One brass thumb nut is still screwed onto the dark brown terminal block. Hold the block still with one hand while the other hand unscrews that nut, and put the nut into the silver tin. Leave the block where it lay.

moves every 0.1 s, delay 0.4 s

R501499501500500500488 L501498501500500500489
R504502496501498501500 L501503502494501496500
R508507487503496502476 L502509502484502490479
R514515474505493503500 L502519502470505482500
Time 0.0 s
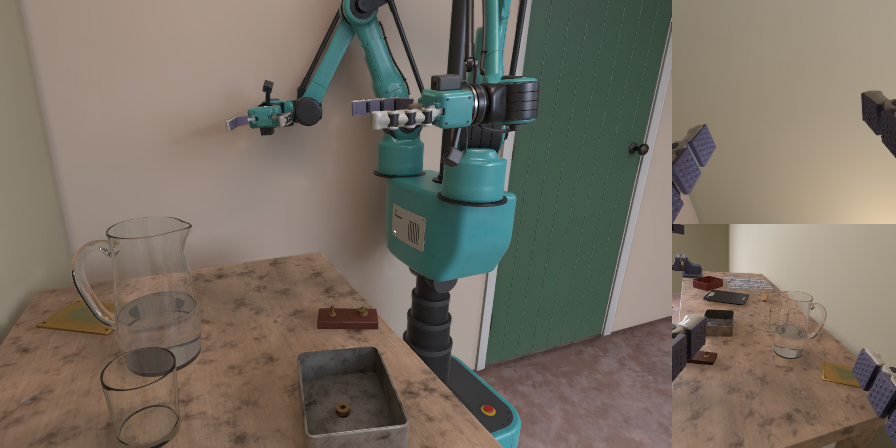C517 R450518507496507400400508505116e516442583 L508508412402507482518509402116e584435492

R519523462508490504476 L503528502458508475490
R524528453509487505500 L504535503451513470500
R526531449510486506487 L505538503447517468488
R527531448511486506500 L505539503447521467500
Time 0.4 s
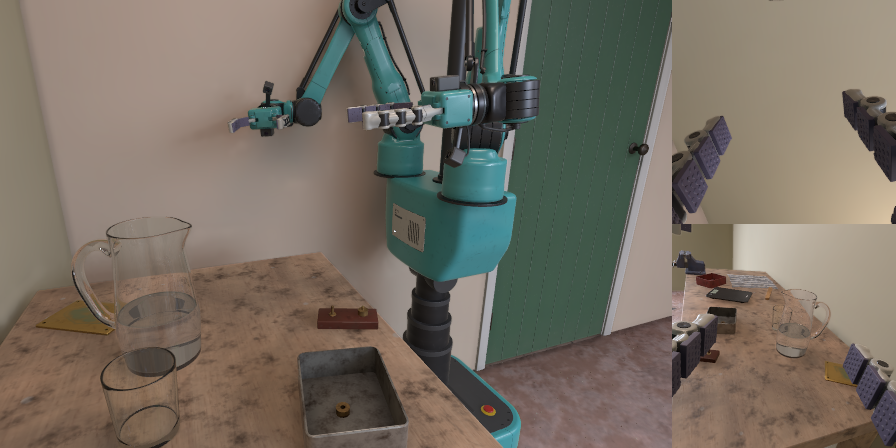C517 R452520504498509400400507502094e516442582 L509510412402511483517498402095e584435493

R527532448511486506487 L505539503448525467489
R527532448511486506500 L505539503450529467500
R526532448511486506487 L505539502451533468489
R526532448511486507500 L504539502454536468500
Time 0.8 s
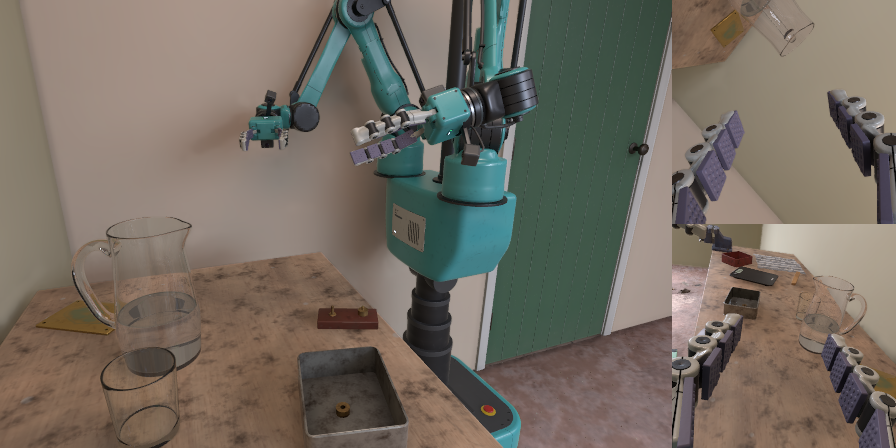C517 R459529489511519402401502489069e512445575 L509522412407534484494444417073e584434495

R526532448511486507488 L504539502456539468489
R526532449510486506500 L504539502459543469500
R526532449510486506487 L504539502462546469489
R526532449511486506500 L504539502466549470500
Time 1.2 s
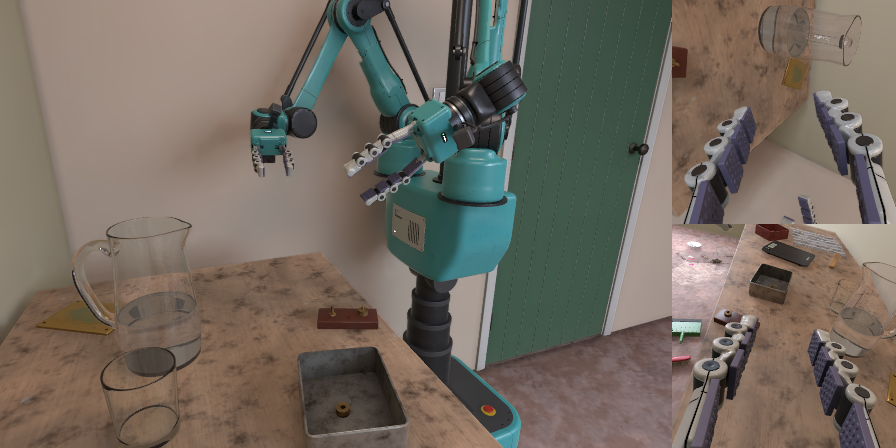C517 R467540471525532408404498473045e509449565 L511535413419557486449420468052e583434496

R527532449511486506500 L503538501469551471500
R526532449511486506500 L503538500472553472500
R526533449510486506500 L503538500475555472500
R526533450510486506500 L502537500479557473500
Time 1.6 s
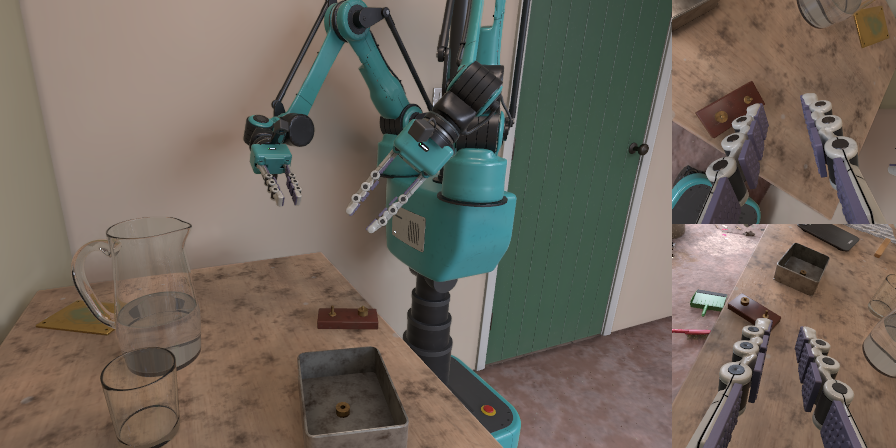C517 R476552454536544418410495457021e508455554 L512549413438578490425444534031e580435492

R526533450510486506500 L501537499483559473500
R524532453510486507500 L501535498488561474500
R522530457510486507500 L500532497492561475500
R519525465509488506500 L499526497495556478500
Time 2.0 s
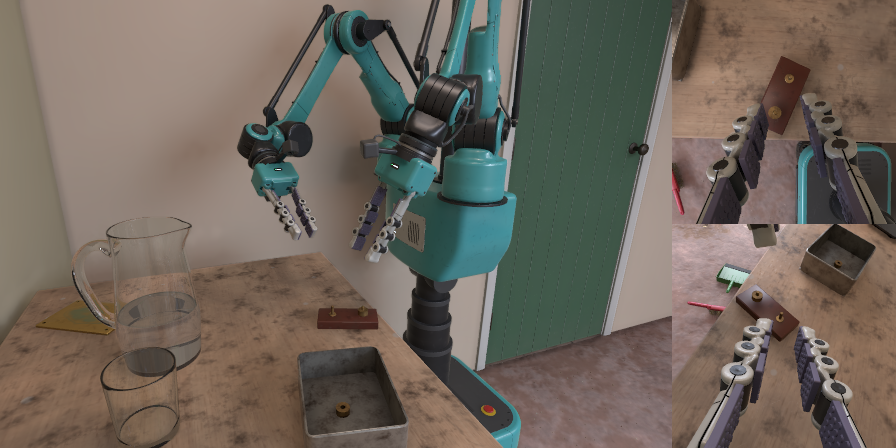C517 R484563436546556431418496443022e508464541 L512562413460592493451485586031e574438484

R515519474507490505500 L499519498498546482500
R510511484505494503500 L499511499500532488500
R506505493 L500505500500518493500
R502501498501499501500
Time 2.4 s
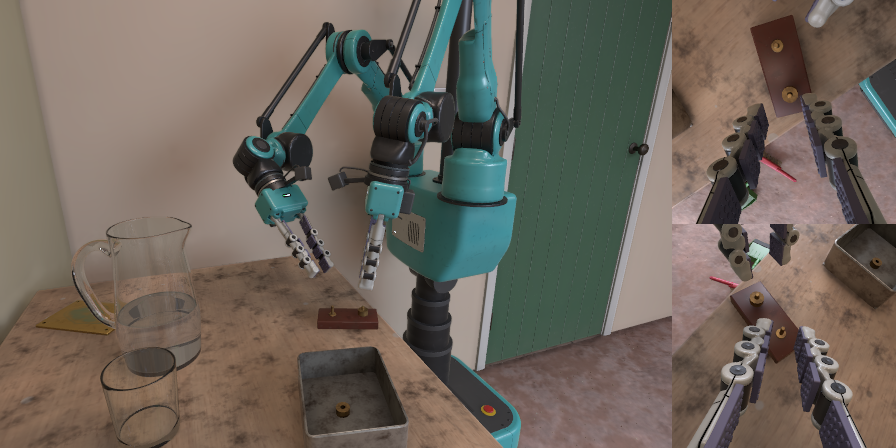C517 R491573422551566444428498431022e509476528 L512573412483599498507503600031e564443474

R501499501
hold
hold
hold
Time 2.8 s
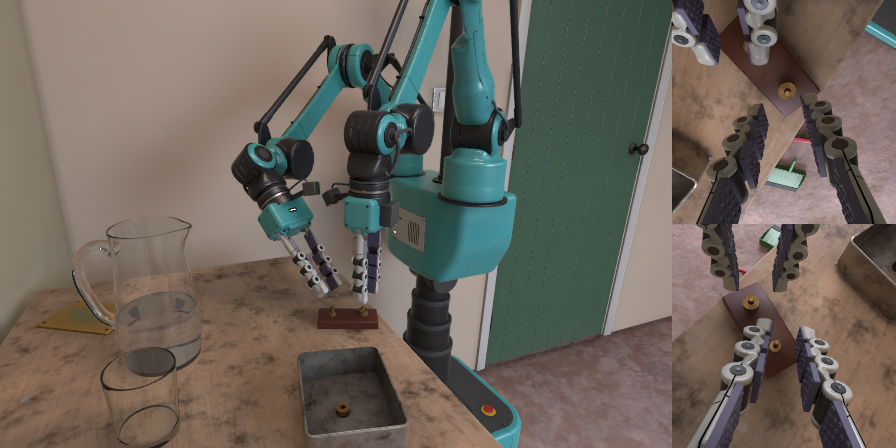C517 R495579415553572454434500425022e510484522 L512579411500600500550500587031e557448469

hold
R501497502 L501497502
R501496502 L501496502
hold
L501497502
hold
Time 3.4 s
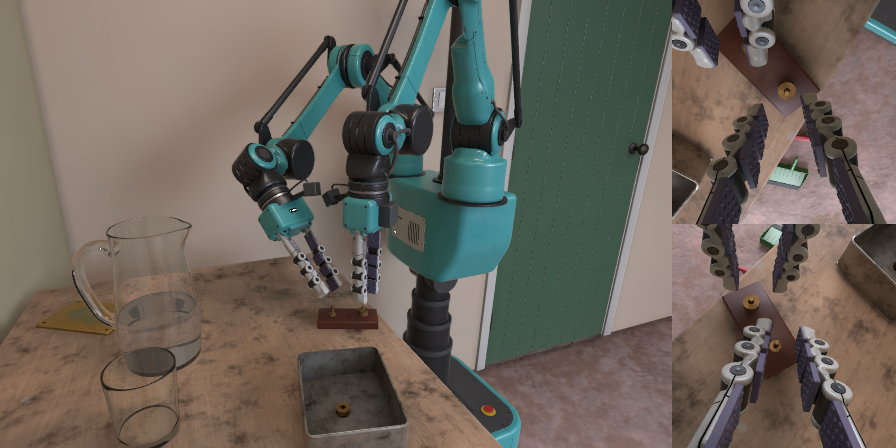C517 R495579415552572455434500424022e510485522 L512579411500600500550500586031e557448469

hold
R503507500500500500495 L499506504
R506515498 L498514506
R506521498 L498519506
R504520499 L498519504
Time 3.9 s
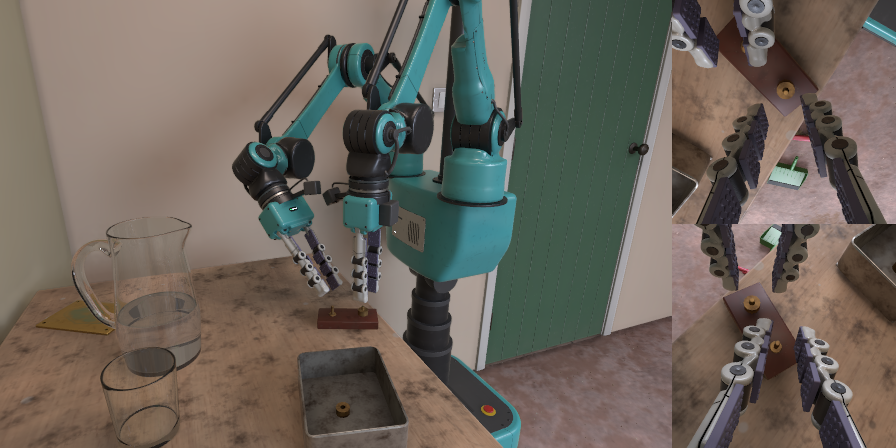C517 R495578415552572454434500425022e510484522 L512578411500600500550500586031e557448469

R502516501500501500500 L500515503
R501511501 L500510502
R501506502
hold
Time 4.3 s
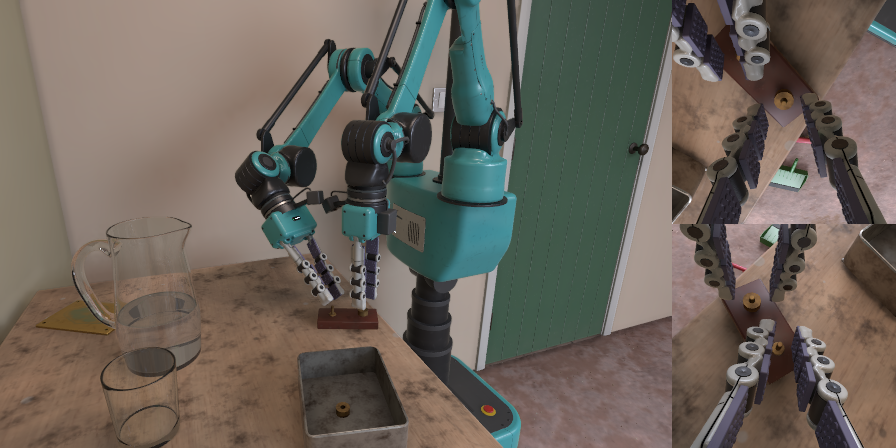C517 R496584414552572455434500425017e510487521 L512583412500600500550500586031e555449468

hold
R500498501500500500483
hold
hold
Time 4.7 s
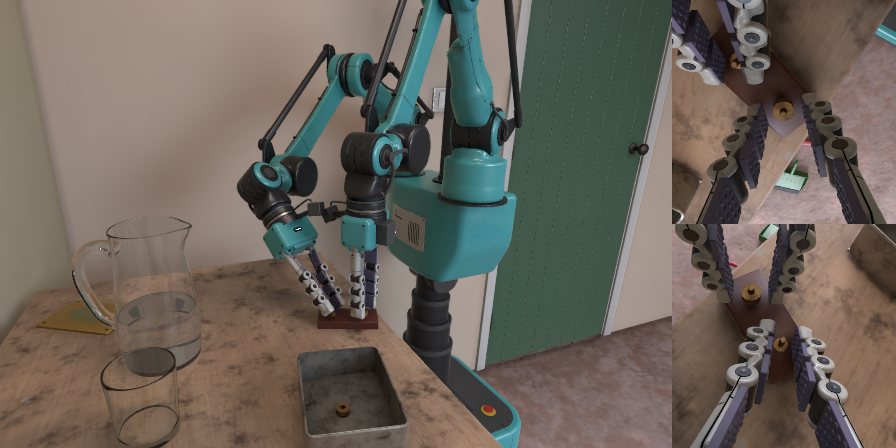C517 R496587414552572454434500425016e510490520 L511587412500600500550500586031e553452465

hold
hold
hold
hold
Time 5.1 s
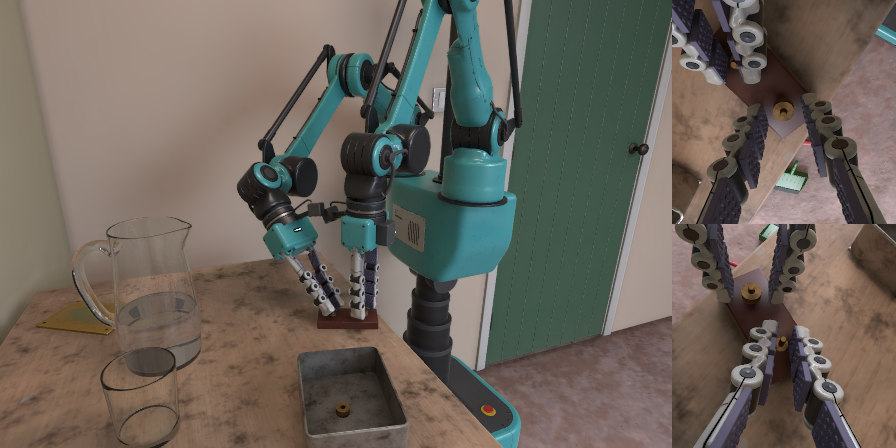C517 R496588414552572454434500425012e510490520 L511587412500600500550500586031e553452465

hold
R501499501 L500499501500500500479
R501500501
R501501501 L500499501500499500500
R501502501 L501498501500497500500
L501498501500490500500
L500498501500480500500
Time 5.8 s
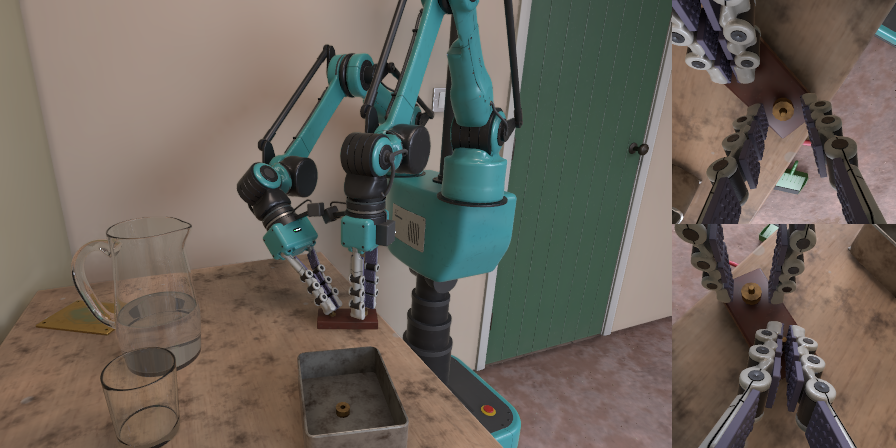C517 R496588414552572454434500425004e510490520 L511587412500600500550500586028e553452465

L500498500500464500500
L500498500500450500500
L500498500500441500500
L500498500500437500500
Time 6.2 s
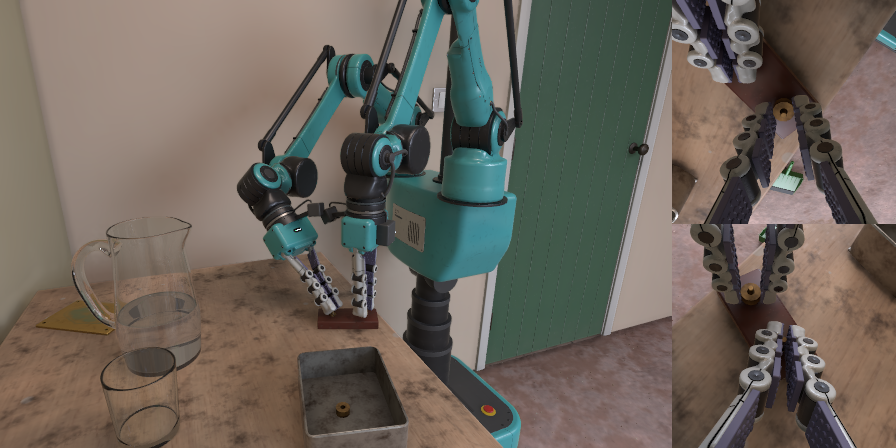C517 R496588414552572454434500425004e510490519 L511587413500600500545500589017e553452465

L500498500500435500500
L500498500499435500500
L500498500499434500500
L500498501500434500500
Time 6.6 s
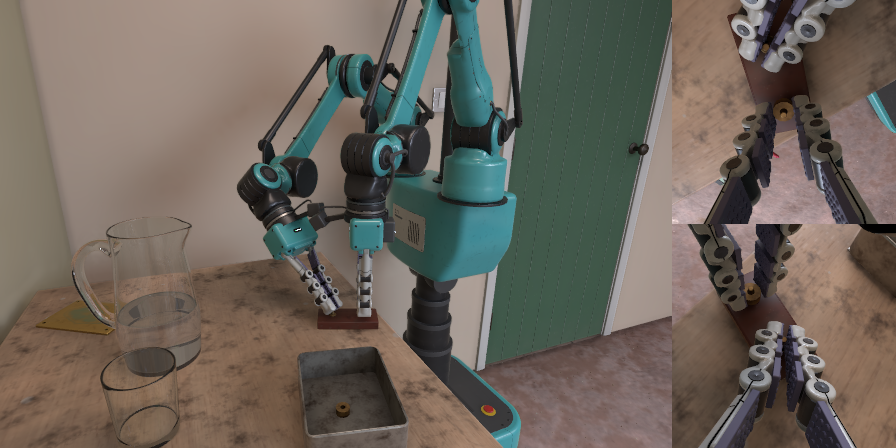C517 R496588414552572454433500425004e510490519 L511587413500600501493499600017e553452465

L500498500500434500500
L501498500500435500500
L501498500500435500500
L501498500500435500500
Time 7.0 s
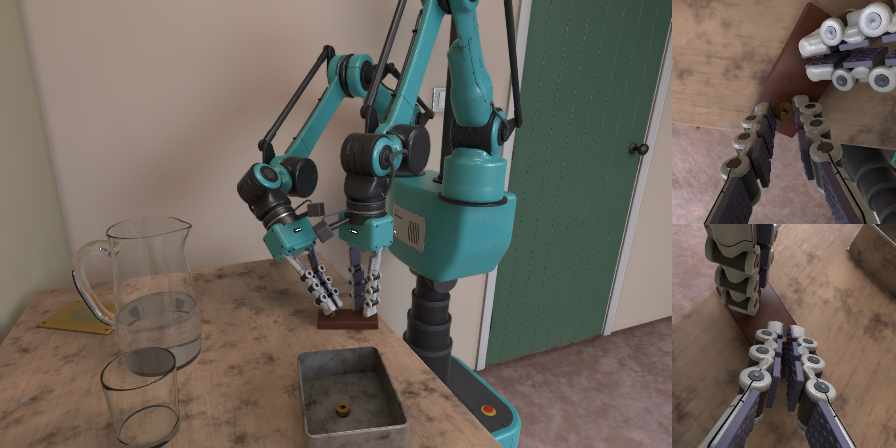C517 R496588414552572454433500425004e510490519 L511587413500600500434500575017e553452465

R500502502 L501498500500435500500
L501498500500438500500
L501498500499454499500
L501498501499475499510
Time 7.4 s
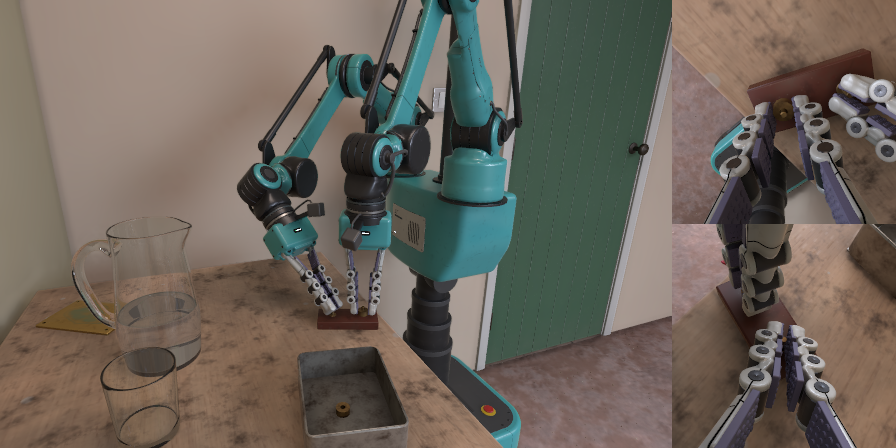C517 R496588414552571454433500425004e510490519 L511587413500600501400500502017e553452465

L502498501499501499508
L502498501500521500500
L501498501500541500500
L500498501500556500500
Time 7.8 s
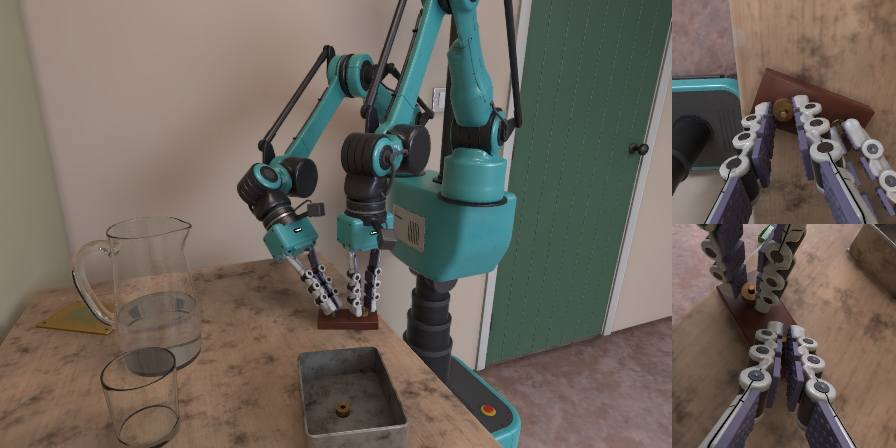C517 R496588414552571454433500425004e510490519 L511587412500600500418500443017e553452465

L500498501500565500500
L500498501500569500500
L500499501500570500500
L500499501500570500500
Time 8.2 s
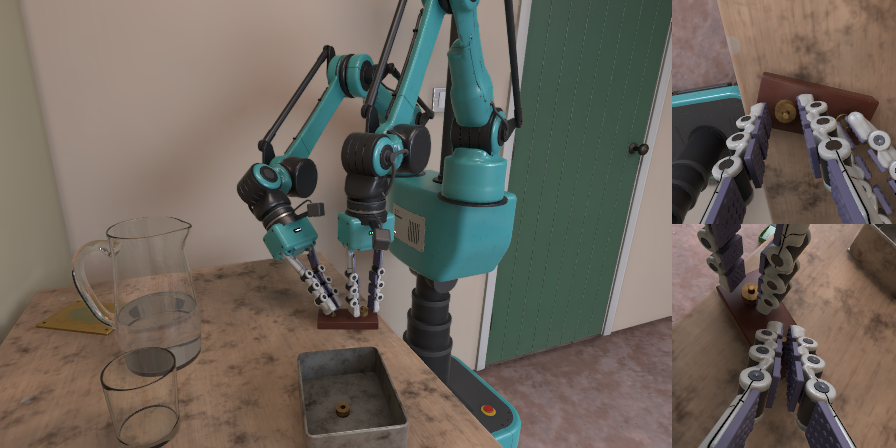C517 R496588414552571454434500425004e510490519 L511587412500600500406500465025e553452465

L500499501500570500500
L500498501500571500500
L500498501500571500500
L501498501500571500500
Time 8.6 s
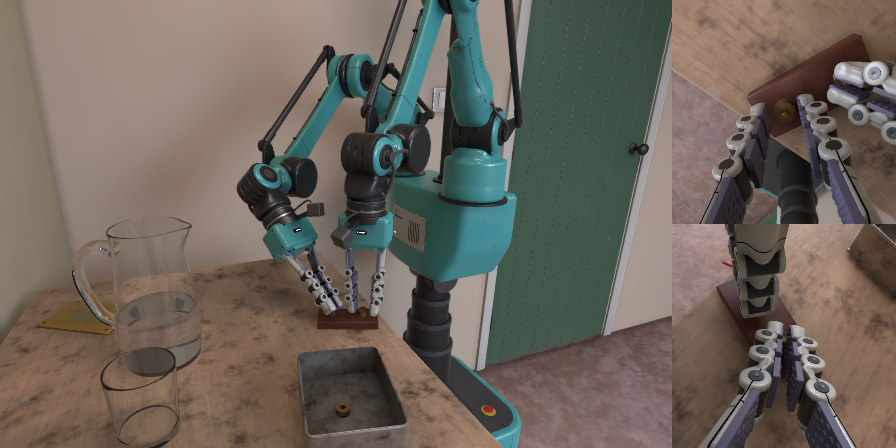C517 R496588414552571454434500425004e510490520 L511587412500600500408500540025e553452465

L501498501500570500500
L501498501500570500500
L500498501500570500500
L500499501500571500500
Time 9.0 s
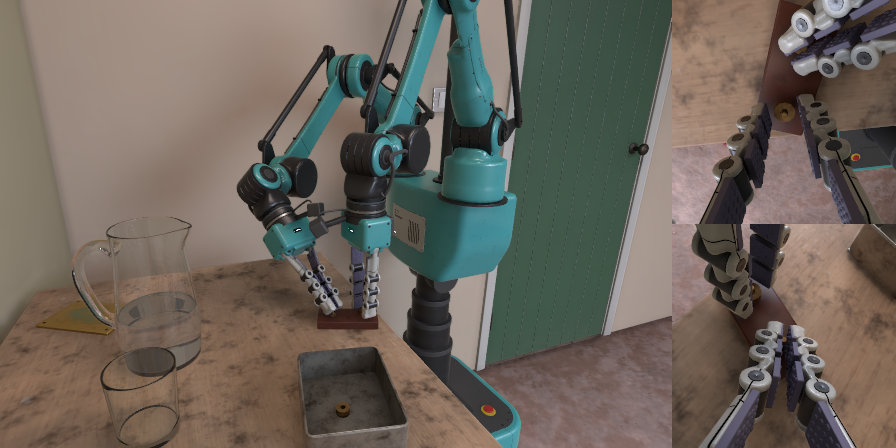C517 R496588414553571454434500425004e510490520 L511587412500600500465500594025e553452465

L500499501500571500500
L500499501500571500500
L500498501500570501500
L500498501500570501500
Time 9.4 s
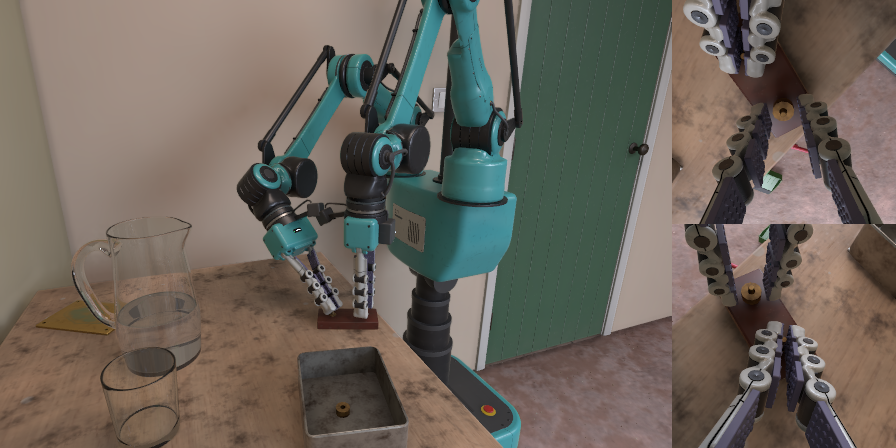C517 R496588414553571454434500425004e510490520 L511587412500600500542499591025e553452465

L501498501500570500500
L501498501500566500486
L500498501500546500500
L500498501500518500500
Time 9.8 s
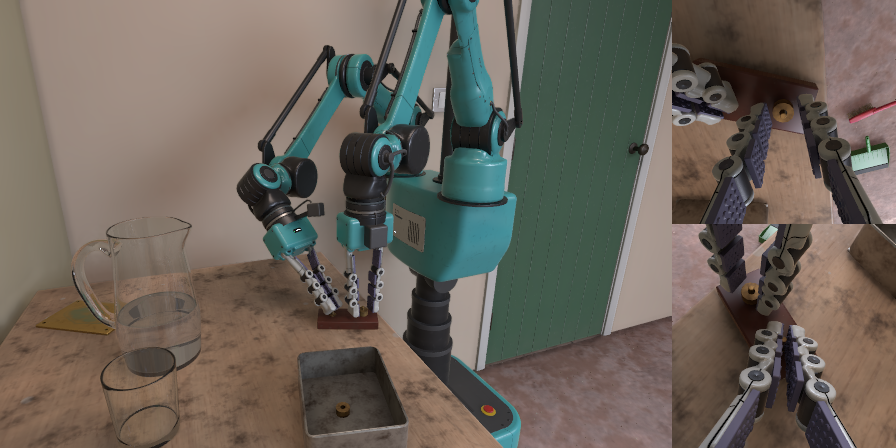C517 R496588414553571454434500425004e510490520 L511587412500600500595500533025e553452465

L501498501500483500500
L501498501500455500500
L501498501500437500494
L501498501499430500500
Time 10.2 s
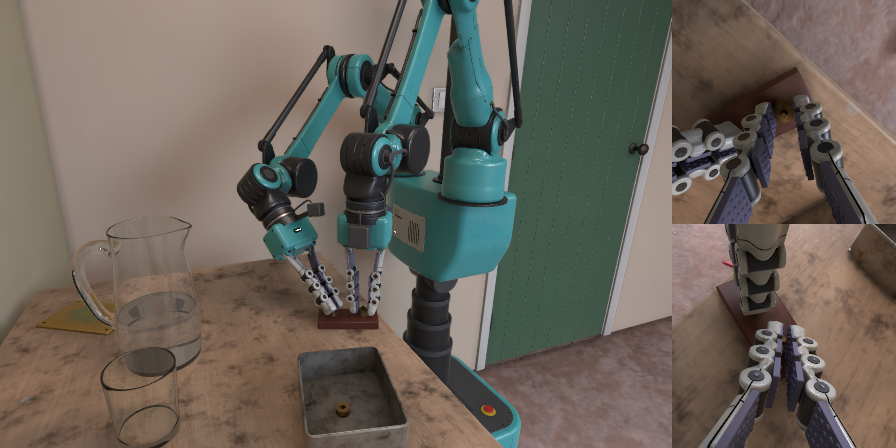C517 R497588414553571454434500425004e510490519 L511587412500600500596500471017e553452465

L501498501500428500500
L501498501500427500500
L501498501500427500500
L501498501500427500500
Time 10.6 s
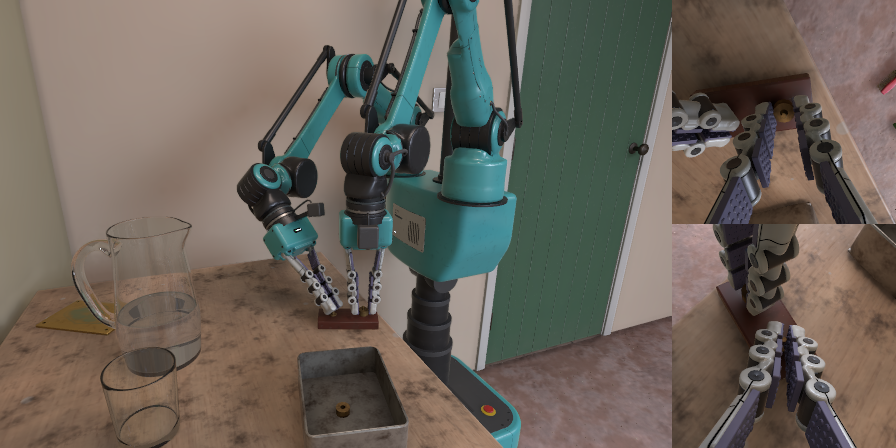C517 R497588414553571454434500425004e510490520 L511587412500600500600500505017e553452465

L501498501500427500500
L501498501500427500500
L501498501500427499500
L501498501500427499500
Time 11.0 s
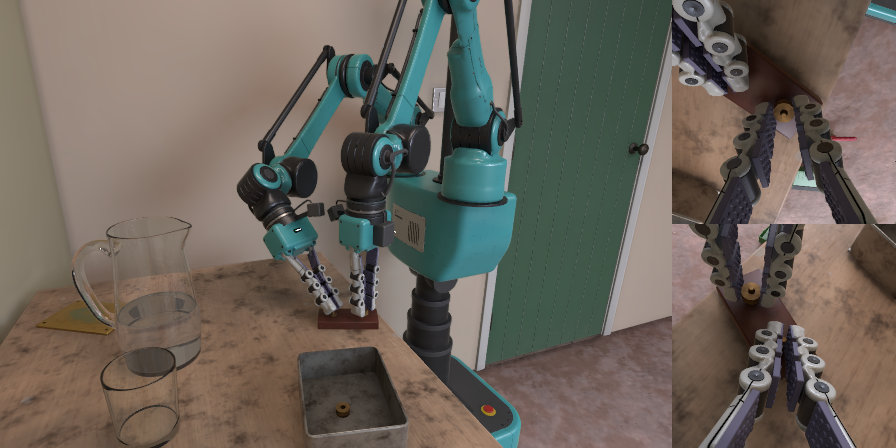C517 R497588414553571454434500425004e510490520 L511587412500600500557500582017e553452465

L501498501500427499500
L501498501500427500500
L501498501500426500500
L501498501500426500500
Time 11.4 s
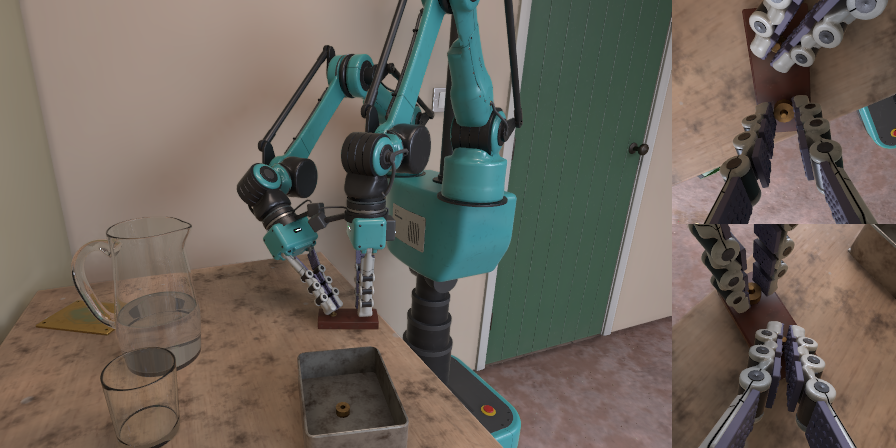C517 R497588414553571454434500425004e510490519 L511587413500600500478500597017e553452465

L501498501500427500500
L501498501500427500500
L501498500500427500500
L501498500500430500500
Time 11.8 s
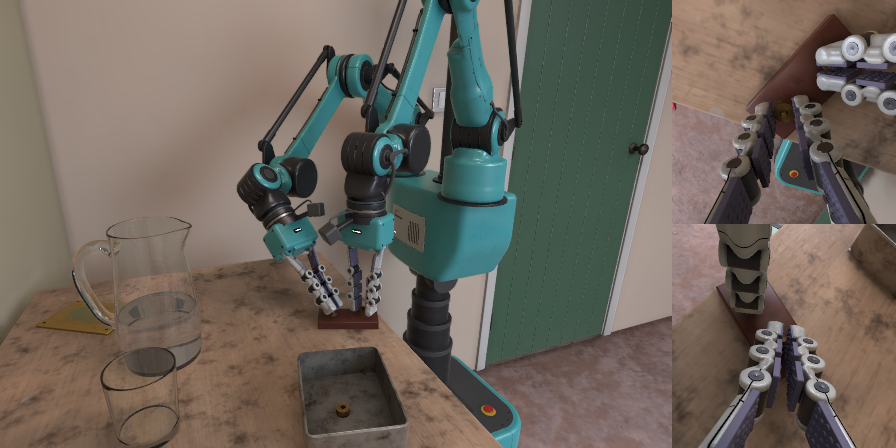C517 R497588414553571454434500425004e510490519 L511587413500600500419500558017e553452465

L501498500500450500500
L501498501500472500500
hold
hold
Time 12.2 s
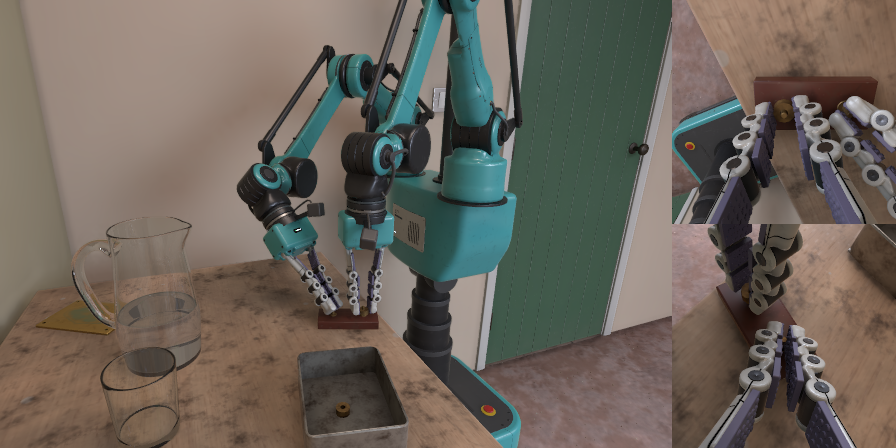C517 R497588414553571454434500425004e510490519 L511587413500600500405500470017e553452465

hold
hold
L501498501500511500510
L501499501500524500508
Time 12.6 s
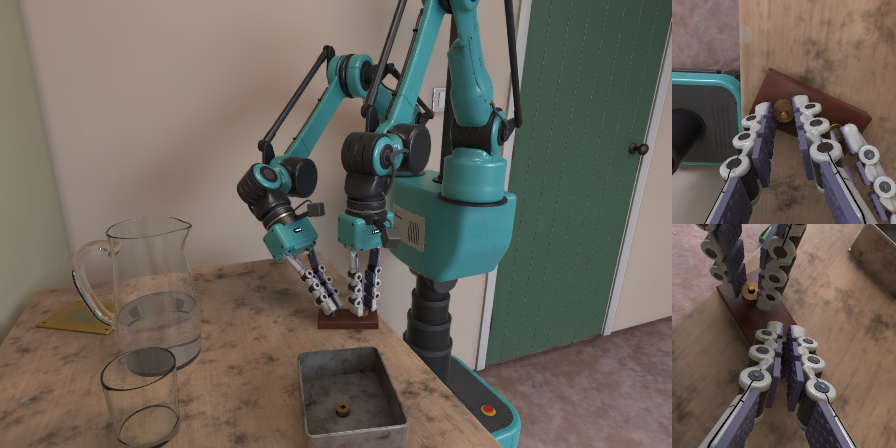C517 R497588414553571454434500425004e510490519 L511587413500600500420500440017e553452465

L501499501500542500500
L500498501500557500500
L500498500500566500500
L500498501500569500500
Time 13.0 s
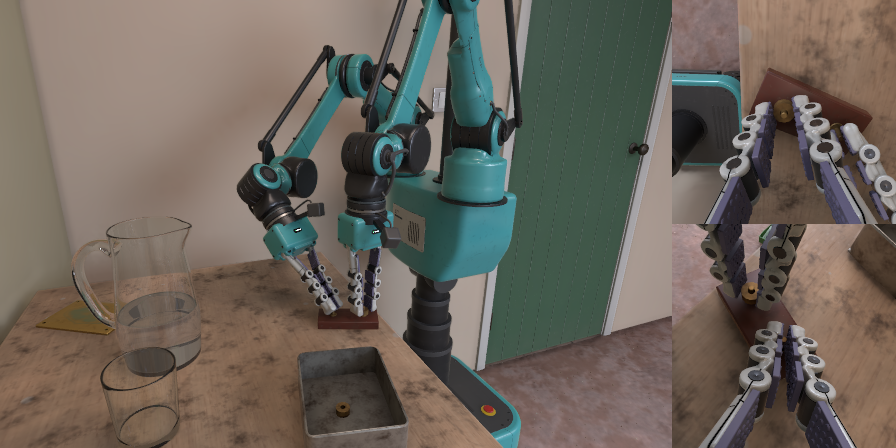C517 R497588414553571454434500425004e510490519 L511587413499600500418500443017e553452465

L500499501500570500500
L500499501499570500500
L500499501499570500500
L500498501500570500500
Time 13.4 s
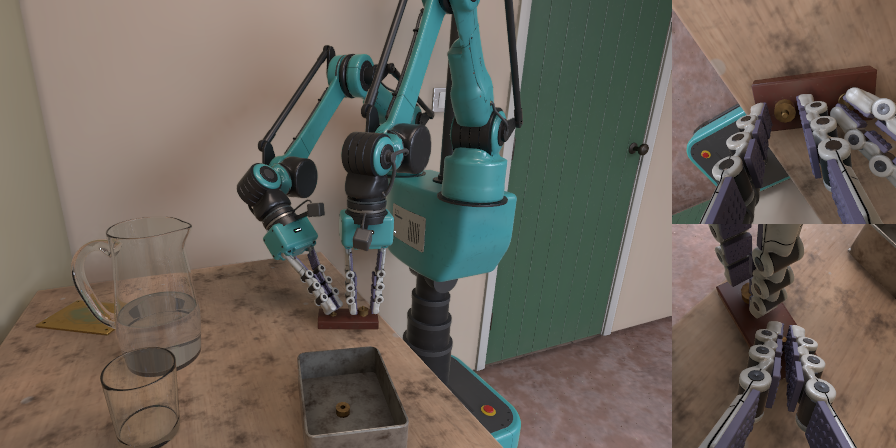C517 R497588414553571454434500425004e510490519 L511587412500600500400500492025e553452465

L500498501500571500500
L500498501500571500500
L500498501500571500500
L500498501500570500500
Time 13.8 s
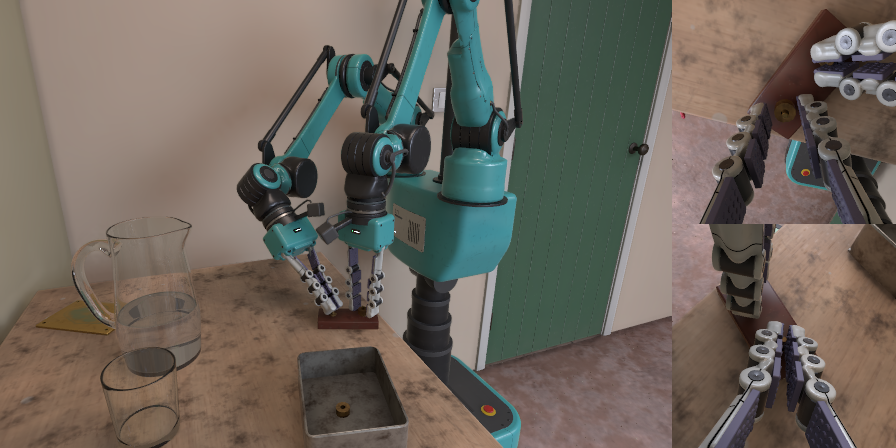C517 R496588414553571454434500425004e510490519 L511587412500600500431500573025e553452465

L500499501500570500500
L501499501500570500500
L501499501500571500500
L501498501500571500500
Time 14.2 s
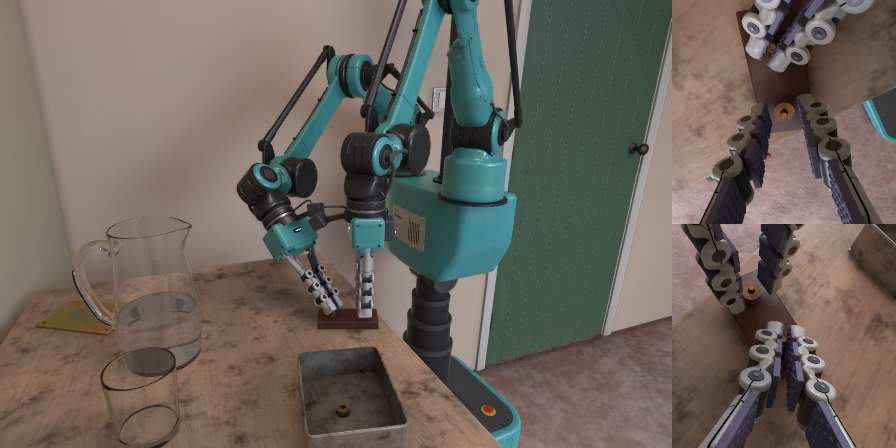C517 R496588414553571454434500425004e510490520 L511587412500600500494500600025e553452465

L500498501500571500500
L500498501500570501500
L500498501500570501500
L500499501500566500486
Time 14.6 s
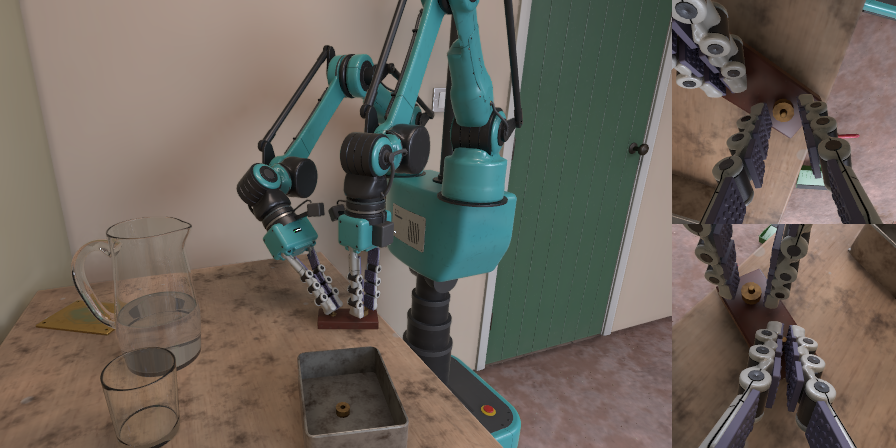C517 R496588414553571454434500425004e510490520 L511587412500600500574499567025e553452465

L500499501500545500500
L500499501500518500500
L501498501500483500500
L501498501500455500500
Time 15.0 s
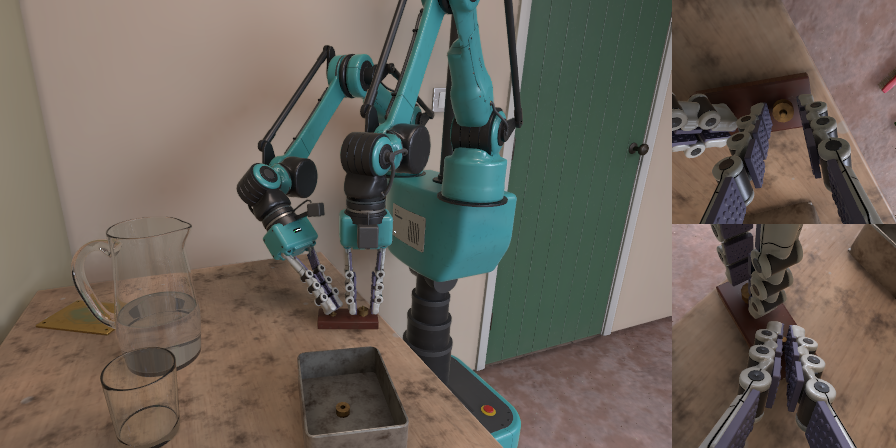C517 R496588414553571454434500425004e510490519 L511587412500600500600500503025e553452465

L501498501500437500493
L501498501500430500504
L501498501499428500500
L501498501499427500500
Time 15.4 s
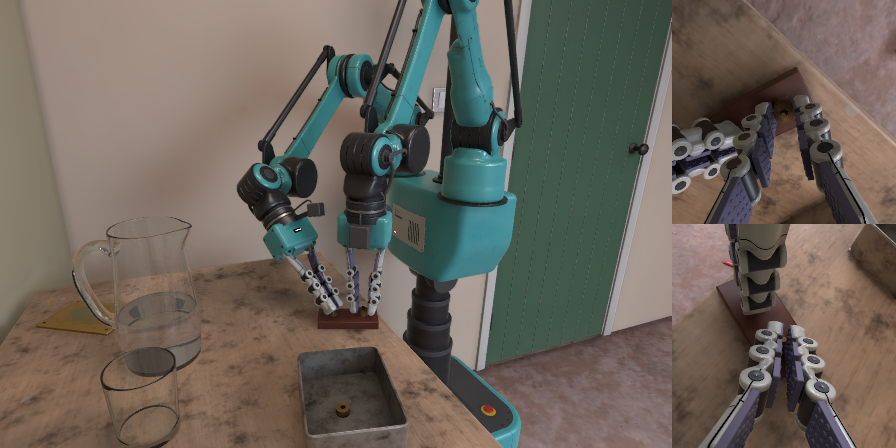C517 R496588414553571454434500425004e510490519 L511587412500600500598500478017e553452465

L501498501500427500500
L501498501500427500500
L501498500500427500500
L500498500500427500500
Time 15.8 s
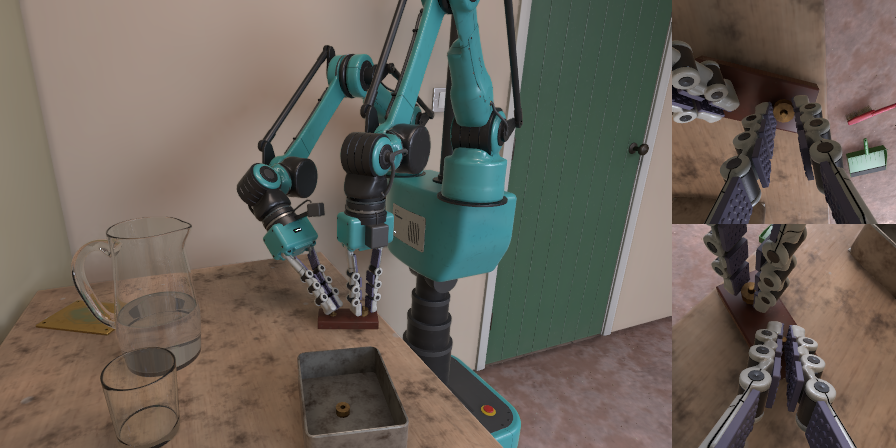C517 R496588414553571454434500425004e510490519 L511587413500600500590500544017e553452465

L500498500500427500500
L500498500500427500500
L501498501500427500500
L501498501500427500500
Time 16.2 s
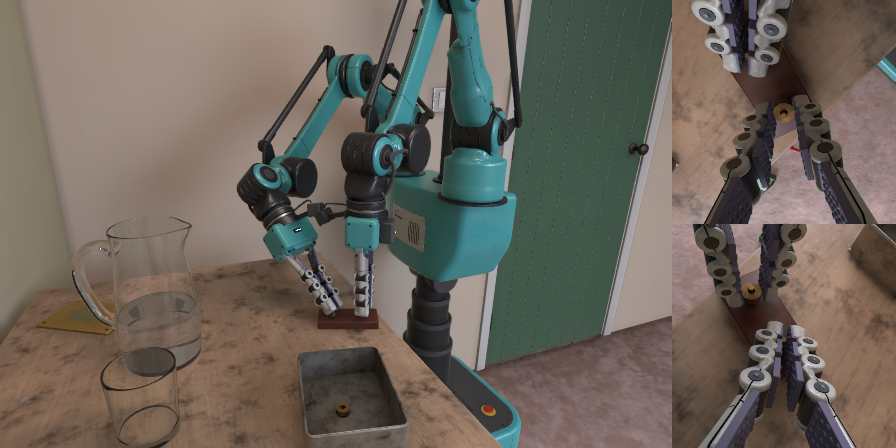C517 R496588414553571454434500425004e510490519 L511587413500600500519500598017e553452465

L501498501500427500500
L501497501500427499500
L501497500500427499500
L501496500500427500500
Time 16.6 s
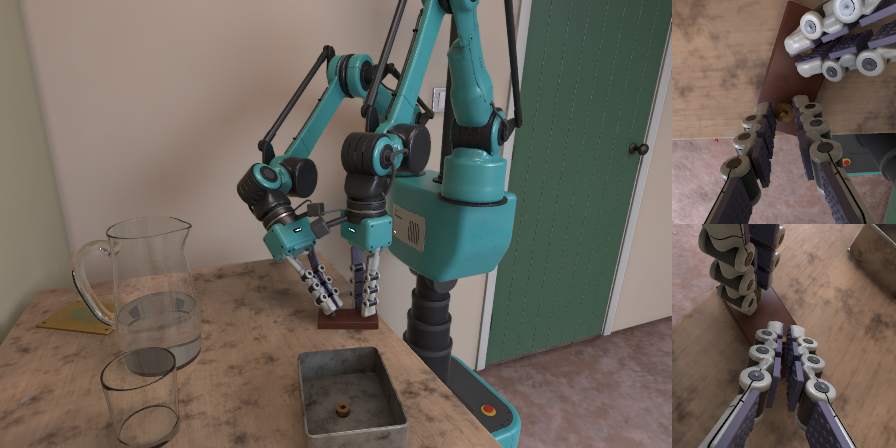C517 R496588414553571454434500425004e510490519 L511587413500600500440500580017e553452465

L501496500500426500500
L501496501500430500500
L501496501500449500500
hold
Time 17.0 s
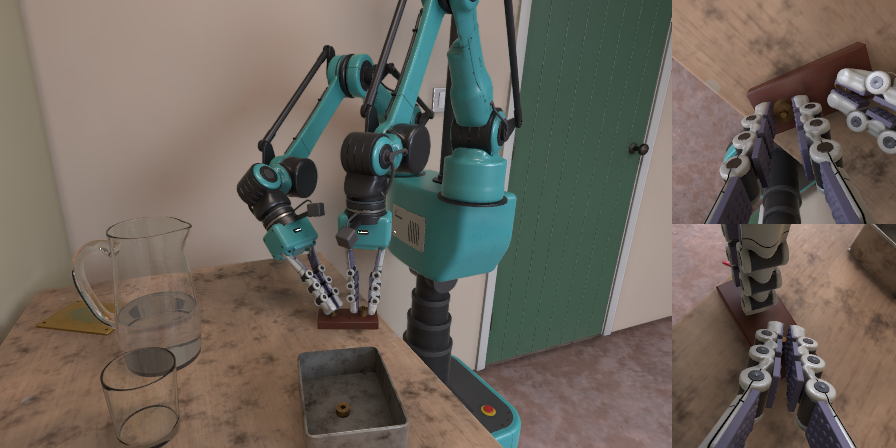C517 R496588414553571454434500425004e510490520 L511587413500600500401500511017e553452465

hold
hold
hold
hold
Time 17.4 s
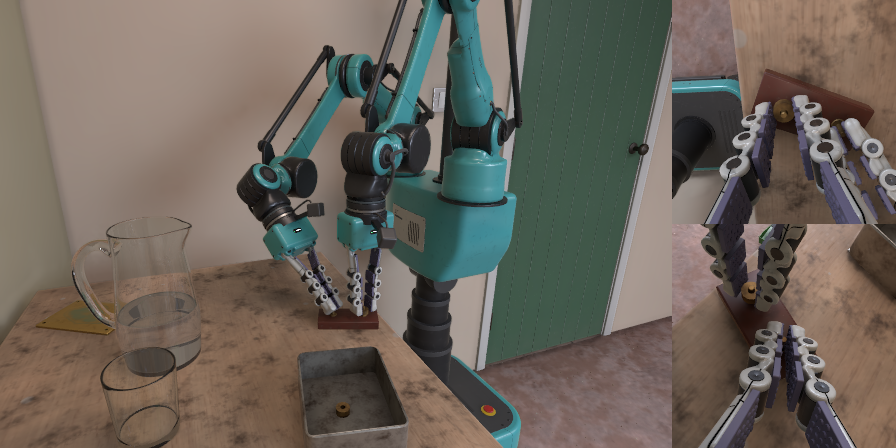C517 R497588414553571454434501425004e510490520 L511587412500600500415500447017e553452465

L501497501500500500500
L501498501500501500510
L501499501500511500508
L501499501500524500500
L500499501500542500500
L500499501500556500500
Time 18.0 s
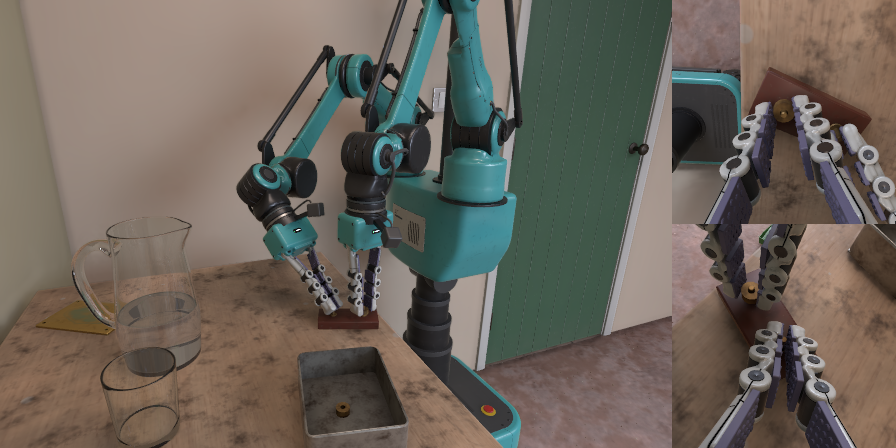C517 R497588414553571454434501425004e510490520 L511587412500600500421500439017e553452465

L500498501499565500500
L500498501499569500500
L500498501500570500500
L500498501500571500500
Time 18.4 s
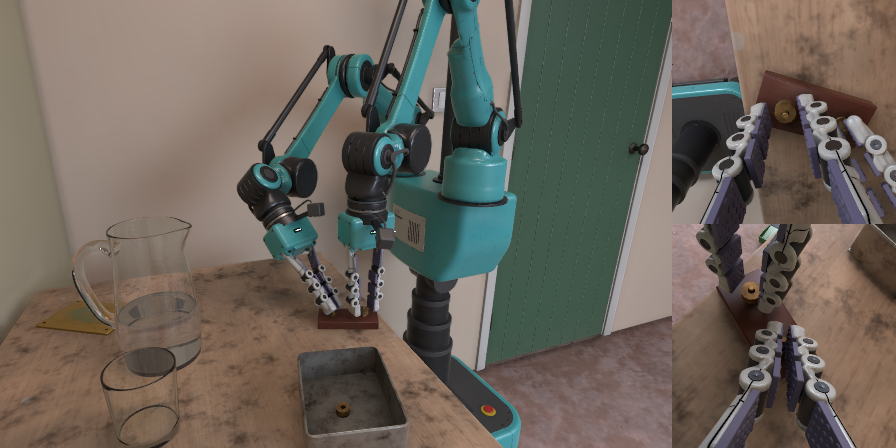C517 R496588414553571454434500425004e510490519 L511587413500600500412500452025e553452465

L500499500500571500500
L500499501500570500500
L500499501500570500500
L500498501500570500500
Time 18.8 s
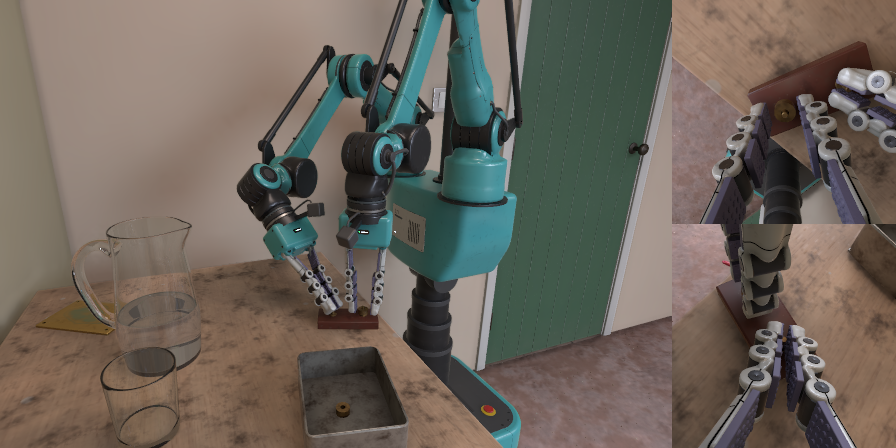C517 R496588414553571454434500425004e510490519 L511587413500600500405500531025e553452465

L500498501500571500500
L501498501500571500500
L501498501500571500500
L501498501500570500500
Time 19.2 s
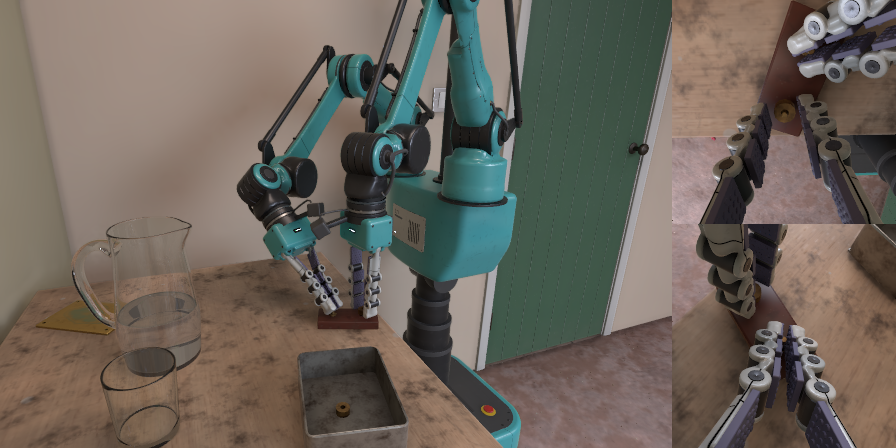C517 R496588414553571454434500425004e510490520 L511587412500600501456500590025e553452465

L500498501500570500500
L500499501500570501500
L500499501500571501500
L500499501500571501500
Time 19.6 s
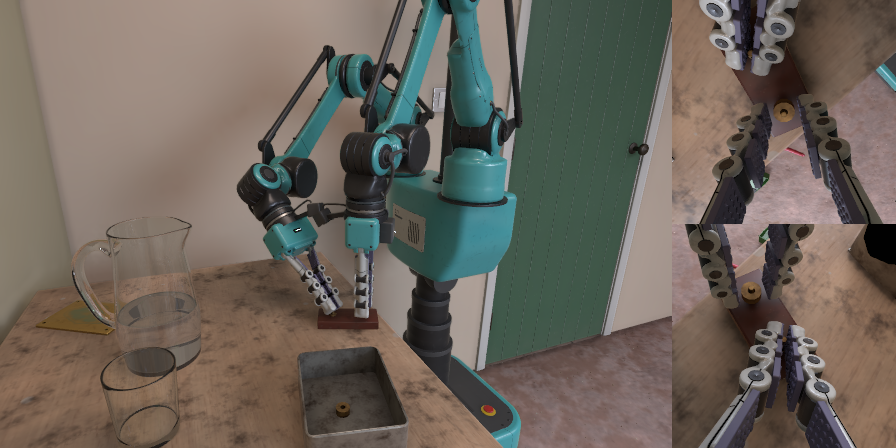C517 R496588414553571454434500425004e510490520 L511587412500600501524499597025e553452465

L500498501500571500500
L500498501499566500486
L500498501499545500500
L501498501500518500500
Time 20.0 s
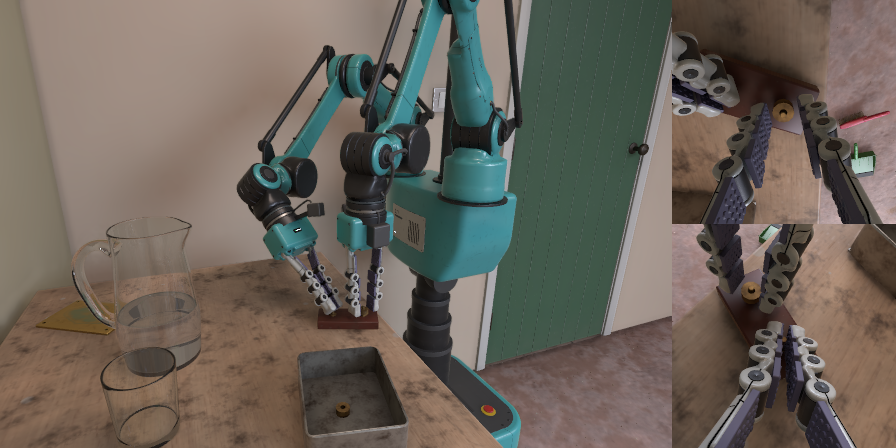C517 R496588414553571454434500425004e510490519 L511587412500600500591500542025e553452465

L501499501500483500500
L501499501500455500500
L500499501500437500500
L500498501500430500500
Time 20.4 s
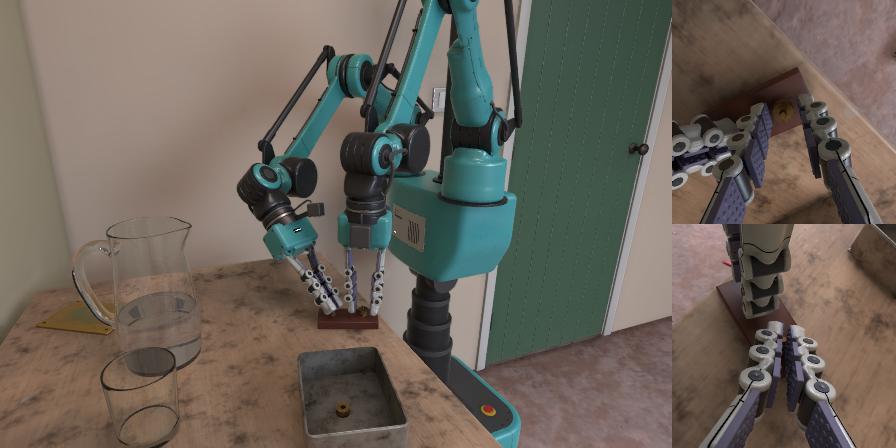C517 R496588414553571454434500425004e510490519 L511587412500600500597500476025e553452465

L500498501500428500500
L501498501500427500500
L501498501500427500500
L500498501500427500494
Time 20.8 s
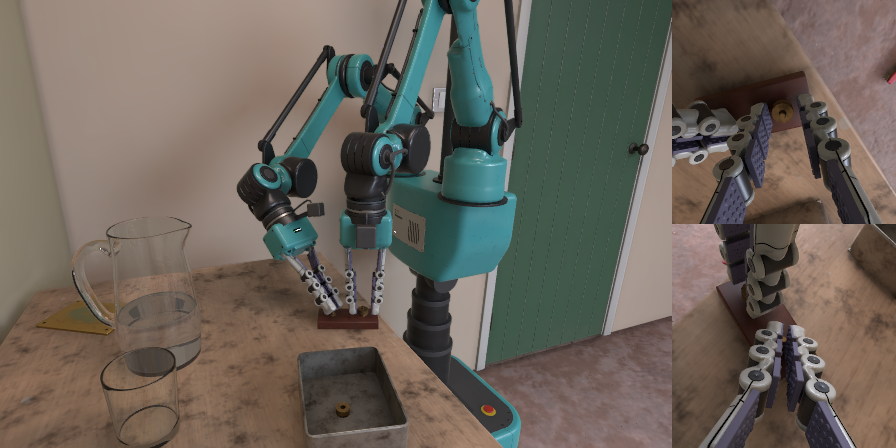C517 R496588414553571454434500425004e510490520 L511587412500600500600500505021e553452465

L500498500500427500500
L500498500500427500500
L500498500500427500500
L501498501500427500500
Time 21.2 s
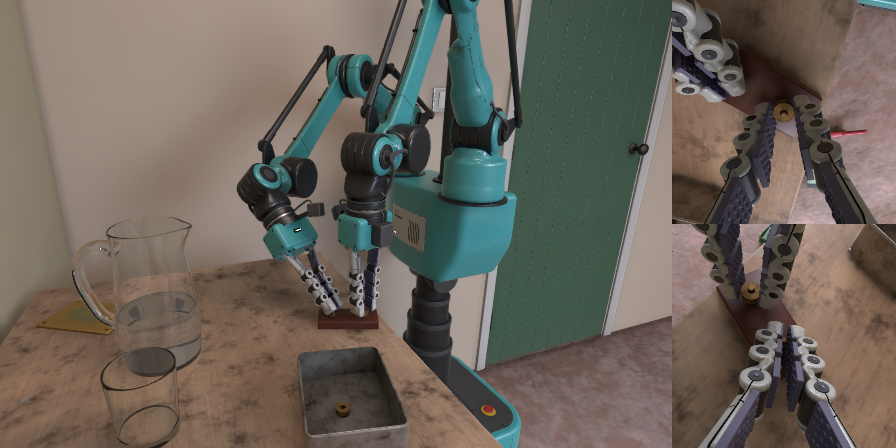C517 R497588414553571454434500425004e510490519 L511587413500600500572500569017e553452465

L501498501500427500500
L501498501500427500500
L501497501500427500500
L501497500500427500500
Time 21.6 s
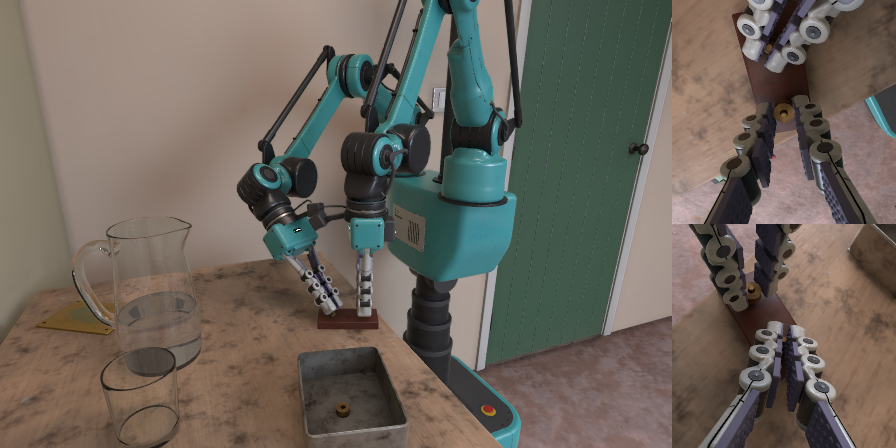C517 R496588414553571454434500425004e510490519 L511587412500600500488500599017e553452465

L501496500500426500500
L501496500500426500500
L501496501500427500500
R500502502 L501495501500431500500
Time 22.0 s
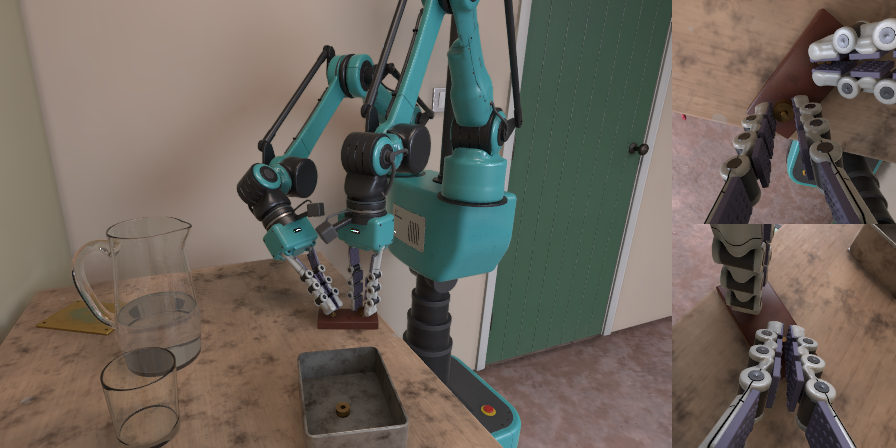C517 R496588414553571454434500425004e510490519 L511587413500600500419500558017e553452465

L501495501500450500500
L501495501500472500500
L501496501
hold
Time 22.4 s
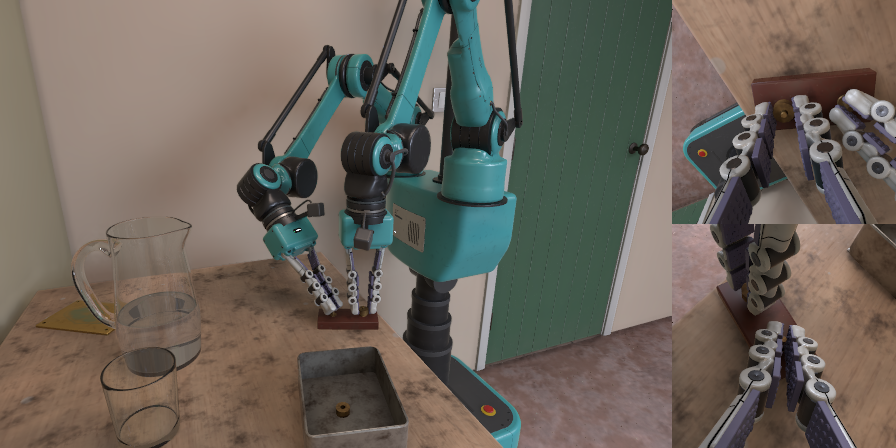C517 R496588414553571454434500425004e510490520 L511587412500600500401500490017e553452465

hold
hold
L501497501500500500500
L501499501500501500510
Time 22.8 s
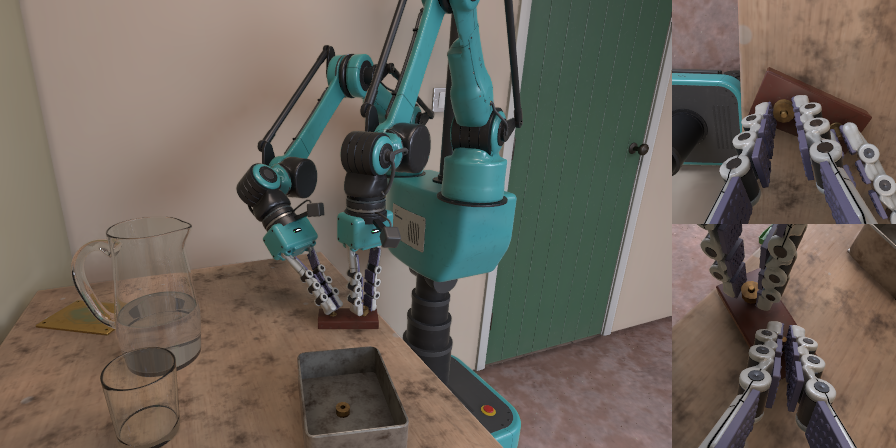C517 R497588414553571454434501425004e510490520 L511587412500600500420500440017e553452465

L501499501500511500508
L501499501500524500500
L500498501500542500500
L500498501500556500500
L500498501499565500500
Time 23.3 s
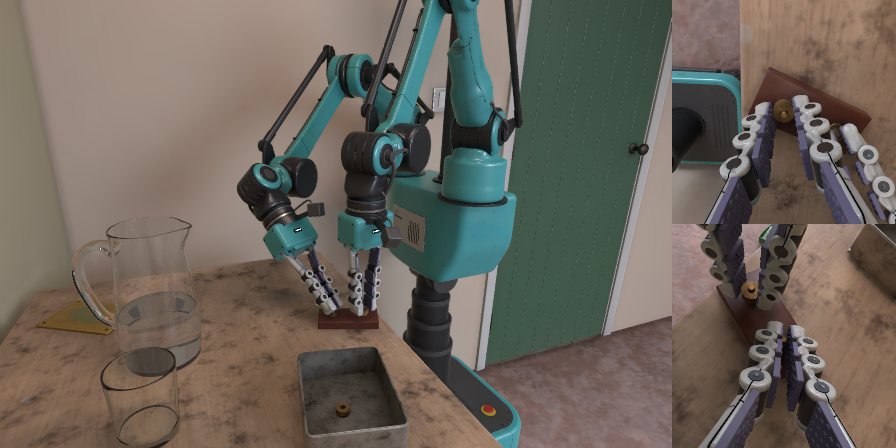C517 R497588414553571454434500425004e510490520 L511587413500600500420500440018e553452465

L500499501499568500500
L500499501500570500500
L500499501500570500500
L500498501500571500500
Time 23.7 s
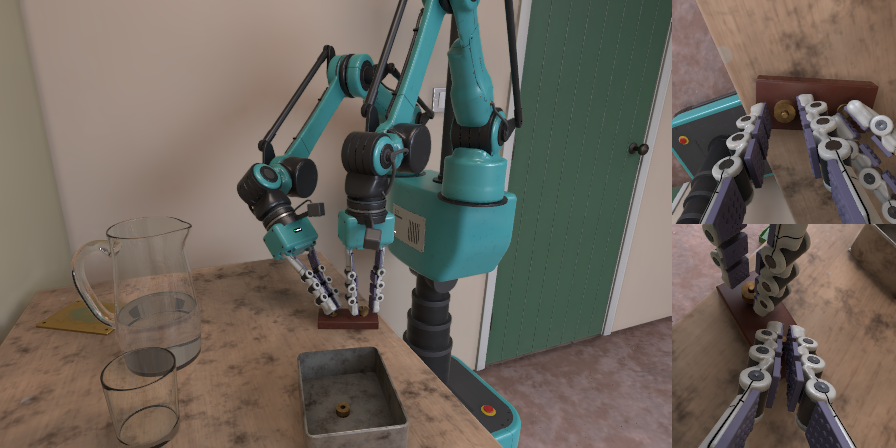C517 R497588414553571454434500425004e510490520 L511587412500600501401500483025e553452465

L500498501500571500500
L500498501500571500500
L500498501500570500500
L501499501500570500500
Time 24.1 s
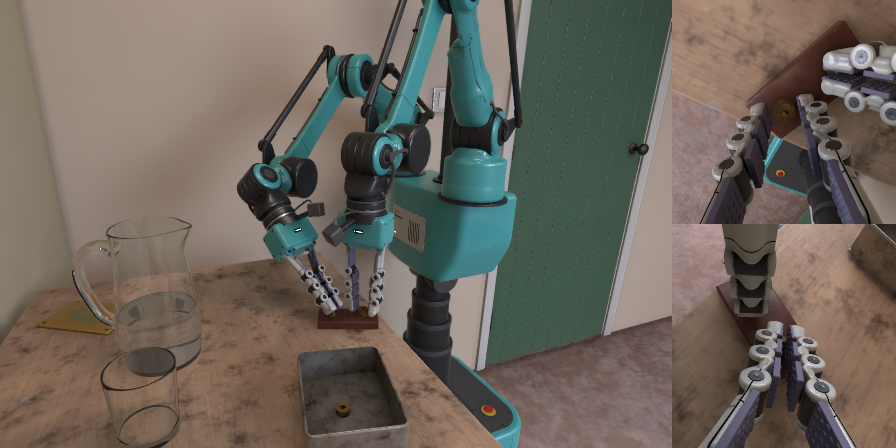C517 R497588414553571454434500425004e510490520 L511587412500600500418500558025e553452465

L501499501500570500500
L501499501500570500500
L500498501500571500500
L500498501500571500500
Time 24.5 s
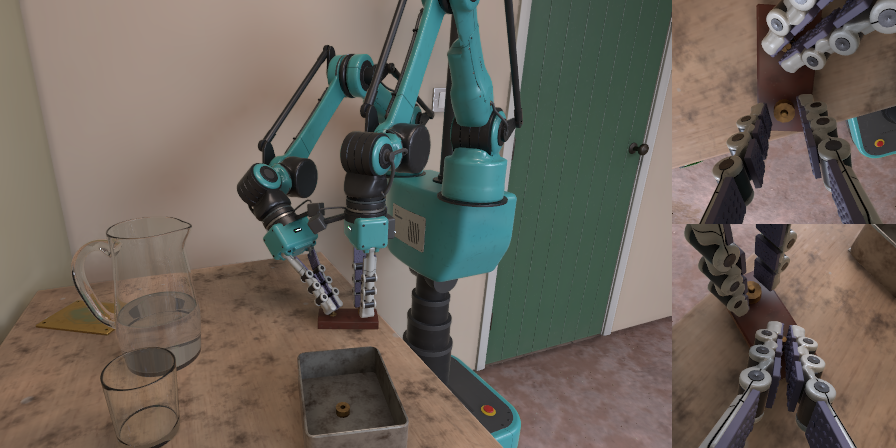C517 R497588414553571454434500425004e510490520 L511587412500600501484500599025e553452465

L500498501500571501500
L500498501500570501500
L500498501500570501500
L500499501499570500500
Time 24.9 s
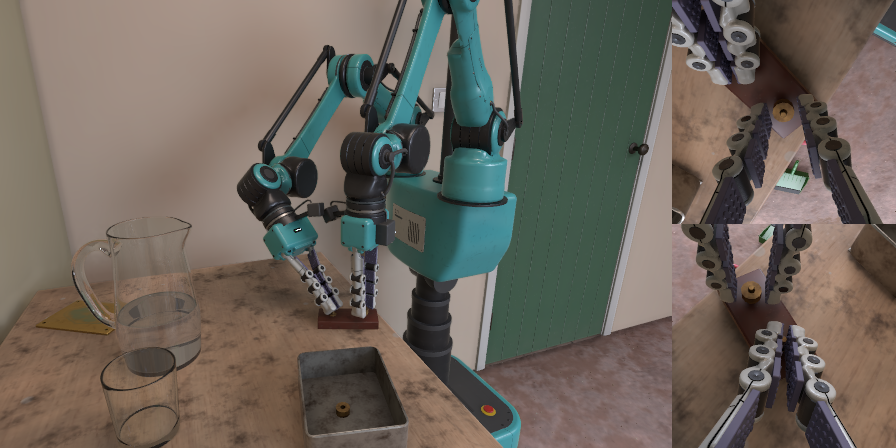C517 R497588414553571454434500425004e510490520 L511587412500600500551499586025e553452465

L500499501499566500486
L501499501500546500500
L501498501500518500500
L501498500500483500500
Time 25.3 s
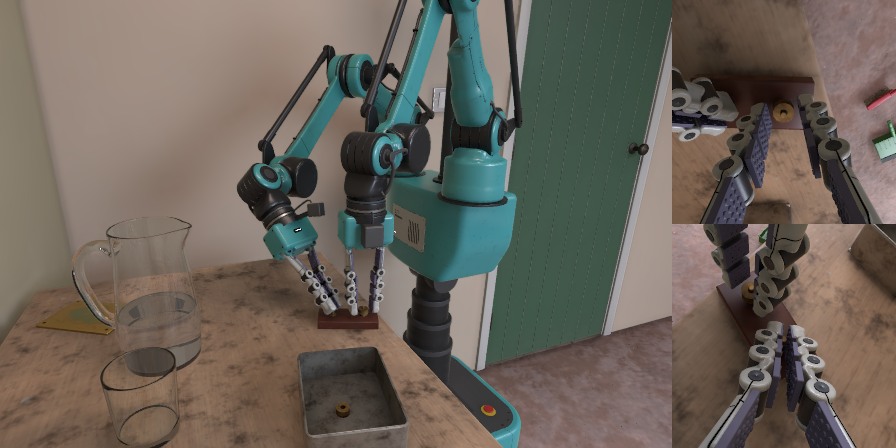C517 R497588414553571454434500425004e510490520 L511587413500600500599500513025e553452465

L501498500500455500500
L501498500500437500493
L501498501500430500504
L501498501500427500500
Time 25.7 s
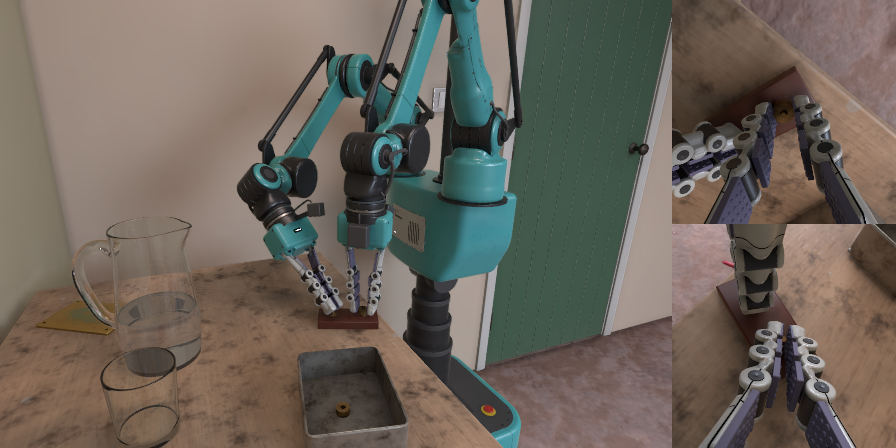C517 R497588414553571454434500425004e510490520 L511587413500600500595500468017e553452465

L501498501500426500500
L501498501500427500500
L501498501500427500500
L500498501500427500500
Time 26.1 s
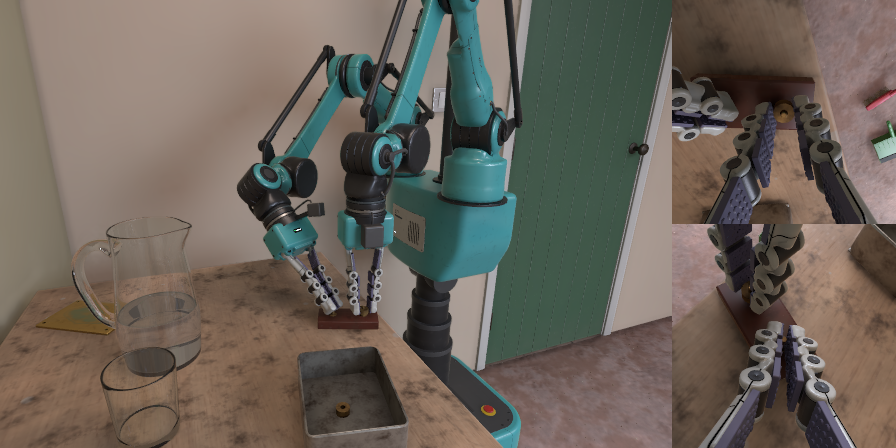C517 R497588414553571454434500425004e510490520 L511587413500600500594500534017e553452465

L500498501500427499500
L500498501500427499500
L500498501500427500500
L500498501500427500500
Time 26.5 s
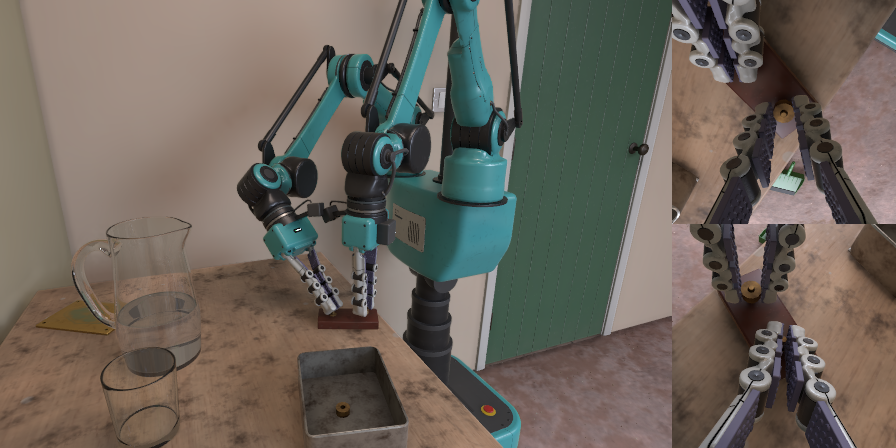C517 R497588414553571454434500425004e510490520 L511587413500600500539500592017e553452465

L500498501500427500500
L500498501500427500500
L500498500500427500500
L500497501500427500500
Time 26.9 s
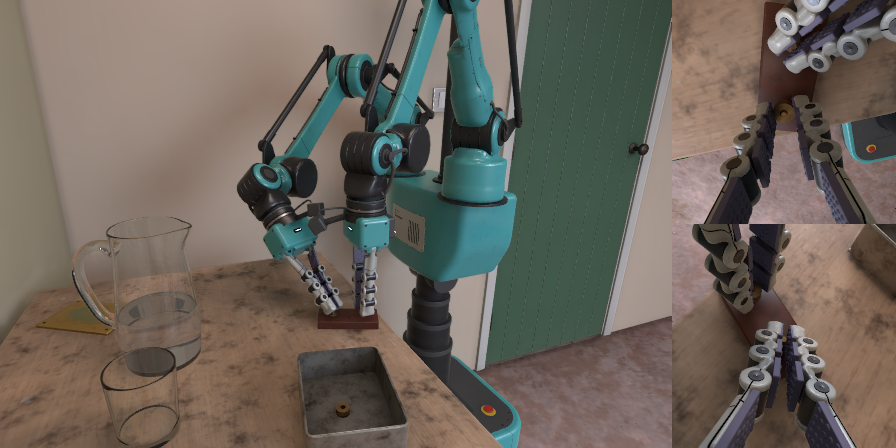C517 R497588414553571454434500425004e510490520 L511587413500600500458500591017e553452465

L501497501500427500500
L501497501500427500500
L501497501500430500500
L500497500500449500500
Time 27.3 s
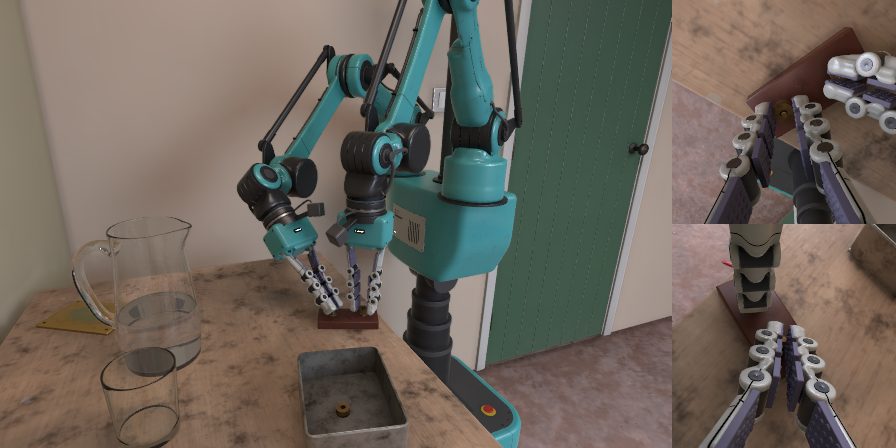C517 R497588414553571454434500425004e510490520 L511587412500600500409500541017e553452465

hold
hold
hold
hold
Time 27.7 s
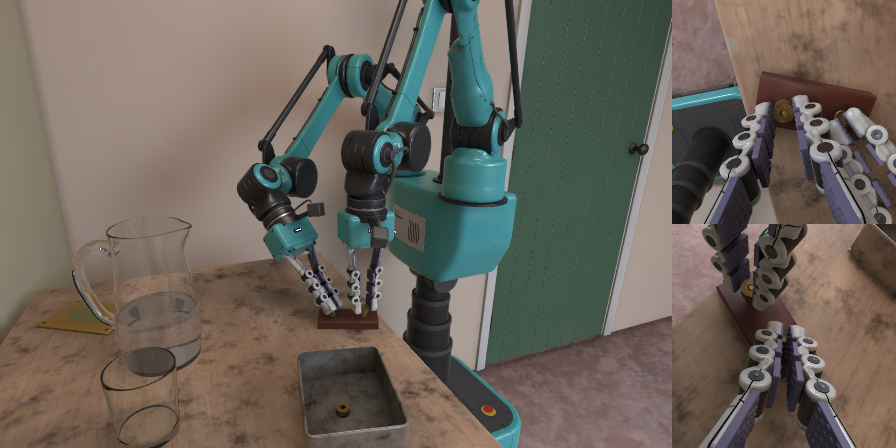C517 R497588414553571454434500425004e510490520 L511586413500600500412500453017e553452465

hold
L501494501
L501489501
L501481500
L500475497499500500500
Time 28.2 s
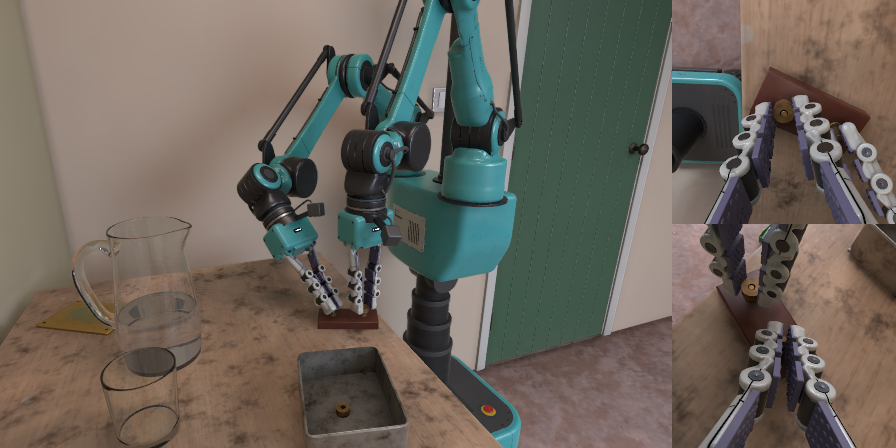C517 R496588414553571454434500425004e510490520 L511586412500600501420500440017e553452465

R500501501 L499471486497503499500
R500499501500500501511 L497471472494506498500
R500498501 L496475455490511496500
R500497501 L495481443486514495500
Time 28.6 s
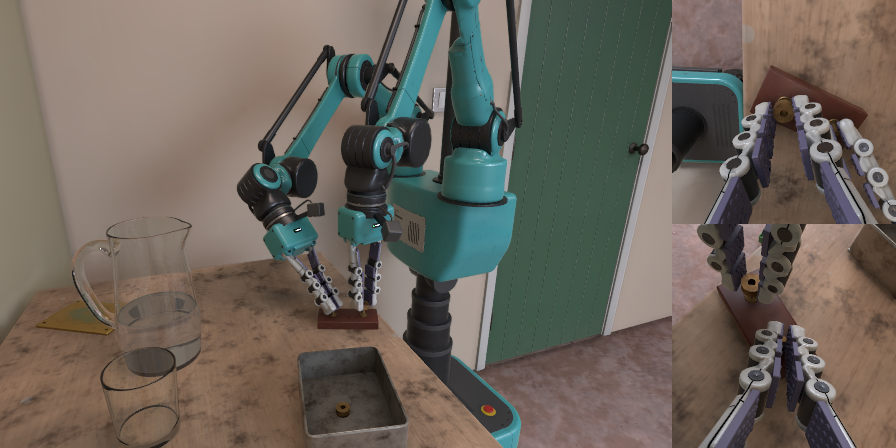C517 R496588414553571454434500425004e510490520 L511583412500600501420500440017e555450467

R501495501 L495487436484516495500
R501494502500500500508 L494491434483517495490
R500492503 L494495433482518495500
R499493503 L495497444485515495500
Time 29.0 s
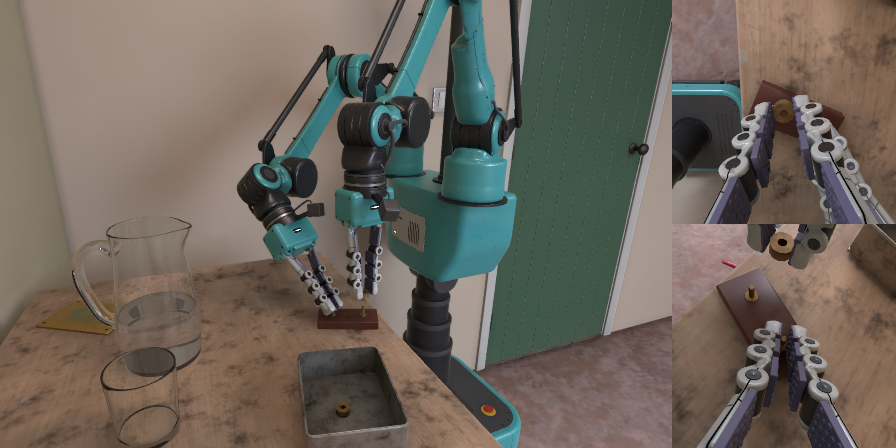C517 R496588414552572454434500425015e510490520 L510575404502600495417499444018e557448469

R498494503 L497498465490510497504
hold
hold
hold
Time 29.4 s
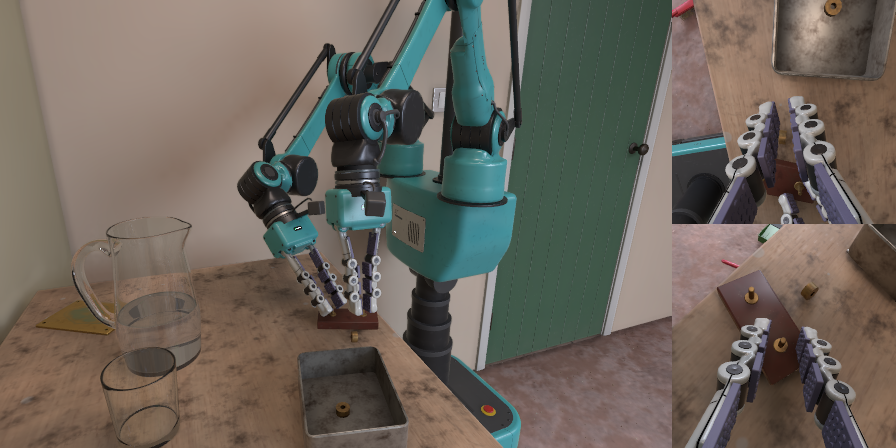C517 R496587414552572454434500425025e510489520 L508572383505597478408496461007e555451465

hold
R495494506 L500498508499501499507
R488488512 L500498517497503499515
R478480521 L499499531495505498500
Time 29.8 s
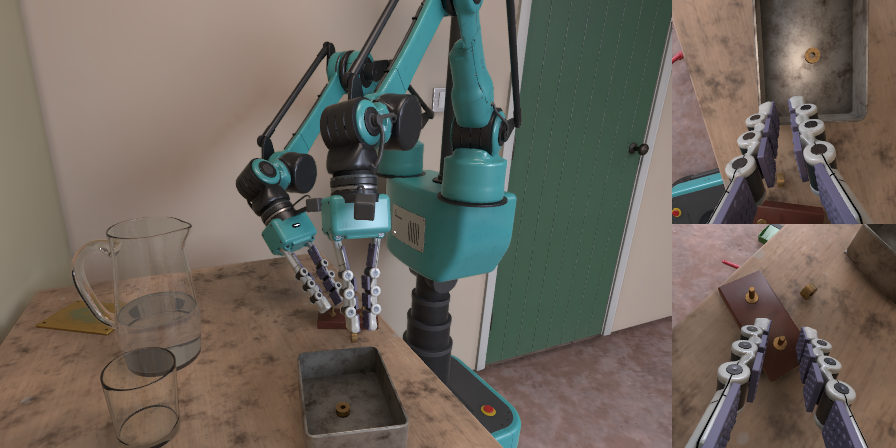C517 R496586414552572454434500425025e510488520 L507572374505595470405495470011e554453462

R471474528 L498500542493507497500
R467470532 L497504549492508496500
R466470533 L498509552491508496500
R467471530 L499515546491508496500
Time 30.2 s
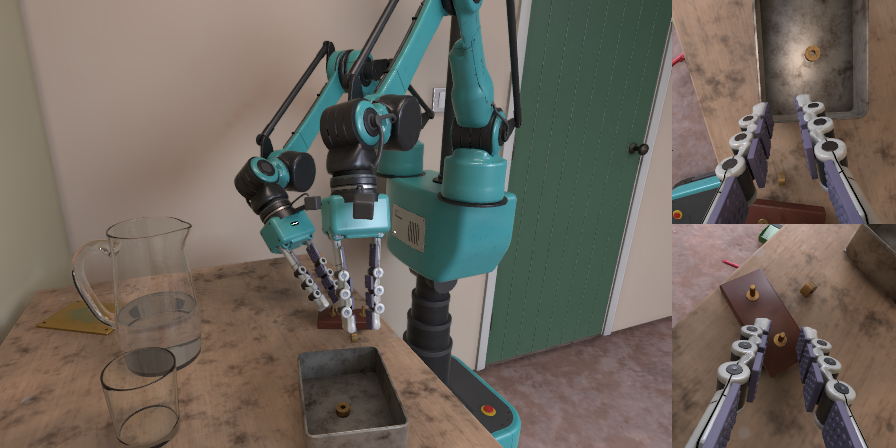C517 R494585415552572454434500425025e509487521 L507572375505595468404496471026e554453463

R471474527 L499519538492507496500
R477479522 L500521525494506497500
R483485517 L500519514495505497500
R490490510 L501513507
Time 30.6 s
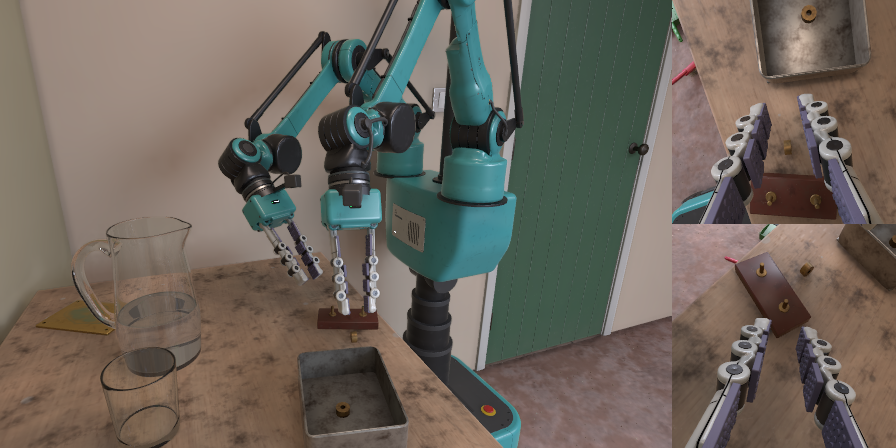C517 R484576425552572454434500425025e506481527 L507573390506591460402497479026e553449471

hold
hold
hold
L500498501
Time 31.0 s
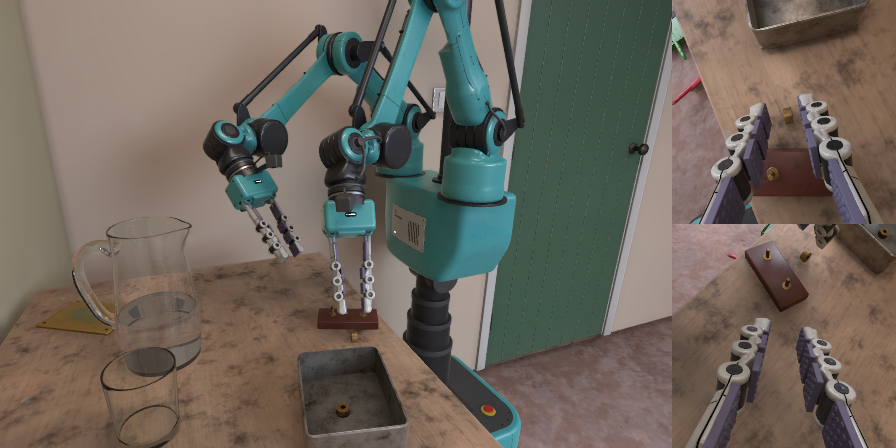C517 R476569432552572454434500425025e503476533 L506580399506587451401499487026e548451472

hold
L500502500
L501510499
L501517499
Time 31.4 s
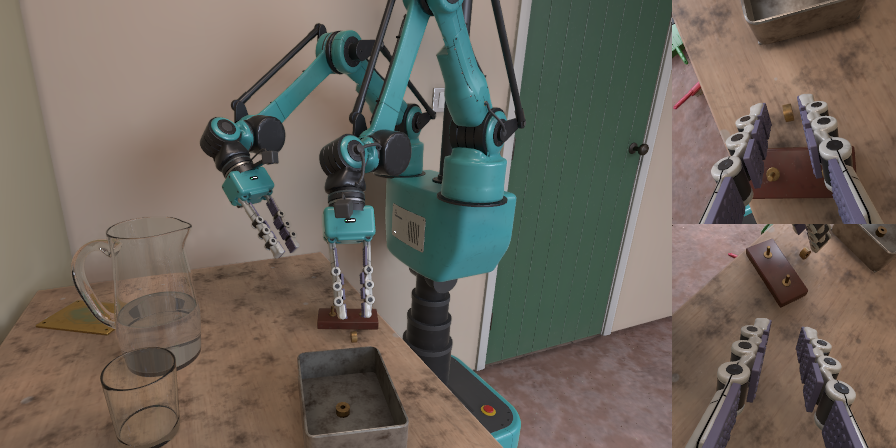C517 R474568433552572454434500425025e503476533 L506582400506587450401500488026e546452471

L501519498
L500517499
R500498502 L501512500
L501507501
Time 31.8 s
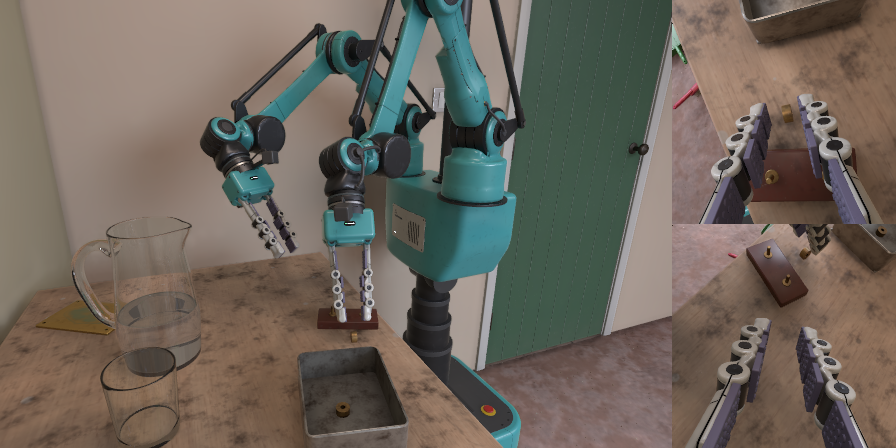C517 R474568433552572454434500425025e503476533 L506584400506587450401500488026e546453471

hold
hold
hold
L500498501500500500474
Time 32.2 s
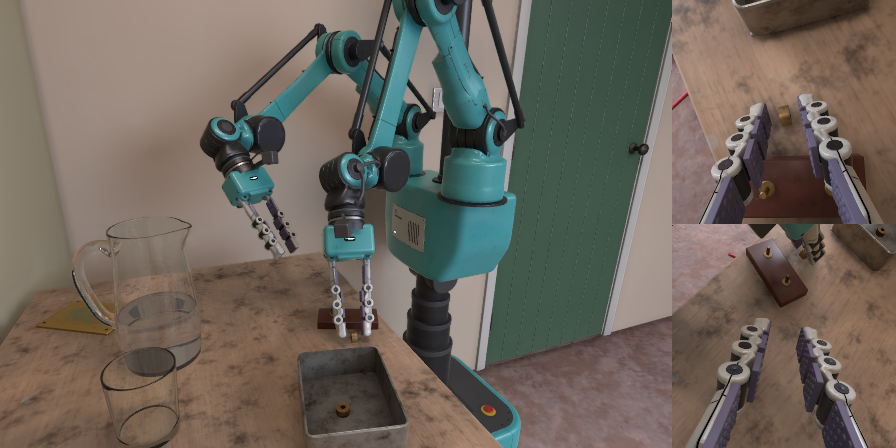C517 R474568433552572454434500425025e503476533 L506590399506587450401500488026e542457467

hold
hold
hold
L501499501
hold
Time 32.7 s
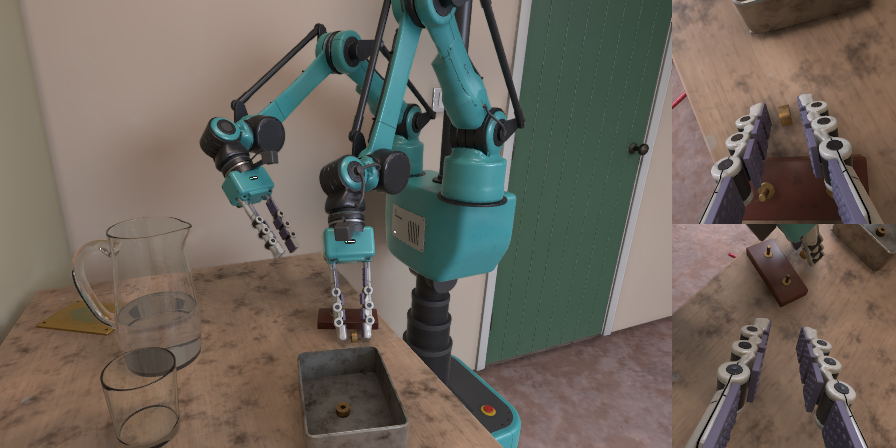C517 R474568433552572454434500425025e503476533 L506591399506587450401500488026e541458466

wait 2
L501493501
L501487501
L501476501
L500467499
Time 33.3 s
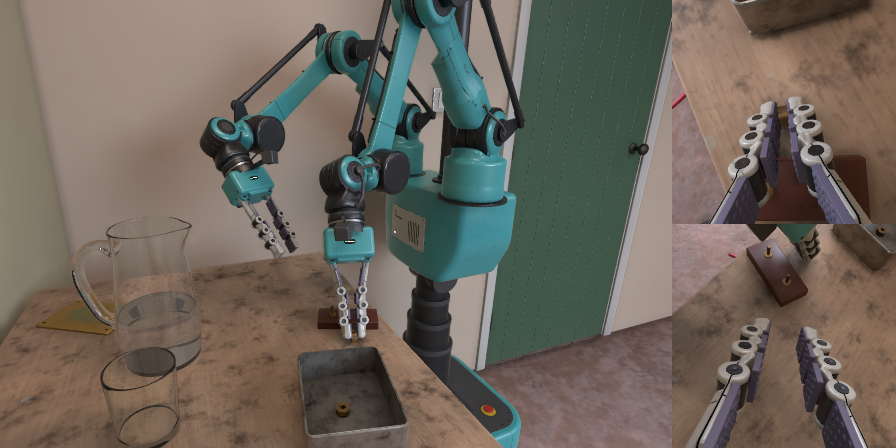C517 R474568433552572454434500425025e503476533 L506591399506587450401500488008e541458466

L500458489
L500455476
L500465460
L500478447
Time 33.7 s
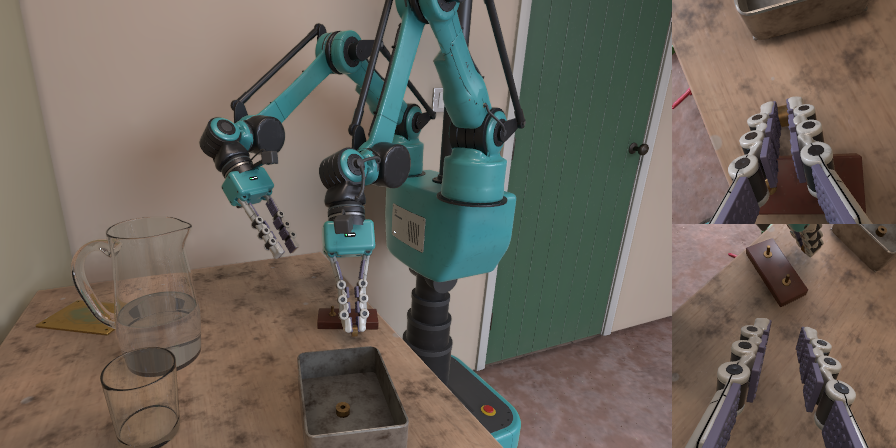C517 R474568433552572454434500425025e503476533 L506587399506587451401500488008e543456468

L499489438
L499495435
L499498435
L500500437
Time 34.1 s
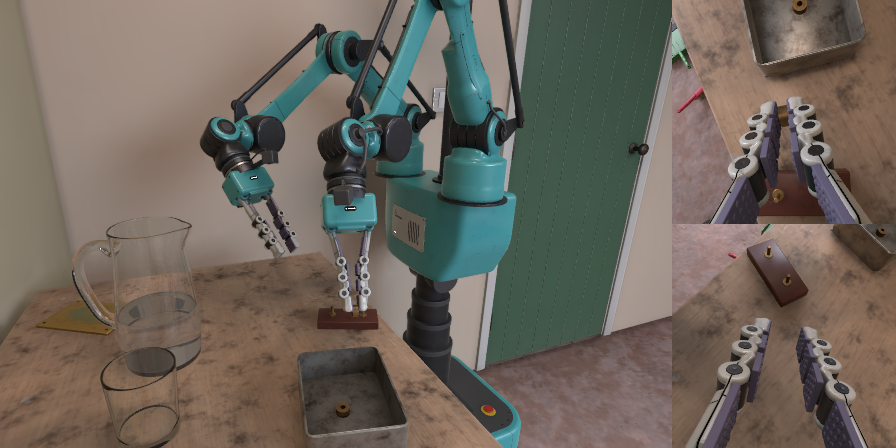C517 R474568434552572454434500425025e503476533 L506574390506587451401500488008e551449472

L500504443
L500508451
L500512464
L501513476
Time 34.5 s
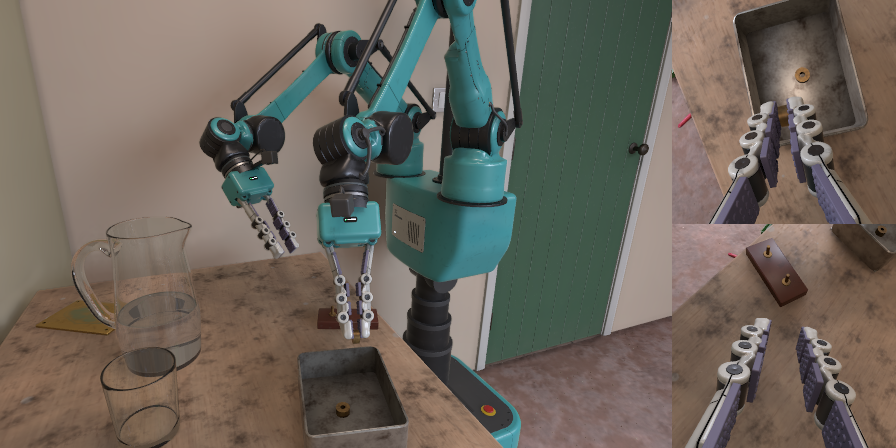C517 R474568433552572454434500425025e503476533 L505573372506587451401500488008e551454464

L501509488
hold
hold
hold
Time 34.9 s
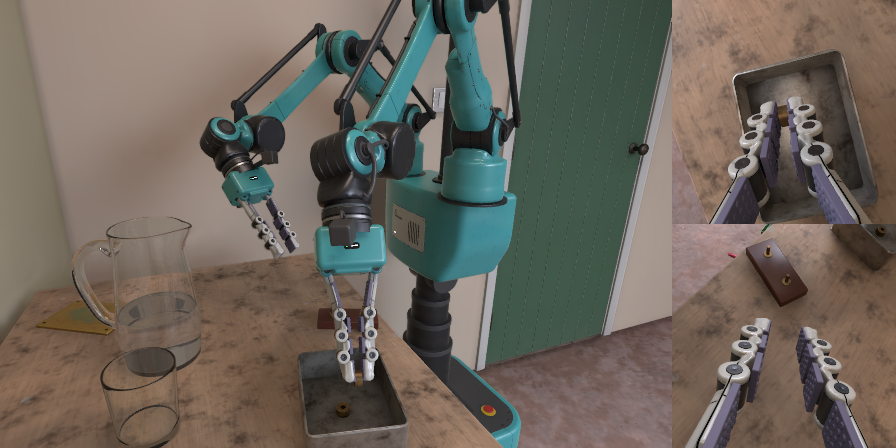C517 R474568433552572454434500425025e503476533 L505577353506587451401500488008e549462454

L500503501
L500510500
L501519499
L501525498
L501524498
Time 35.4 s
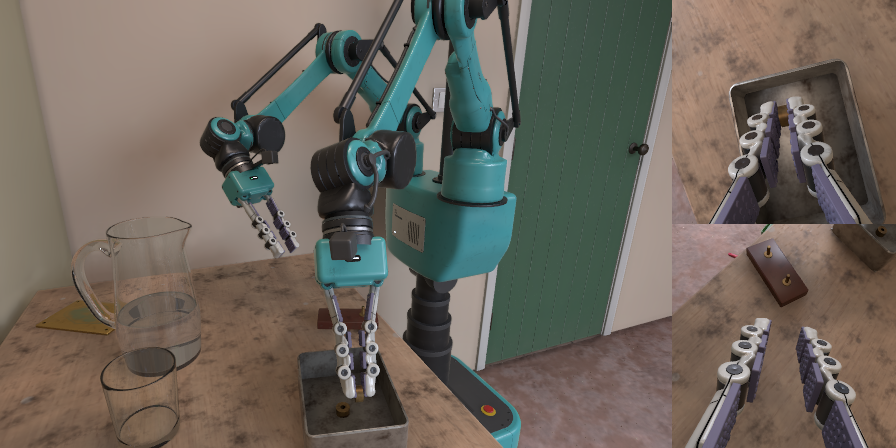C517 R474568433552572454434500425025e503476533 L505579351506587450401500488008e549465452

L501518498
L501511499
L501505500
hold
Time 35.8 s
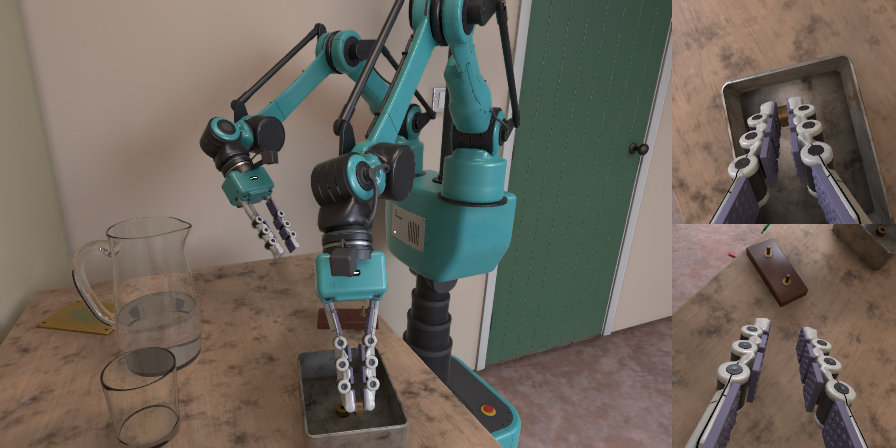C517 R474568433552572454434500425025e503476533 L505584350506587450401500488008e547468449

hold
hold
hold
L500498501500500500511
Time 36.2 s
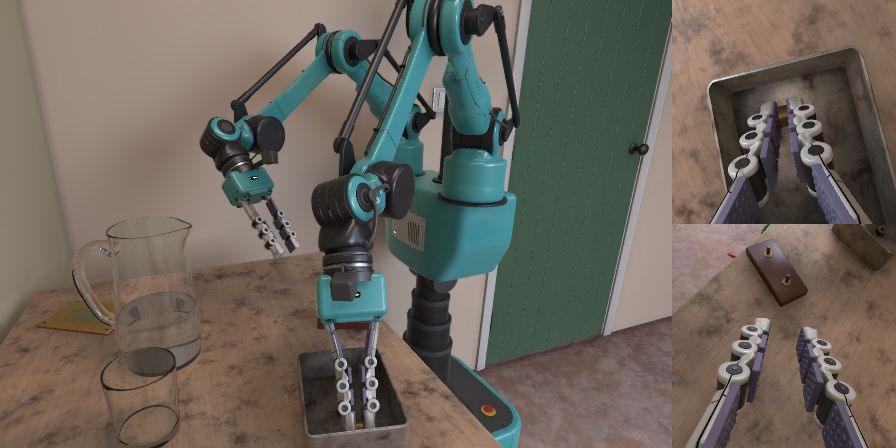C517 R474568433552572454434500425025e503476533 L505590349506587450401500488008e546472447

hold
hold
L501497502
hold
L501495502
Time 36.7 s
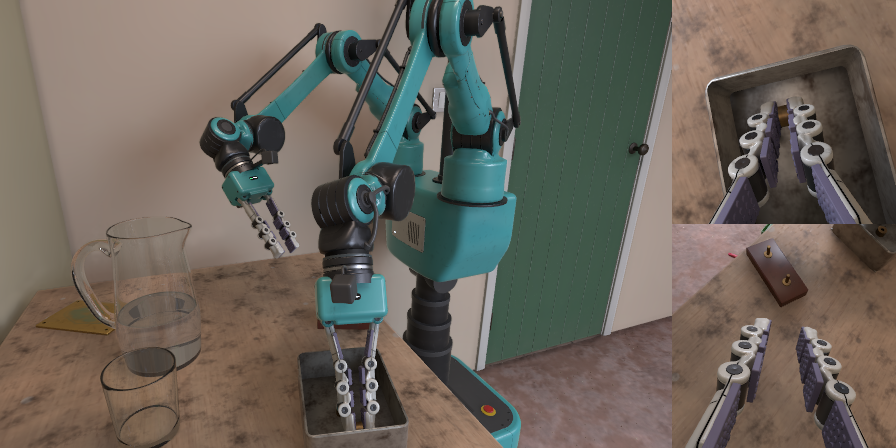C517 R474568433552572454434500425025e503476533 L505590349506587450401500488010e546472447

L501489502
L500480503
L500466507
L499449512
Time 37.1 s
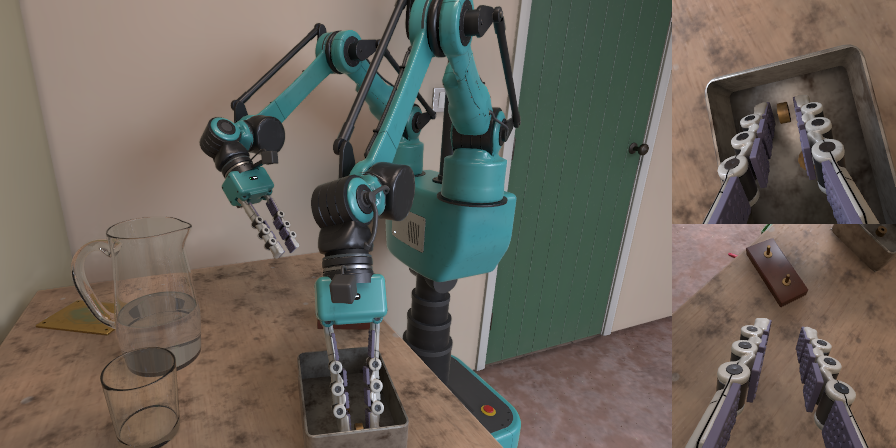C517 R474568433552572454434500425025e503476533 L505590349506587451401500488019e546472447

L498441518500500500521
L498441523
L498454522
L499472515
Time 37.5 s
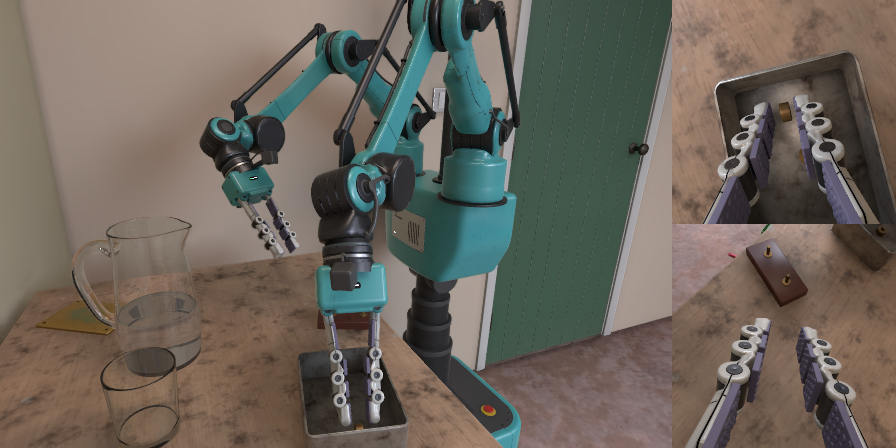C517 R474568433552572454434500425025e503476533 L505585350506587451401500488019e547469449

hold
hold
hold
hold
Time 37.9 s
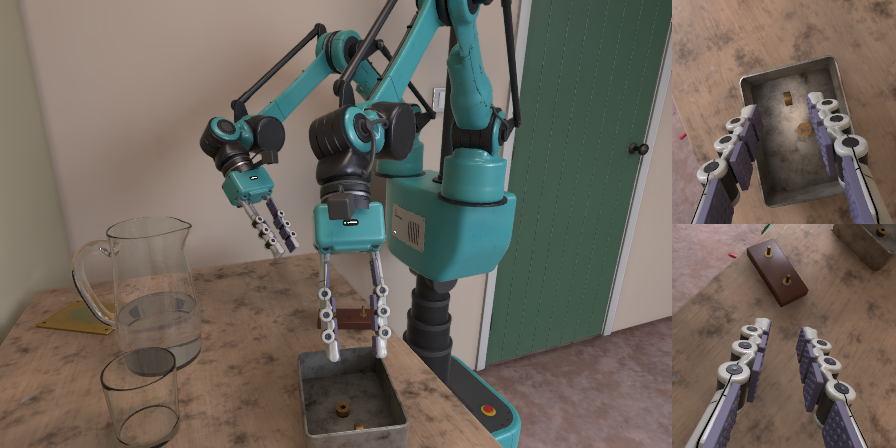C517 R474568434552572454434500425025e503476533 L505567356506587451401500488040e551457458

L501497502
hold
hold
hold
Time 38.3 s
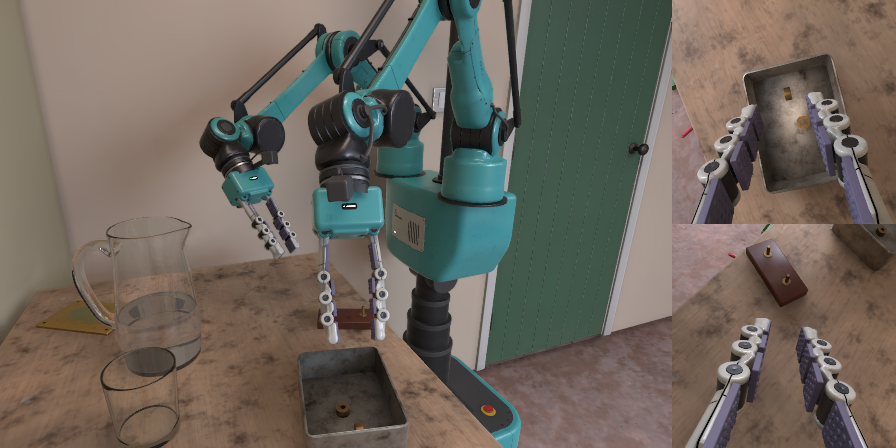C517 R474568433552572454434500425025e503476533 L504565357506587451401500488040e552455460

hold
hold
hold
hold
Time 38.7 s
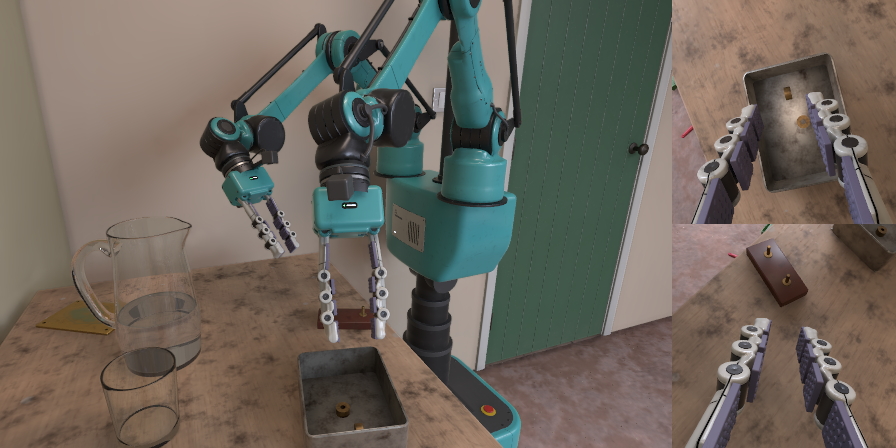C517 R474568433552572454434500425025e503476533 L505565358506587451401500488040e552455460

hold
hold
hold
hold
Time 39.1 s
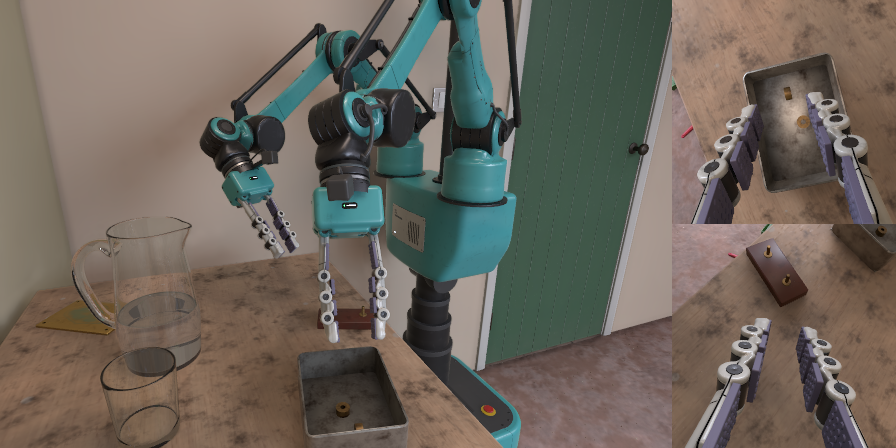C517 R474568433552572454434500425025e503476533 L505565358506587451401500488040e552455460

done
